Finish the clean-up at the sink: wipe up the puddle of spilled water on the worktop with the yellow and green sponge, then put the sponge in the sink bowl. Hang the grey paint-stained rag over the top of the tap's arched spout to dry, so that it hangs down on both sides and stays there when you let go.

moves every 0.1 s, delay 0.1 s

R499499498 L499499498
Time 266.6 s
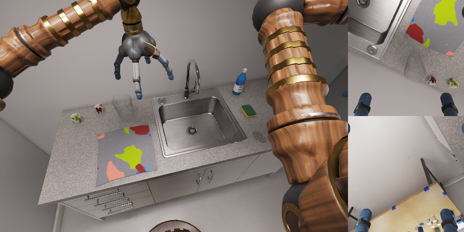C550 R661594332499600502593500535195t500390679i609500679m500609679r391500679e566534366 L471600390503600503495503400195t500610679i610500679m500390679r390500679e388558328

R497503503501499500500t500506500i494500500m500494500r506500500 L492499499500499500500e497495498
R495509512503497500500t500512500i489500500m500489500r511500500 L482499500500497500500e489487493
R492516522505496501500t500511500i489500500m500489500r511500500 L468499501500495500500e480475486
R489522530506494501500t500508500i489500500m500489500r511500500 L457499503500493499500e474476481
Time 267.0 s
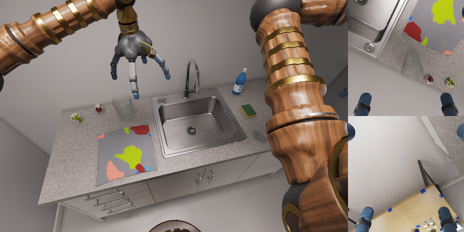C550 R660597336499600504592499538181t500400679i600500679m500600679r400500679e564535366 L466600391503600503498503400195t500610679i610500679m500390679r390500679e384555326

R487527536507493501500t500505500i489500500m500489500r511500500 L450499502500491499500e472490480
R487529539508493500500t500505500i489500500m500489500r511500500 L446499502500490500500e473502481
R488530540509492500500t500506500i489500500m500489500r511500500 L448499501500491500500e475503481
R488530540509492500500t500507500i489500500m500489500r511500500 L452499500500492500500
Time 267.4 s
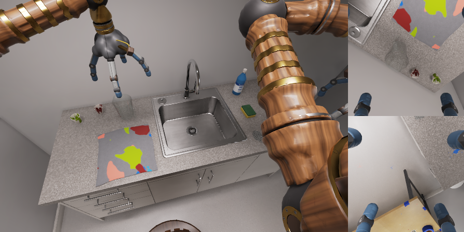C550 R655609353496599514588496547159t500408679i587500679m500587679r413500679e559538367 L445601392503600503512503401195t500610679i610500679m500390679r390500679e372549317

R488530540509493500500t500508500i489500500m500489500r511500500 L461499499500493500500
R488530540510493500500t500508500i490500500m500490500r510500500 L471499498500495501500
R489530540510492499500t500509500i496500500m500496500r504500500 L483499498500497501500
R489530540509492499500t500509500i497500500m500497500r503500500 L493499498
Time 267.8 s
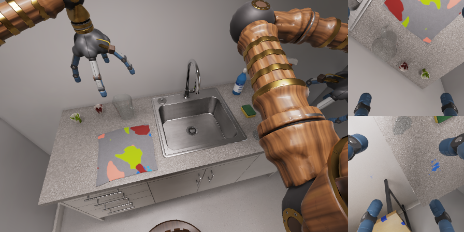C550 R650623372493596526582490556136t500418679i574500679m500574679r426500679e554542368 L430600392503600503521503402195t500610679i610500679m500390679r390500679e364549309

R488530540509493499500t500499500i499500500m500499500r501500500
R488530540510493499500t500505499i485500498m500485498r516500498
R488530540510493498500t500501500i499500500m500499500r501500500e492519502
R488530540510493498500t500504500e492521502
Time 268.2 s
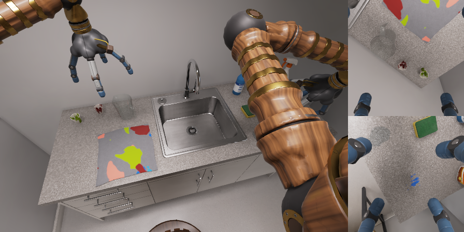C550 R645637390491592537575482563122t500424679i566500678m500566678r434500678e551548369 L429600392502600503521503402195t500610679i610500679m500390679r390500679e363549308

R488530540509493498500t500503500e495522502
R488529540509493498500
R488530540510494497500
R488531539510494497500
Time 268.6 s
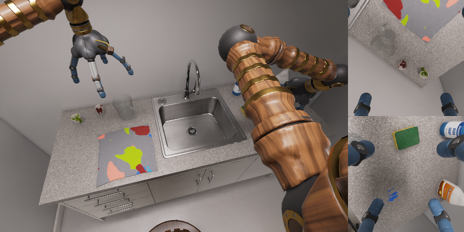C550 R640651409488587547567472568124t500428679i572500679m500572679r428500679e549557369 L429601392502600504521503402195t500610679i610500679m500390679r390500679e363550308

R488532539510494497500
R489533538510494497500
R490534535509495497500e501531499
R491534531508496497500
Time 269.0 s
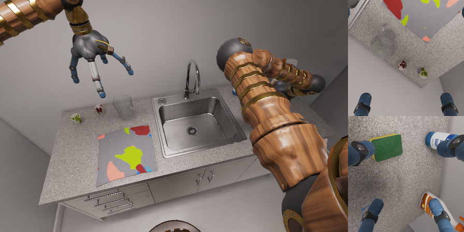C550 R635666427486581557560460570124t500428679i572500679m500572679r428500679e550567370 L429601392502600504521503402195t500610679i610500679m500390679r390500679e363550308

R492535527505497498500
R494534525503499499500
R495534522
R495534521
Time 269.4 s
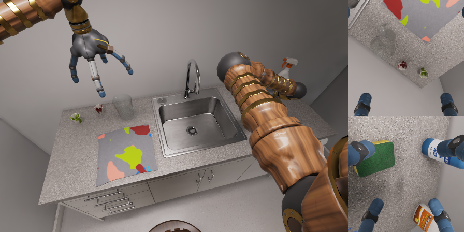C550 R631681439485578561556456570124t500428679i572500679m500572679r428500679e552578369 L429601392502600503521503402195t500610679i610500679m500390679r390500679e363549308

R496530516
R497523512
R498513507
R499504501
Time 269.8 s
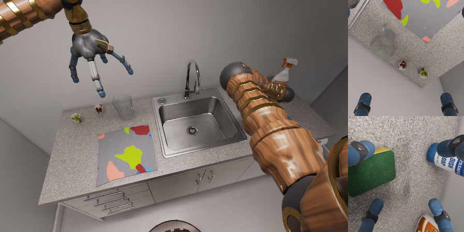C550 R629693446485577562557455569124t500428679i572500679m500572679r428500679e556586367 L429601392502600503521503402195t500610679i610500679m500390679r390500679e363549308

hold
hold
hold
hold
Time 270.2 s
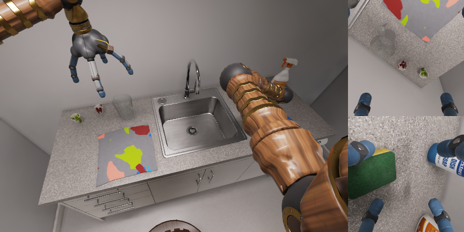C550 R630694447486577562557455569124t500428679i572500679m500572679r428500679e556587367 L429601392502600503521503402195t500610679i610500679m500390679r390500679e363549308

hold
R500498498 L499499497
hold
R499497498
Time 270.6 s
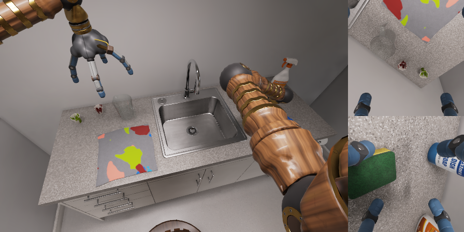C550 R630694446486577562557455569124t500428679i572500679m500572679r428500679e556587367 L429601392502600503521503402195t500610679i610500679m500390679r390500679e363549308

hold
hold
R499506502500499500500t500498500i502500500m500502500r498500500
R498513505500498500500
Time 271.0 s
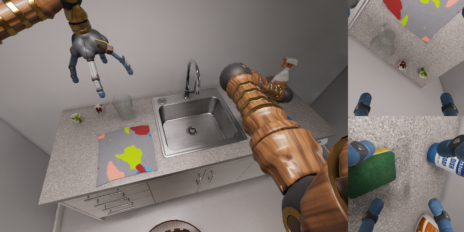C550 R629694447486577562556455569124t500428679i572500679m500572679r428500679e556587368 L429600392502600503521503402195t500610679i610500679m500390679r390500679e363549308

R498515504500498500500e509516497 L500499499
R499513502e507515497
R499512500e505513497
R499510499
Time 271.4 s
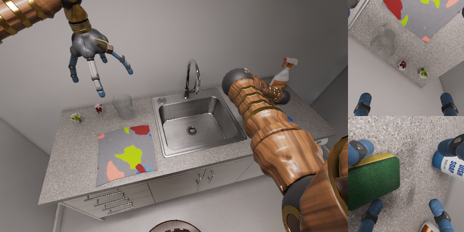C550 R629700449484578561555455571127t500426679i573500679m500573679r427500679e559591366 L429600392502600503521503402195t500610679i610500679m500390679r390500679e363549308

hold
R499500498
hold
hold
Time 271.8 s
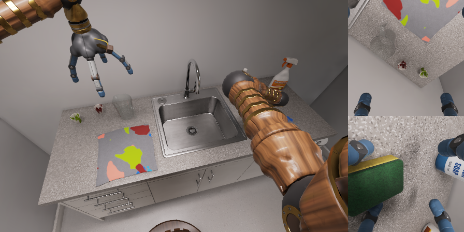C550 R629702449484577561555455571127t500426679i573500679m500573679r427500679e560593366 L429600392502600503521503402195t500610679i610500679m500390679r390500679e363549308

R500500497t500503500i497500500m500497500r503500500
R501502496t500509500i492500500m500492500r508500500
R501502495t500512500i488500500m500488500r512500500
R500502495t500512500i488500500m500488500r512500500
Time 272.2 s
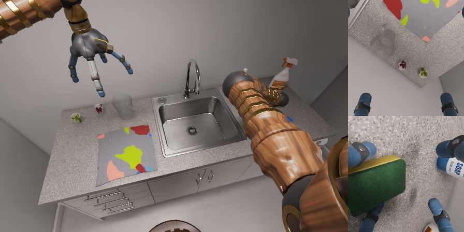C550 R629703448484577561555455571116t500432679i568500679m500569679r432500679e560594366 L429600392502600503521503402195t500610679i610500679m500390679r390500679e363549308

R500502495t500512500i488500500m500488500r512500500
R500502495t500512500i487500500m500487500r513500500
R500501495t500512500i487500500m500487500r513500500
R500501495t500512500i487500500m500487500r513499500
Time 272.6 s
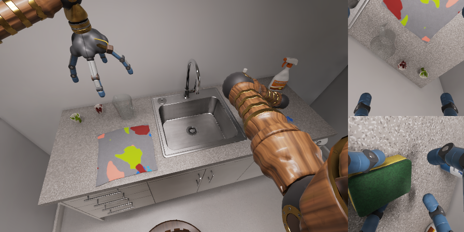C550 R629705446484577561555455571086t500447679i553500679m500553679r445501680e560595365 L429600392502600503521503402195t500610679i610500679m500390679r390500679e363549308

R500502495t500513499i487500499m500487499r514499499
R501502494t500509499i492500499m500492499
R501501495t500514495i482500493m500482493r521497492
R500501495t500525489i467500484m500467484r537497483
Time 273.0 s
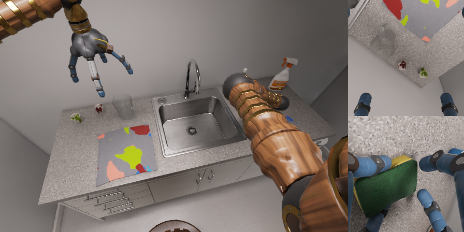C550 R630706445484577561555455571061t500458679i539500678m500539678r455504680e560595365 L429600392502600503521503402195t500610679i610500679m500390679r390500679e363549308

R500499496t500532483i460500476m500460476r546496474
R500495498t500527486i471500482m500470482r537496478
R499489499t500520490i484499492m498484491r527495485
R499484498t500513495i494500499m497493499r518494492
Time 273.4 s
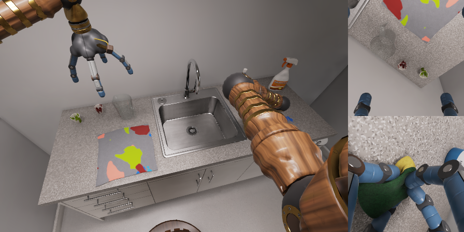C550 R630705444484577561555455571018t500474673i511499666m503512666r478507671e560595365 L429600392502600503521503402195t500610679i610500679m500390679r390500679e363549308

R501475494t500508498i500500502m497499502r511493497
R504469486t500505499i504500503m497504503r506493499
R510477471t500504500i506500504m497506504r504493500e496490502
R516490457t500503500i507500504m497507504r502493500e502500500
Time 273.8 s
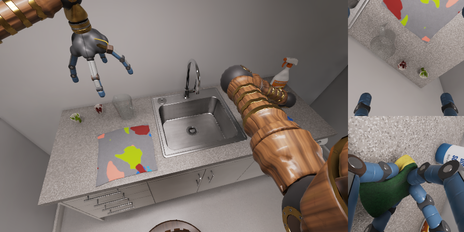C550 R631695440485577562555455570026t500471677i517500671m503517671r473507675e557589367 L429600392502600503521503402195t500610679i610500679m500390679r390500679e363549308

R520497450500501501500t500503500i506499504m497506504r502493500e508504499
R521498449t500504499i505499503m498505503r503493500
R520499449t500504498i505499502r503493499
R519500449500500500500t500504499i505500503m499503502r504493499
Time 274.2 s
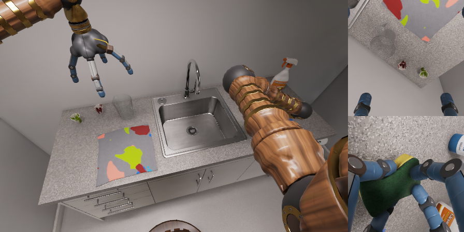C550 R640694419485577562556455569038t500467679i523500675m501525676r467507679e559589367 L429600392502600503521503402195t500610679i610500679m500390679r390500679e363549308

R518501452e514510497
R516504457t500504499i504500502m499503501r505494499e514512496
R511514471499501500500e513516495
R505523486i502500500
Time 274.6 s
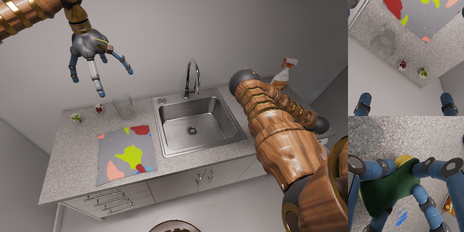C550 R648695400486577562556455569042t500465680i527500678m501527677r464506680e566592366 L429600392502600503521503402195t500610679i610500679m500390679r390500679e363549308

R501524494500500500500r506494498
R499518498i501500501m499501501
R498514499r506494498
R499509499
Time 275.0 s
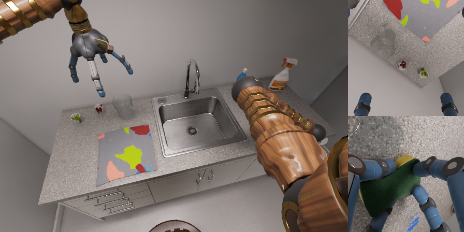C550 R648705398486577562557455569043t500465680i529500678m500528678r463506680e569598364 L429600392502600503521503402195t500610679i610500679m500390679r390500679e363549308

R500504498
Rm500501500
hold
hold
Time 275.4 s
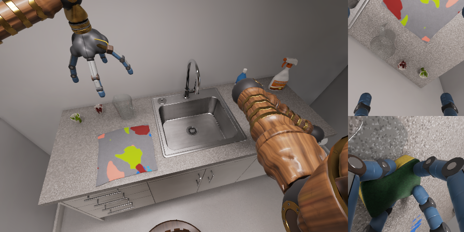C550 R649707398486577562557455569042t500466680i529500679m500528678r463506680e570600364 L429600392502600503521503402195t500610679i610500679m500390679r390500679e363549308

hold
R490500497
R481501495
R476501494t500503499
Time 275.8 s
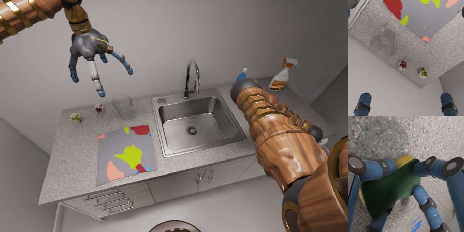C550 R646707398486577562557455569041t500467680i529501679m500528678r463506680e568599364 L428600392502600503521503402195t500610679i610500679m500390679r390500679e363549308

R476500494e479501501
R475500494
R475501494
R476500495
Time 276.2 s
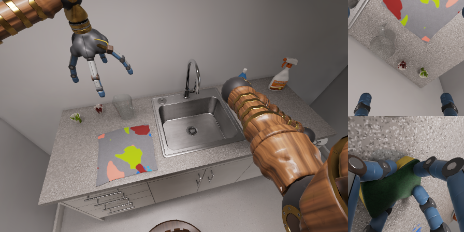C550 R636708395486578562557455569041t500468679i529501679m500529678r463506680e560599365 L428600392502600503521503402195t500610679i610500679m500390679r390500679e363549309

R476500495i501499500
R476501494
R476500493e479500499
R479500491
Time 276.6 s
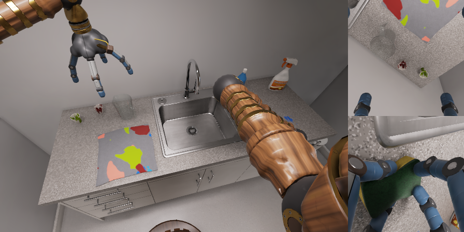C550 R627707393486577562557455569041t500468679i529500679m500529678r463506681e552597365 L429600392502600503521503402195t500610679i610500679m500390679r390500679e363549309

R483500488
R495500486
R507501487 L500499498
R517501493
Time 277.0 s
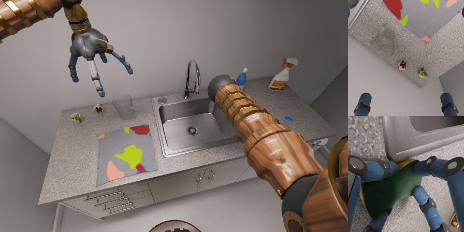C550 R623707388487577562557455569041t500469679i529500679m499529678r462506681e547597365 L429600392502600503521503402195t500610679i610500679m500390679r390500679e363549309

R522500500
R524501503e518506499
R523501504e517507498
R523500505
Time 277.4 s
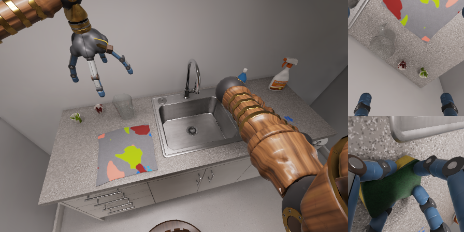C550 R632707389486577562557455569042t500467679i529500679m500529678r463506681e554599365 L429600392502600504521503402195t500610679i610500679m500390679r390500679e363549309

R523500505
R524501505
R524500505
R523500505
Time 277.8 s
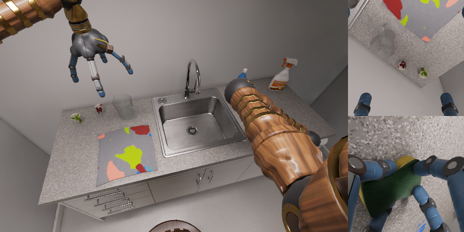C550 R641707391485577562557456569042t500467680i529500679m500529678r463506681e563600364 L429600392502600503521503402195t500610679i610500679m500390679r390500679e363549309

R522501506e515505497
R515501512e509503498
R505500518e501500500
R498500523e495498501
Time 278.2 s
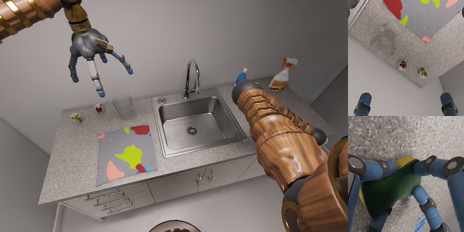C550 R649707395485578561557456569042t500467679i529500679m500529678r462506681e570601364 L428600392502600504521503402195t500610679i610500679m500390679r390500679e363549309

R493500522e492499501
R485500514
R479500505
R476500498
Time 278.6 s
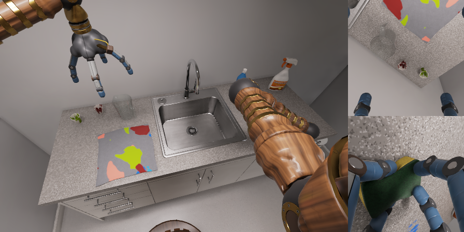C550 R645708402486578561557456569041t500468679i529500679m500529678r462506681e567600364 L428600392502600503521503402195t500610679i610500679m500390679r390500679e363549308

R475500495
R475500495
R475500495
R476500494
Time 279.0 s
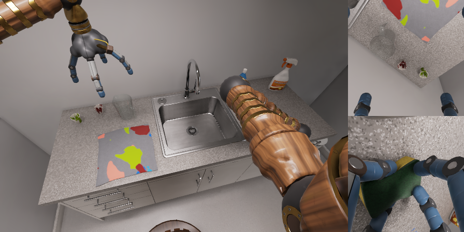C550 R635708401486578562557455569041t500468679i529500679m500529678r462506681e558598365 L428600392502600503521503402195t500610679i610500679m500390679r390500679e363549308

R476500494e478501499
R476501495
R476500494
R476496495
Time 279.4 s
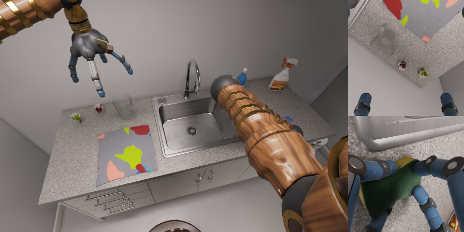C550 R625707398486577562557455569041t500468679i529500679m500529678r462506681e549597365 L429600392502600503521503402195t500610679i610500679m500390679r390500679e363549308

R477491496
R479477499498500500500
R479466501497500500500e472473502
R472463507497499500500e466469500
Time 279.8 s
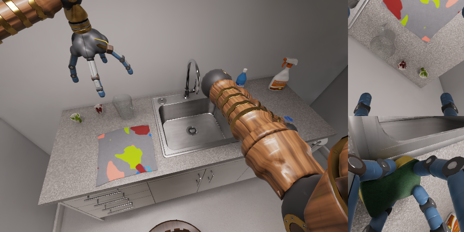C550 R616701397487579560557456570043t500466680i529500679m500529678r462506681e540591365 L428600392502600503521503402195t500610679i610500679m500390679r390500679e363549308

R463469512496499500500e459469496
R457481519496500499500e457473492
R454494523497500499500e458480489
R452501525497500499500e461485487
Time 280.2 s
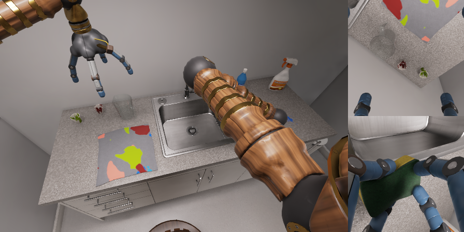C550 R600691404487582556556459572043t500466680i529500679m500529678r462506681e524578364 L429600392502600503521503402195t500610679i610500679m500390679r390500679e363549309

R452502525497500499500e464487486
R452502524497500500500e468489486
R453502523497500500500
R456502523497500499500
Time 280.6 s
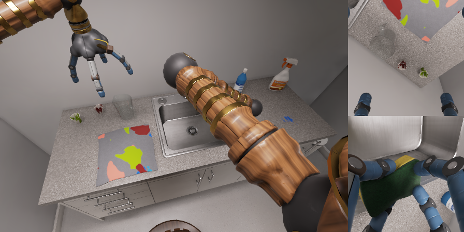C550 R579692414488584552556462574043t500466680i529500679m500529678r462506681e508572357 L429600392502600503521503402195t500610679i610500679m500390679r390500679e363549308

R460501521497500499500
R469501515
R479501510499500500500
R491500505
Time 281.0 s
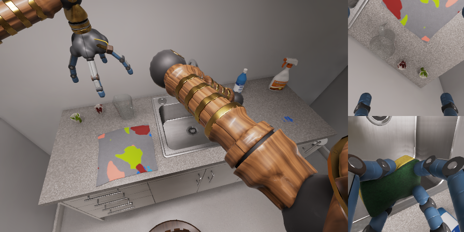C550 R563693423489586549555464575043t500466680i529500679m500529678r462506681e499567352 L429600392503600503521503402195t500610679i610500679m500390679r390500679e364549308

R497499501
hold
hold
hold
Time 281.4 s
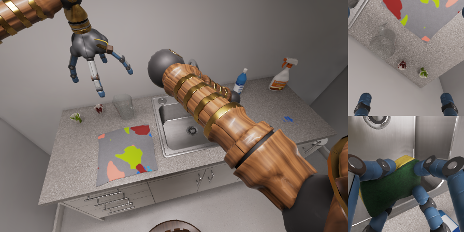C550 R561693424489586549555465575043t500466680i529500679m500529678r462506681e497566352 L429600392502600503521503402195t500610679i610500679m500390679r390500679e363549308

hold
R502500499
R503501499
hold
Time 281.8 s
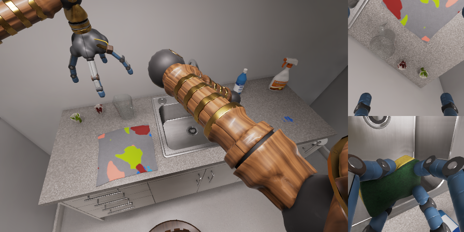C550 R561693424489586549555465575043t500466680i529500679m500529678r462506681e498567352 L429600392503600503521503402195t500610679i610500679m500390679r390500679e364549308

hold
R500499499
hold
R500505500
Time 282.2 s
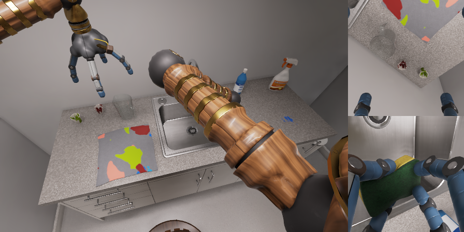C550 R561694424489586549555465575043t500466680i529500679m500529678r462506681e498567352 L429600392503600503521503402195t500610679i610500679m500390679r390500679e363549308

R500515503
R500528507
R498539511500500500500
R498547511
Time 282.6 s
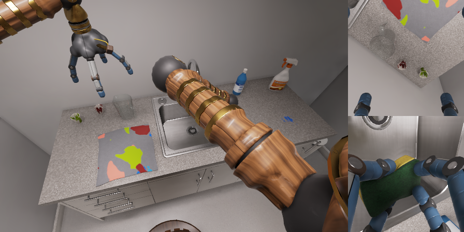C550 R561703427489587549555465576043t500466680i529500679m500529678r462506681e500572353 L429600392503600504521503402195t500610679i610500679m500390679r390500679e364549308

R498550512e515543501
R498551512
R497551512
R497548512e519545495
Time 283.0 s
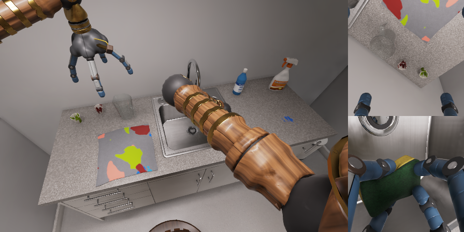C550 R560725432489587548555465576043t500466680i529500679m500529678r462506681e506589354 L429600392503600504521503402195t500610679i610500679m500390679r390500679e363549308

R498543510e516549490
R498534507e514538491
R499524505e515525496
R499517503e513517498
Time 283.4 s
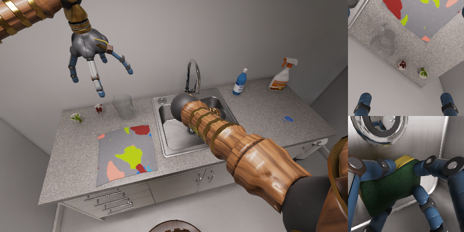C550 R558743437489587548555465576043t500466680i529500679m500529678r462506681e513606351 L429600392502600504521503402195t500610679i610500679m500390679r390500679e363549308

R500514502
R500509501
R500504500
hold
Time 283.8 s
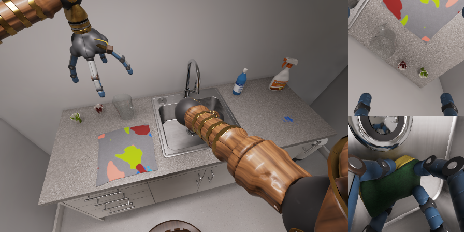C550 R558748438489587549555465576043t500466680i529500679m500529678r462506681e517612350 L429600392502600503521503402195t500610679i610500679m500390679r390500679e363549308

hold
hold
hold
hold
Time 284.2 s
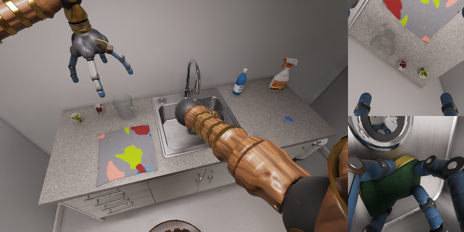C550 R558748438489587549555465576043t500466680i529500679m500529678r462506681e517612350 L429600392502600503521503402195t500610679i610500679m500390679r390500679e363549308

R501498499m500501501r506494498 Lt500497500i497500500m500503500r503500500
Rt500496500i508500501m500509502r499494499 Lt500492500i491500500m500509500r509500500
R500498499t500481500i523500501m500524502r485494499 Lt500488500i488500500m500512500r512500500
R500498499t500474498i531500500m500532500r477495498 Lt500490500i489500500m500511500r511500500
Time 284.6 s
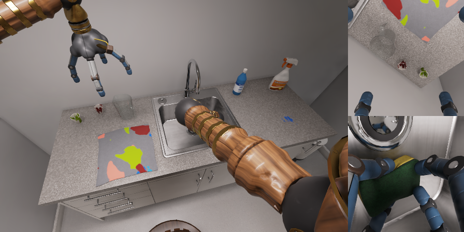C550 R558748438489587549555465576053t500461681i534500679m500534679r459505681e517612350 L429600392502600503521503402187t500603679i603500679m500397679r397500679e363549308

R500497499t500478497i526500499m500526499r479496498 Lt500493500i489500500m500511500r511500500
Rt500485498r484498498 Lt500495500i489500500m500511500r511500500
R501498498t500496500r494499500 Lt500495500i489500500m500511500r511500500
R501496498t500501500r499500500 Lt500493500i489500500m500511500r511500500
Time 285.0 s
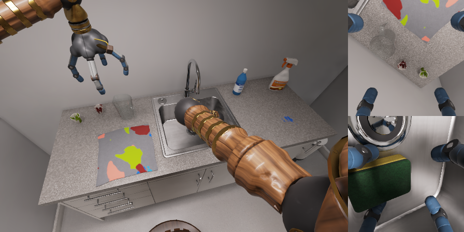C550 R558747438489587549555465576109t500434678i563500679m500563679r435500679e516611350 L429600392502600503521503402162t500593679i588500679m500412679r412500679e363549308

R501487496r502500500 Lt500492500i489500500m500511500r511500500
R503477494 Lt500492500i489500500m500511500r511500500
R507466491500501500500 Lt500491500i488500500m500512500r512500500
R513458487500502500500 Lt500491500i488500500m500512500r512500500
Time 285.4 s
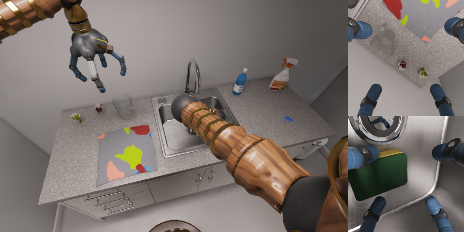C550 R559740436489586549555464575108t500436678i564500679m500564679r436500679e513607351 L429600392502600503521503402138t500583679i575500679m500425679r425500679e363549308

R519453486501503500500e486471504 Lt500491500i488500500m500512500r512500500
R522452485501504499500e488472504 Lt500491500i488500500m500512500r512500500
R524453485501504499500e492471505 Lt500490500i488500500m500512500r512500500
R524453485501504500500e494471505 Lt500488500i488500500m500512500r512500500
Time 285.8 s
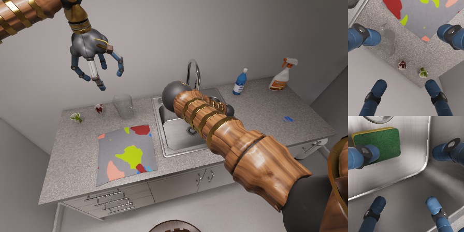C550 R567720431492586551559463572108t500436678i564500679m500564679r436500679e506594352 L429600392503600503521503402112t500571679i560500679m500440679r440500679e364549308

R527454486501505500500e497473505 Lt500488500i487500500m500513500r513500500
R530456487501505500500 Lt500488500i494500500m500506500r506500500
R534459487501504500500 Lt500487500i494500500m500506500r506500500
R539464488501504500500 Lt500487500
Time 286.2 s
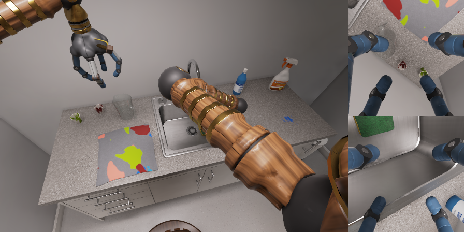C550 R579700425496585553563461567108t500436678i564500679m500564679r436500679e504582354 L429600392503600503521503402084t500555679i548500679m500452679r452500679e364549308

R545469490501505500500 Lt500493498i486500496m500514496r514500496
R549474491501505500500 Lt500498500i499500500m500501500r501500500
R550480493501504500500e530496514 Lt500499500
R552483494502504500500e532502513 L502501498501499500500
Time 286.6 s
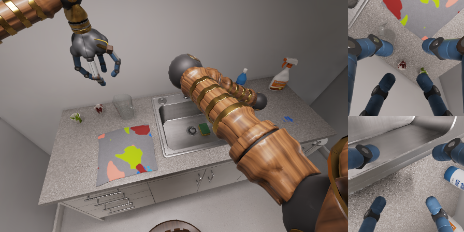C550 R599688421500584555568460562109t500436678i564500679m500564679r436500679e512574359 L429600392503600503521503402068t500546679i541500678m500459678r459500678e363549308

R553486494502504500500 L505509496503497500500
R553487495502504500500 L509519492504494501500i501500500m500499500r499500500
R553487495502504500500 L513531488506490501500
R553487495502504500500 L517540486509487501500
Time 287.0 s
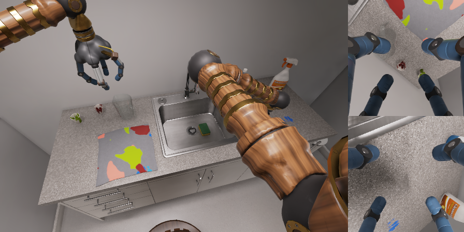C550 R622682419503582557571459557109t500436678i564500679m500564679r436500679e527574365 L431606390501600508528508404070t500545679i545500679m500455679r455500679e362551307

R553488495502504499500e538503507 L518545484510486501500e494526496
R552487495502504499500e537504505 L519546483510486500500e498529497
R552488495502505500500e539502504 L520547483511486500500e498529501
R552487495502505500500e541501503 L520547483511485499500e500530500
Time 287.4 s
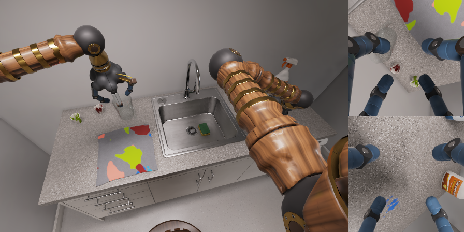C550 R645677418507581558574457551109t500436678i564500679m500564679r436500679e545574369 L439626385496597523547522415070t500545679i545500679m500455679r455500679e359561305

R552487495502504499500e541501501 L520547483511485498500e503534502
R552487495502504499500e541501499 L519547483511486498500e506537503
R552487495502504500500e542501498 L519548483511487498500e509539503
R552487494502504500500 L519548484512487497500e511543502
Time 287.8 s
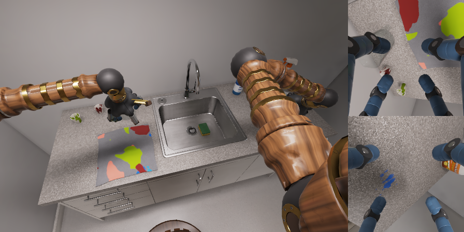C550 R668672417510580560577456545109t500436678i564500679m500564679r436500679e563574370 L447647378491592537565534432070t500545679i545500679m500455679r455500679e360575306

R552486494502504499500 L518548485512486496500e513547500
R551486494503504499500 L516548486512487496500e515549498
R551486494503504499500 L513548491512488497500e516547497
R551486494502504499500 L509547496510490497500e516543495
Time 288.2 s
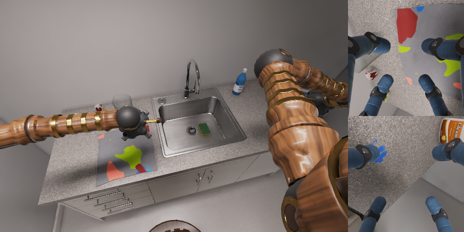C550 R691667415514578561580455540109t500436678i564500679m500564679r436500679e582574367 L455668374487585551579540453070t500545679i545500679m500455679r455500679e365594306

R551486495502505500500 L505545501506494498500
R551487495503504500500 L501543505
R549487495503504499500 L498541509
R544488495502504499500 L496538511
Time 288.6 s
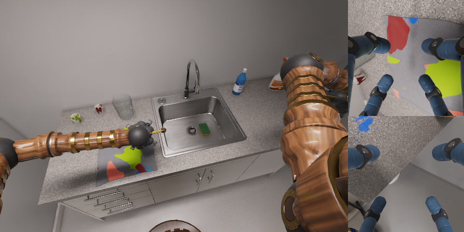C550 R714661414517576562582454534109t500436678i564500679m500564679r436500679e601574361 L458688375485581556583541463070t500545679i545500679m500455679r455500679e370609304

R533490496502503499500 L495530511
R522492496502502499500 L495522508
R510495498 L496511504e503507498
L497502501
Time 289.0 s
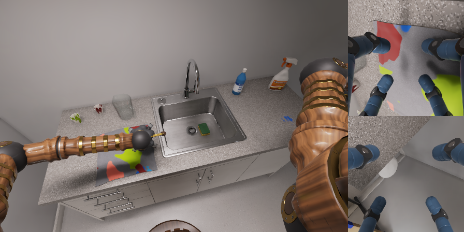C550 R727658413520575563583453530109t500436678i564500679m500564679r436500679e614574354 L456700380485581556583541463070t500545679i545500679m500455679r455500679e373614304

hold
hold
hold
hold
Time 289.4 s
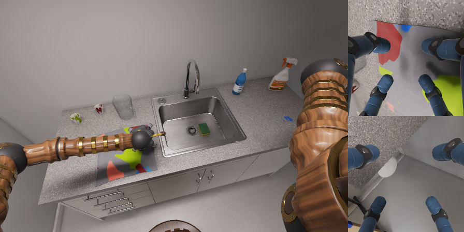C550 R728658413520575563583453529109t500436678i564500679m500564679r436500679e615574354 L456700380485582556583541462070t500545679i545500679m500455679r455500679e373615303

R498498498
L499500499
hold
hold
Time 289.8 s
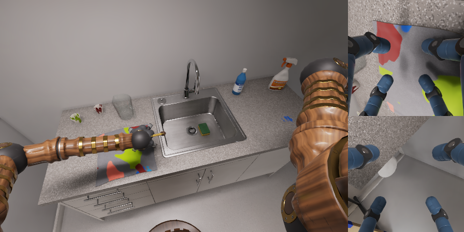C550 R727658413520575563583453529109t500436678i564500679m500564679r436500679e615574354 L456700380485582556583541462070t500545679i545500679m500455679r455500679e373615303

hold
L499500498
L499502497
L499504497
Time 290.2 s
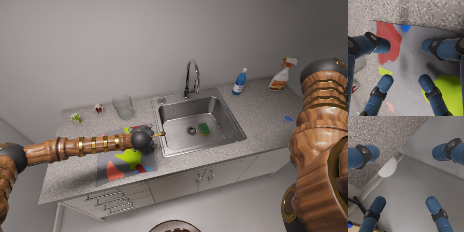C550 R727658413520575563583453529109t500436678i564500679m500564679r436500679e615574354 L456701380485582556583541462070t500545679i545500679m500455679r455500679e373615303

L499505497
L499505497
L499505497
L499505498
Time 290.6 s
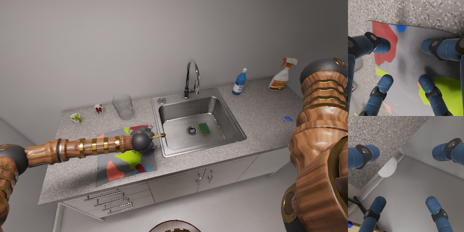C550 R727658413520575563583453529109t500436678i564500679m500564679r436500679e615574354 L456703379485582556583541462070t500545679i545500679m500455679r455500679e373616303

L499505498
L499504498
L499504499
L500505499
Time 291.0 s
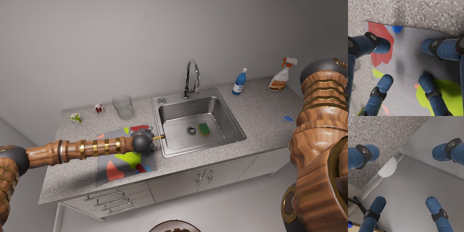C550 R727658413520575563583453529109t500436678i564500679m500564679r436500679e615574354 L456706379485582556583541463070t500545679i545500679m500455679r455500679e374617302

L500505499
L499499499
Lt500502501
hold
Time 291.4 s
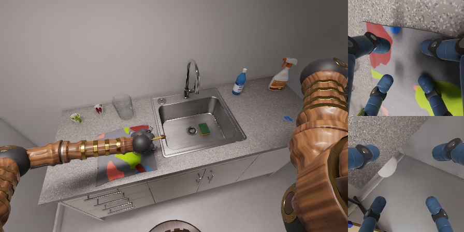C550 R727658413520575563583453529109t500436678i564500679m500564679r436500679e615574354 L456706379485582556583541462069t500544678i545500679m500455679r456499679e374617302

hold
Lt500502501
hold
Lt500501501i499500500m500501500
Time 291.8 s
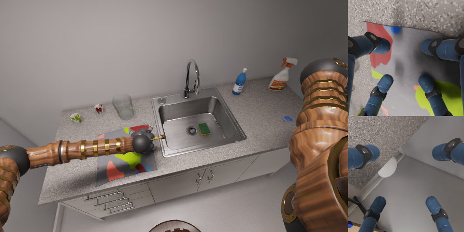C550 R727658413520575563583453529109t500436678i564500679m500564679r436500679e615574354 L456706379485582556583541462070t500544679i545500679m500455679r456500679e374617302

L500500498t500495500i495500500m500505500r505500500
L500501497
Lt500494500i495500500m500505500r505500500
L499501497t500495500i495500500m500505500r505500500
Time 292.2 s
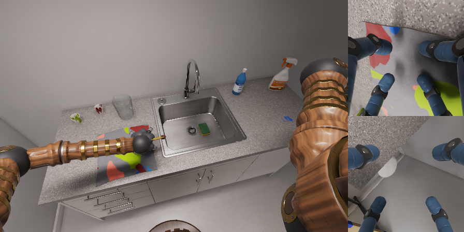C550 R727658413520575563583453529109t500436678i564500679m500564679r436500679e615574354 L456707378485582556583541462061t500540679i541500679m500459679r460499679e374618302

L500501497t500495500i495500500m500505500r505501500
L500501497t500495500i495500500m500505500r505501500
L500501497t500495500i495500500m500505500r505501500
L500501496t500495500i494500500m500506500r505500500
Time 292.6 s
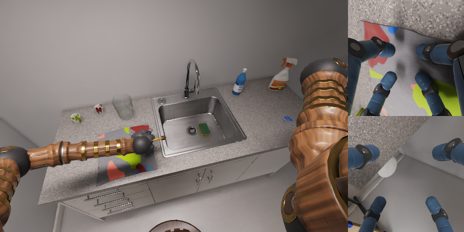C550 R727658413520575563583453529109t500436678i564500679m500564679r436500679e615574354 L456707378485582556583541462048t500533679i535500679m500465679r465500679e374618302

L500501496t500495500i494500500m500506500r505500500
L500501497t500495500i494500500m500506500r505501500
L500501497t500495500i494500500m500506500r505501500
L500501497t500495500i494500500m500506500r505501500
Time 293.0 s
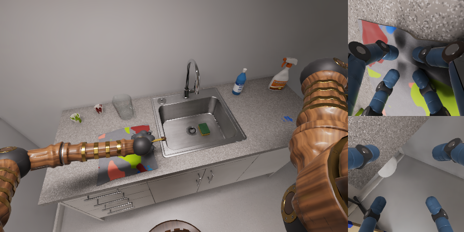C550 R727658413520575563583453529109t500436678i564500679m500564679r436500679e615574354 L457708377485582556583541462035t500526679i528500679m500472679r471499679e374618302

L500501497t500495500i494500500m500506500r505501500
L500501497t500495500i494500499m500506499r505501500
L500501497t500495500i494500499m500506499r505501500
L500501497t500495500i494500500m500506500r505501500
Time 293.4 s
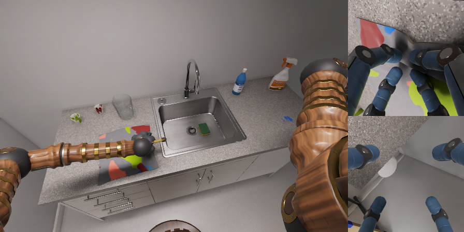C550 R727658413520575563583453529109t500436678i564500679m500564679r436500679e615574354 L457708376485582556583541462021t500520679i521500679m500479679r477499679e374619301

L499501497t500495500i495500500m500505500r505501500
L499501497t500495500i495500500m500505500r505501500
L500501497t500495500i494500500m500506500r505501500
L500501497t500494500i494500500m500506500r506501500
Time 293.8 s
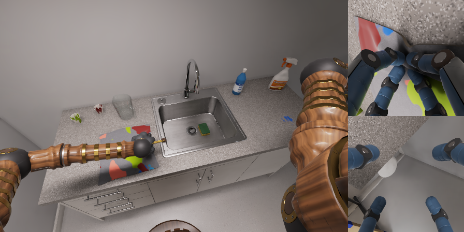C550 R727658413520575563583453529109t500436678i564500679m500564679r436500679e615574354 L457709375485582556583541462009t500514679i515500679m500485679r482499679e374619301

Lt500494499i494500499m500506499r507502499
Lt500493499i492500499m500508499r502502499
L499501499t500492498i491500500m501509500
Lt500497498i490500499m501510499
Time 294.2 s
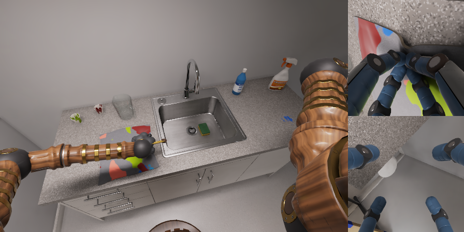C550 R727658413520575563583453529109t500436678i564500679m500564679r436500679e615574354 L457709375485582556583541462004t500511681i512500682m499488682r483496681e374619301

Lt500489494i483500492m501516491r514504493
Lt500476485i467500477m501533476r531504481
Lt500466476i455500461m502546461r544504467
L499500499t500464474i453501457m503549457r546504463
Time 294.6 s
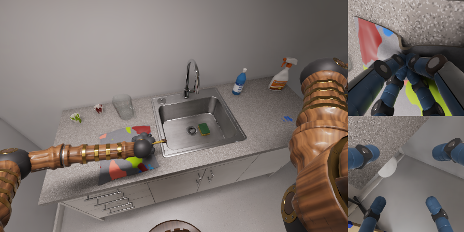C550 R727658413520575563583453529109t500436678i564500679m500564679r436500679e615574354 L457709375485582556583541462000t500510680i508499682m497490682r485495679e374620301

hold
Lt500465474
hold
hold
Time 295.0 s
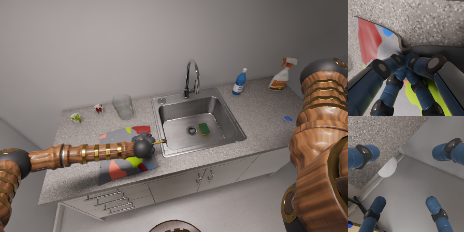C550 R727658413520575563583453529109t500436678i564500679m500564679r436500679e615574354 L457709375485582556583541462000t500509680i507499681m498490682r486495679e374620301

L499493499
L500484499500500499500
L503475500500501499500
L506469500
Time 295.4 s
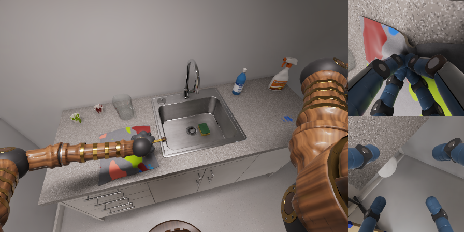C550 R727658413520575563583453529109t500436678i564500679m500564679r436500679e615574354 L457705375486582556583540462000t500509680i507499681m498490682r486495679e373618301

L510460501501502500500e501485511
L514452503501503500500e502483513
L515448503501504500500e504479516
L516448503501503500500e505477518
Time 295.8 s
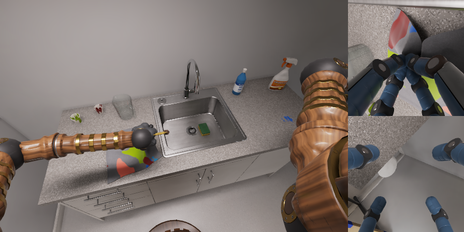C550 R728658413520575563583453529109t500436678i564500679m500564679r436500679e615574354 L463687376488581557582540460000t500509680i507499681m498490682r486495679e373611305

L516447503501503500500e507477518
L516447503501503500500e507477517
L517448504501503500500e510476518
L518449504501504500500e512474519
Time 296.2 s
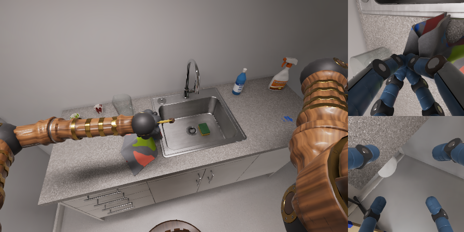C550 R727658413520575563583453529109t500436678i564500679m500564679r436500679e615574354 L470664378491580559580541456000t500509680i507499681m498490682r486495679e374601312

L522450505501504500500e516476520
L526452506501503500500e521477522
L530455507501503500500e526478523
L533458507501504500500e528480522
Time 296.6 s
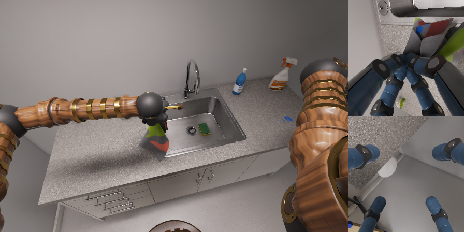C550 R727658413520575563583453529109t500436678i564500679m500564679r436500679e615574354 L481642381495580560578541452000t500509680i507499681m498490682r486495679e380590320

L537461508502504500500
L539464509502504500500
L543469510502504500500
L545472511502504500500
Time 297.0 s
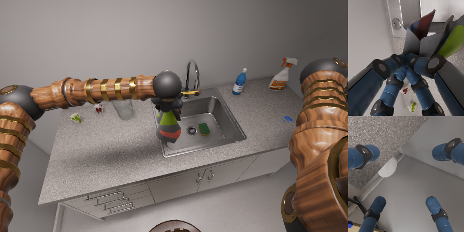C550 R727658413520575563583453529109t500436678i564500679m500564679r436500679e614574354 L498626385498579562574542448000t500509680i507499681m498490682r486496679e394581330

L547476510501503499500e545487517
L548479510502503499500e544492514
L549482511502504500500e546491512
L549482511502504500500e547490510
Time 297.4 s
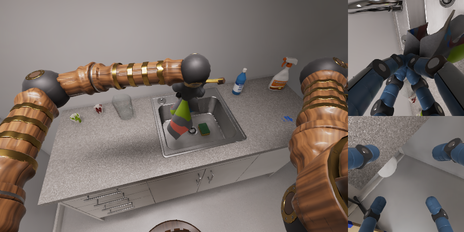C550 R727658412520575563583453529109t500436678i564500679m500564679r436500679e614574354 L519616391501578563572543446000t500509680i507499681m498490682r486496679e412574337

L549483511502504499500
L549483511502504499500
L549482512502504499500
L549482512503504499500
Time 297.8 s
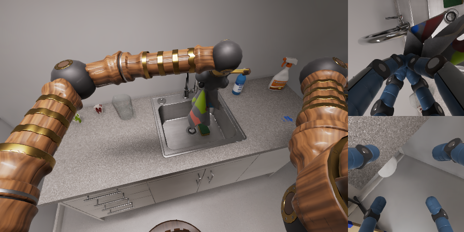C550 R727658412520575563583453529109t500436678i564500679m500564679r436500679e614573354 L541609397504577564569544442000t500509680i507499681m498490682r486496679e432569341

L546482516503504500500e546490499
L544483521503504500500e545494497
L537484531503505499500
L528485540503505499500
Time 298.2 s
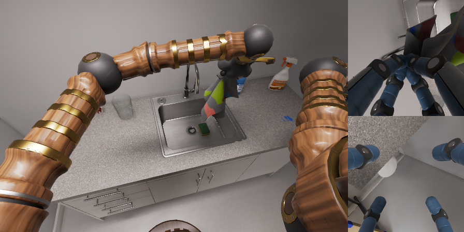C550 R727658412520575563583453529109t500436678i564500679m500564679r436500679e613573354 L562602405507575565566546440000t500509680i507499681m498490682r486496679e452563341

L513489547503505499500
L502492551503505499500
L491495553503505499500
L483497553504504499500
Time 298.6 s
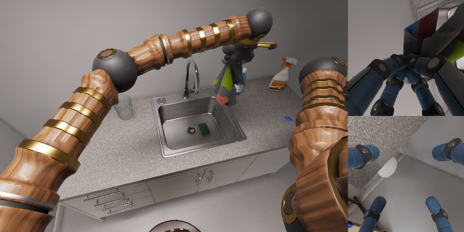C550 R726658412520575563583453529109t500436678i564500679m500564679r436500679e613573354 L568598427512574566562547437000t500509680i507499681m498490682r486496679e463560339

L479498552504504499500
L478499551503504499500
L479499549503503500500
L480499545503503500500
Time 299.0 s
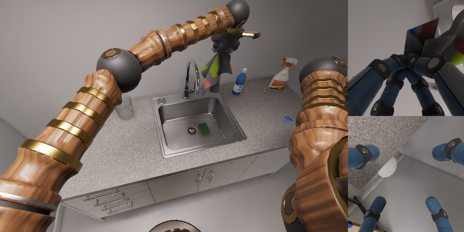C550 R727658412520575563583453529109t500436678i564500679m500564679r436500679e613573354 L561598450516572567558548435000t500509680i507499681m497490682r486496679e466559338

L484499535
L486499525503502500500
L490499513
hold
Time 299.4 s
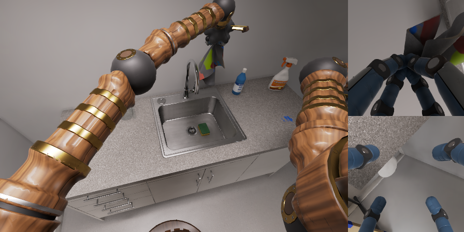C550 R727658412520575563583453529109t500436678i564500679m500564679r436500679e613573354 L556598464518571568556550434000t500509680i507499681m497490682r486496679e476558335

hold
hold
hold
hold
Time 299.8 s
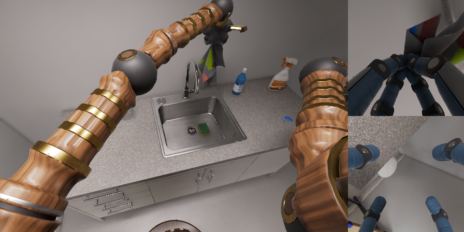C550 R727658412520575563583453529109t500436678i564500679m500564679r436500679e613573354 L555598465518570569556550434000t500509680i507499681m497490682r486496679e477558335

hold
hold
hold
hold
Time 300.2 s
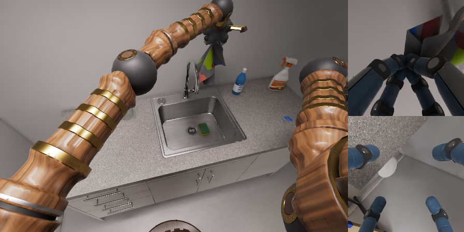C550 R727658412520575563583453529109t500436678i564500679m500564679r436500679e613573354 L555598466518570569556550434000t500509680i507499681m497490682r486496679e476558335

hold
hold
hold
hold
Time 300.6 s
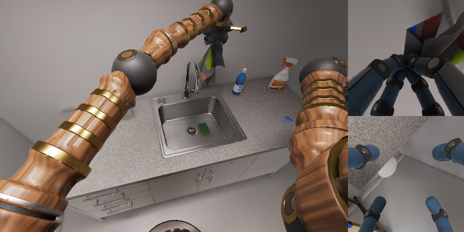C550 R727658412520575563583453529109t500436678i564500679m500564679r436500679e613573354 L555598466518570569556550434000t500509680i507499681m497490682r486496679e476558335

hold
hold
hold
hold
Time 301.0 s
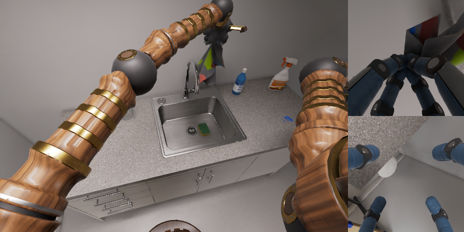C550 R727658412520575563583453529109t500436678i564500679m500564679r436500679e613573354 L555598466518570569556550434000t500509680i507499681m497490682r486496679e476558335

hold
hold
hold
hold
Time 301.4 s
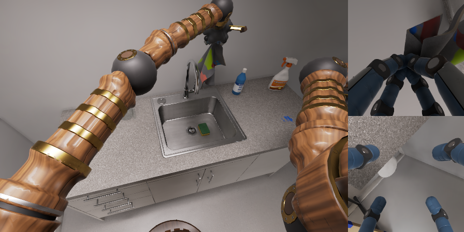C550 R727658412520575563583453529109t500436678i564500679m500564679r436500679e613573354 L555598466518570569556550434000t500509680i507499681m497490682r486496679e476558335

hold
hold
hold
hold
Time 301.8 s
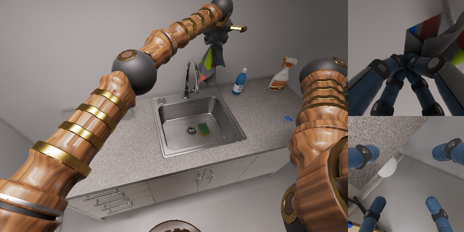C550 R727658412520575563583453529109t500436678i564500679m500564679r436500679e613573354 L555598466518570569556550434000t500509680i507499681m497490682r486496679e476558335

hold
hold
hold
hold
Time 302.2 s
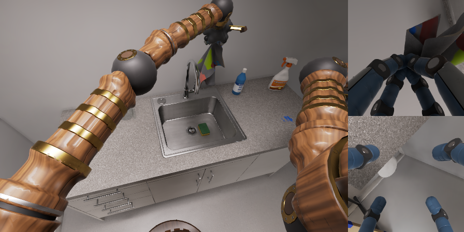C550 R727658412520575563583453529109t500436678i564500679m500564679r436500679e613573354 L555598466518570569556550434000t500509680i507499681m497490682r486496679e476558335

hold
hold
hold
hold
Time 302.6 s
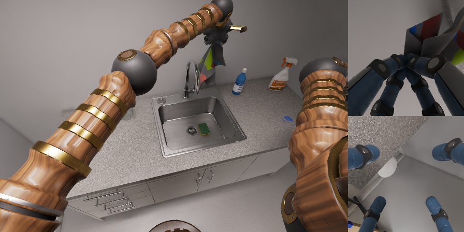C550 R727658412520575563583453529109t500436678i564500679m500564679r436500679e613573354 L555598466518570569556550434000t500509680i507499681m497490682r486496679e476558335

hold
hold
hold
hold
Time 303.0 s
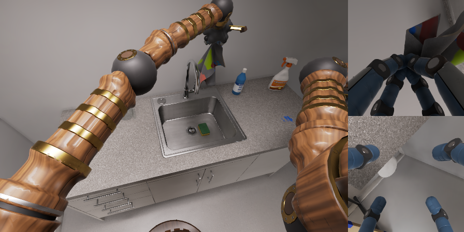C550 R727658412520575563583453529109t500436678i564500679m500564679r436500679e613573354 L555598466518570569556550434000t500509680i507499681m497490682r486496679e476558335

hold
hold
hold
hold
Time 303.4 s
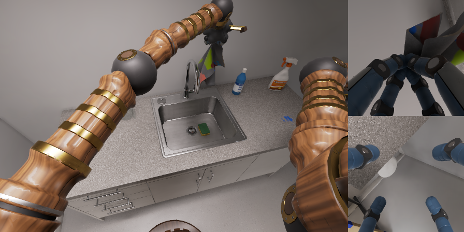C550 R727658412520575563583453529109t500436678i564500679m500564679r436500679e613573354 L555598466518570569556550434000t500509680i507499681m497490682r486496679e476558335

hold
hold
hold
hold
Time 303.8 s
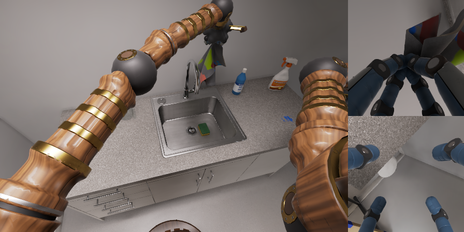C550 R727658412520575563583453529109t500436678i564500679m500564679r436500679e613573354 L555598466518570569556550434000t500509680i507499681m497490682r486496679e476558335

hold
hold
hold
hold
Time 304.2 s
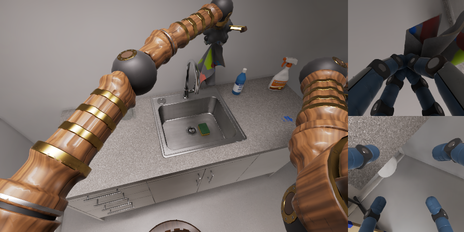C550 R727658412520575563583453529109t500436678i564500679m500564679r436500679e613573354 L555598466518570569556550434000t500509680i507499681m498490682r486496679e476558335

hold
hold
hold
hold
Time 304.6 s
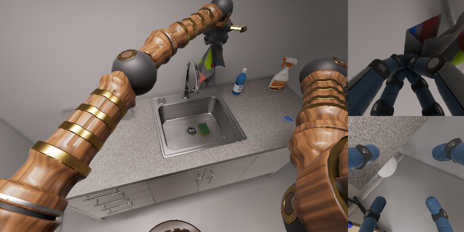C550 R727658412520575563583453529109t500436678i564500679m500564679r436500679e613573354 L555598466518570569556550434000t500509680i507499681m498490682r486496679e476558335

hold
hold
hold
hold
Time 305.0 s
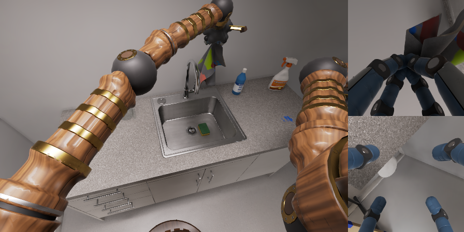C550 R727658412520575563583453529109t500436678i564500679m500564679r436500679e613573354 L555598466518570569556550434000t500509680i507499681m498490682r486496679e476558335

hold
hold
hold
hold
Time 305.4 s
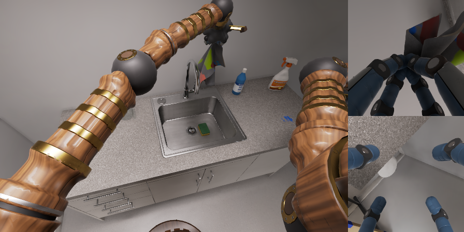C550 R727658412520575563583453529109t500436678i564500679m500564679r436500679e613573354 L555598466518570569556550434000t500509680i507499681m498490682r486496679e476558335

hold
hold
hold
hold
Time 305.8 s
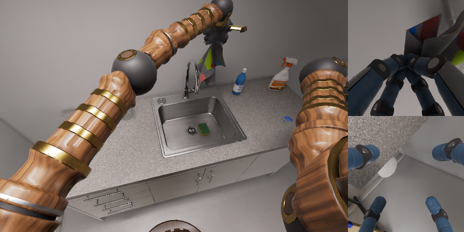C550 R727658412520575563583453529109t500436678i564500679m500564679r436500679e613573354 L555598466518570569556550434000t500509680i507499681m498490682r486496679e476558335

hold
hold
hold
hold
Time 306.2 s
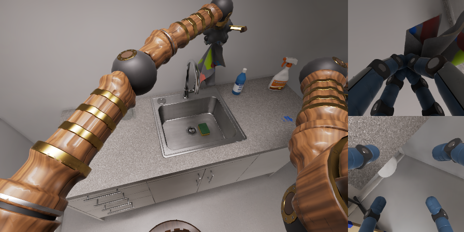C550 R727658412520575563583453529109t500436678i564500679m500564679r436500679e613573354 L555598466518570569556550434000t500509680i507499681m498490682r486495679e476558335

hold
hold
L487499493500500499500
L476499490
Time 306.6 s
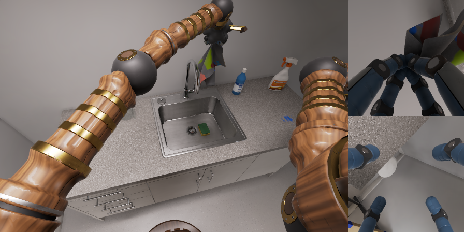C550 R727658412520575563583453529109t500436678i564500679m500564679r436500679e613573354 L555598465518570569556550434000t500509680i507499681m498490682r486495679e476558335

L467500490500500498500e460511512
Re504507497 L467500489e463511508
L467500490e467508506
L469499490499500499500e468507504
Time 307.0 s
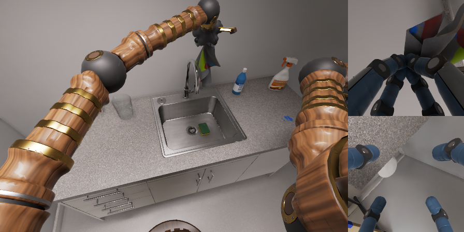C550 R727658412520575564583453529109t500436678i564500679m500564679r436500679e613574354 L542598462519570569557550435000t500509680i507499681m498490682r486495679e456562340

L469502490499500498500
L468501490
L467503491500500497500
L468506491499500496500
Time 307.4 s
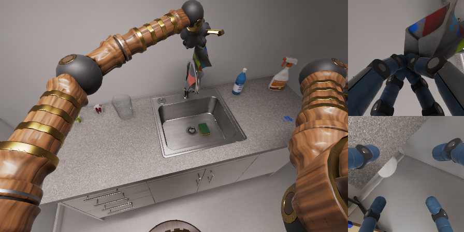C550 R727658412520575563583453529109t500436678i564500679m500564679r436500679e613574354 L529599458520569569558548435000t500509680i507499681m498490682r486495679e437565341

L468510491499500495500
L470512491500500495500
L472516492500501495500
L475518493500501494500
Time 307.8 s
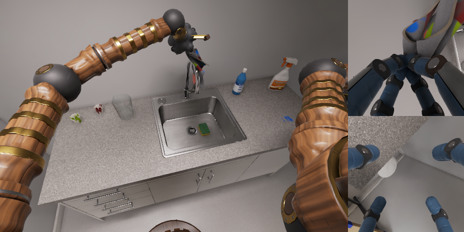C550 R727658412520575563583453529109t500436678i564500679m500564679r436500679e614574354 L517604455525567569561544435000t500509680i507499681m498490682r486495679e421571339

L477522493500500494500
L480524494500500495500
L484527495500501495500
L487529496500501494500e491529492
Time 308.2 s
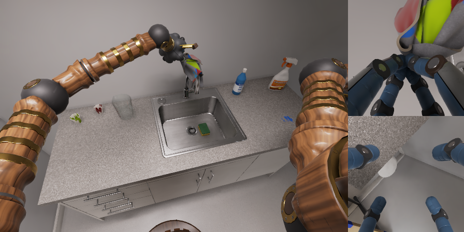C550 R727658412520575563583453529109t500436678i564500679m500564679r436500679e614574354 L508614453531565569565539434000t500509680i507499681m498490682r486495679e409580335

L491530497500500494500e495529492
L496530497500500494500e499526493
L500530498500501494500e503526494
L504530499500501495500e507524495
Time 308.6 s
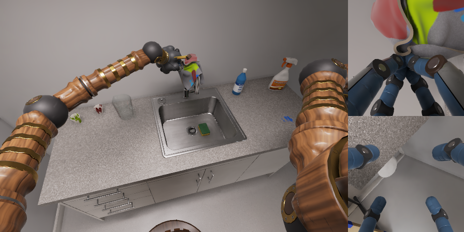C550 R727658412520575563583453529109t500436678i564500679m500564679r436500679e614574354 L506628452537562569568533434000t500510680i507499681m498490682r486495679e404592331

L506527499500500495500e509519497
L506521499500500496500e510515498
L503511499e507509498
L500502498501500499500e505502501
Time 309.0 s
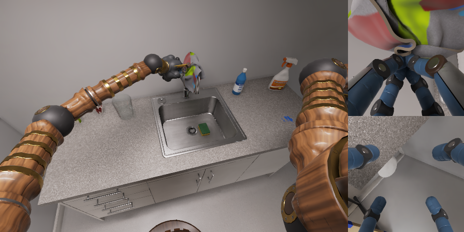C550 R727658412520575563583453529109t500436678i564500679m500564679r436500679e614574354 L508639453542560568569528433000t500510680i507499681m498490682r486495679e406601329

hold
hold
hold
hold
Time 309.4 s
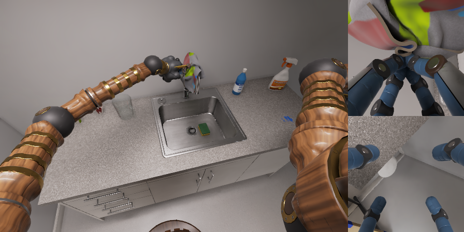C550 R727658412520575563583453529109t500436678i564500679m500564679r436500679e614574354 L508639453542559569569528434000t500510680i507499681m498490682r486495679e406602329

hold
hold
hold
L499499498
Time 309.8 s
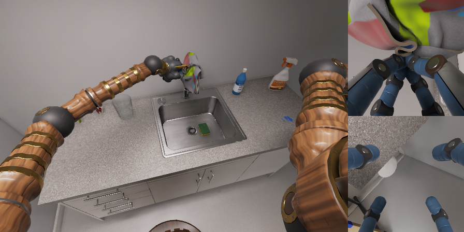C550 R727658412520575563583453529109t500436678i564500679m500564679r436500679e614574354 L508639453542559569569528434000t500510680i507499681m498490682r486495679e406601329

hold
hold
hold
hold
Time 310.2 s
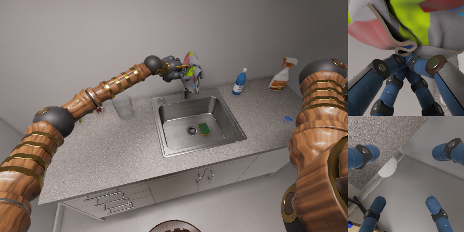C550 R727658412520575563583453529109t500436678i564500679m500564679r436500679e614574354 L508639453542559569569528434000t500510680i507499681m498490682r486495679e406602329

hold
hold
hold
hold
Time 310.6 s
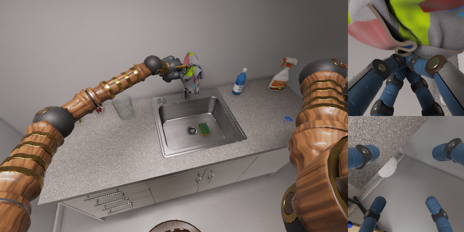C550 R727658412520575563583453529109t500436678i564500679m500564679r436500679e614574354 L508639453542559569569528434000t500510680i507499681m498490682r486495679e406602329

hold
hold
hold
hold
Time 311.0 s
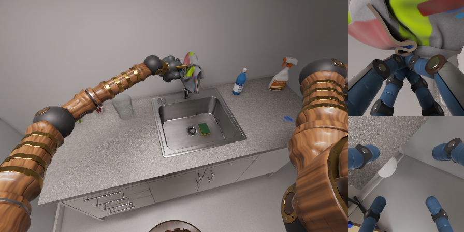C550 R727658412520575563583453529109t500436678i564500679m500564679r436500679e614574354 L508639453542559569569528434000t500510680i507499681m498490682r486495679e406602329

hold
hold
hold
hold
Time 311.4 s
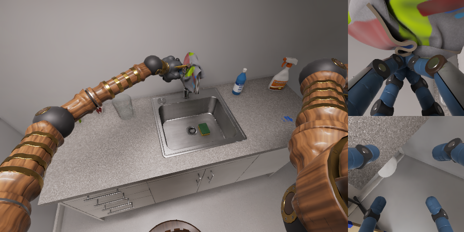C550 R727658412520575563583453529109t500436678i564500679m500564679r436500679e614574354 L508639453542559569569528434000t500510680i507499681m498490682r486495679e406602329

hold
hold
hold
Li454501460m502548458r544504464
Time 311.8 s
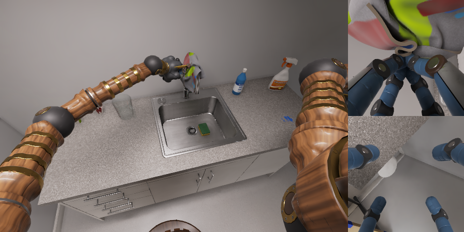C550 R727658412520575563583453529109t500436678i564500679m500564679r436500679e614574354 L508639453542559569569528434000t500510680i507499681m498490682r486495679e406602329

L498500498t500478483i470501475m502535470r532504475
Lt500503495i499501490m502503490r502504492
L498500498t500524499i527501499m502475499r478504500
L498500498t500528500i529501501m502470501r473504501
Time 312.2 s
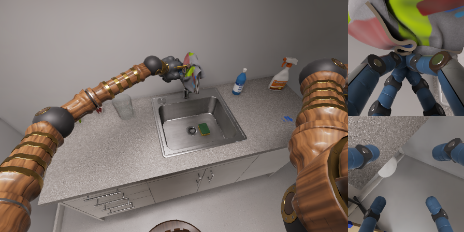C550 R727658412520575563583453529109t500436678i564500679m500564679r436500679e614574354 L508639453542559569569528434004t500513677i510500677m498489677r485496676e405602329

L498500498t500526501i527500503m501472502r474503504
L498500498t500511500m500487500r489501502
L497500497t500502501
L491497492t500499500m500499500r501500500
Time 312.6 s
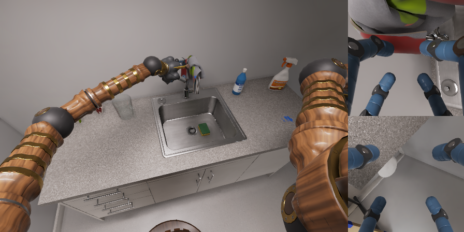C550 R727658412520575563583453529109t500436678i564500679m500564679r436500679e614574354 L507640453542559569569528434061t500541679i539500679m500460679r459500679e405602328

L484494487t500499500
L478492484
L476491482
L478490479
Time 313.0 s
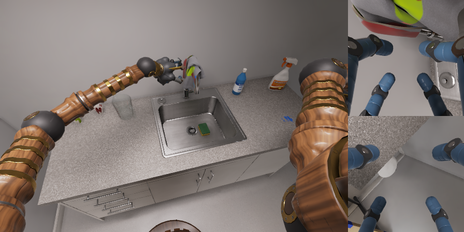C550 R727658412520575563583453529109t500436678i564500679m500564679r436500679e614574354 L500638448542559569569529434060t500540679i540500679m500460679r460500679e398603325

L482490475
L488488468
L493487461
L498485455
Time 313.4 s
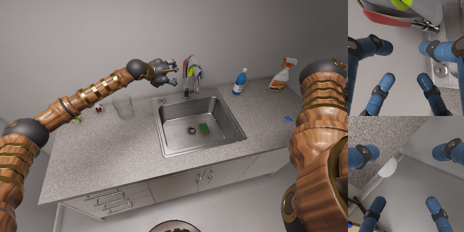C550 R727658412520575563583453529109t500436678i564500679m500564679r436500679e614574354 L494633436542559569570529434060t500540679i540500679m500460679r460500679e387604319

L501484452e485507487
L502484451e488507488
L502485451
L502486455
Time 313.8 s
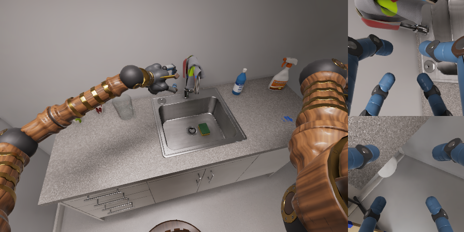C550 R727658413520575564583453529109t500436678i564500679m500564679r436500679e614574354 L494627416542559569569529434060t500540679i540500679m500460679r460500679e379608312

L502487460
L501490469
L501493478
L501496488
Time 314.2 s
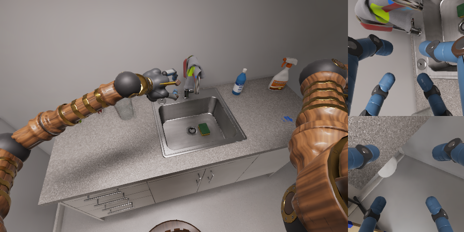C550 R727658413520575563583453529109t500436678i564500679m500564679r436500679e614574354 L495622401542559569569529434060t500540679i540500679m500460679r460500679e375609309

L500498495
hold
hold
hold
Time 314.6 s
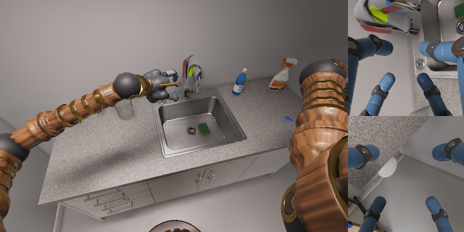C550 R727658413520575563583453529109t500436678i564500679m500564679r436500679e614574354 L495621399542559569569528434060t500540679i540500679m500460679r460500679e375609308

hold
hold
hold
hold
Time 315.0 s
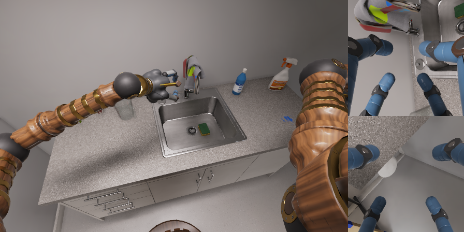C550 R727658413520575563583453529109t500436678i564500679m500564679r436500679e614574354 L495621399542559569569528434060t500540679i540500679m500460679r460500679e375609308

hold
hold
hold
hold
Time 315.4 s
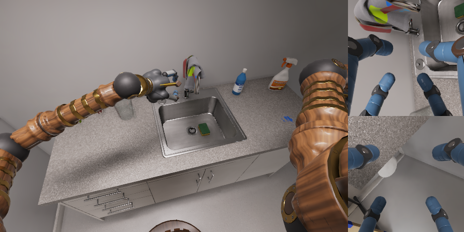C550 R727658413520575563583453529109t500436678i564500679m500564679r436500679e614574354 L495621399542559569569528434060t500540679i540500679m500460679r460500679e375609308

hold
hold
hold
hold
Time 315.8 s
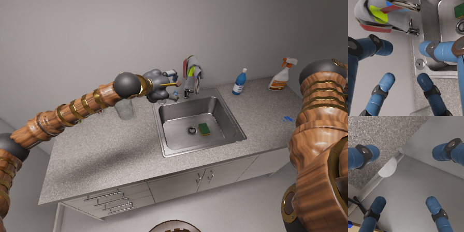C550 R727658413520575563583453529109t500436678i564500679m500564679r436500679e614574354 L495621399542559569569528434060t500540679i540500679m500460679r460500679e375609308

hold
hold
hold
hold
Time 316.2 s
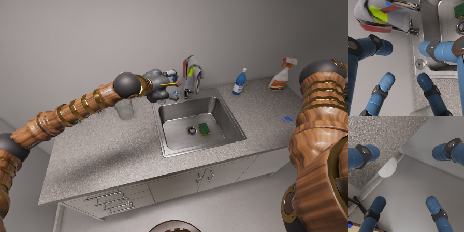C550 R727658413520575563583453529109t500436678i564500679m500564679r436500679e614574354 L495621399542559569569528434060t500540679i540500679m500460679r460500679e375609308

done
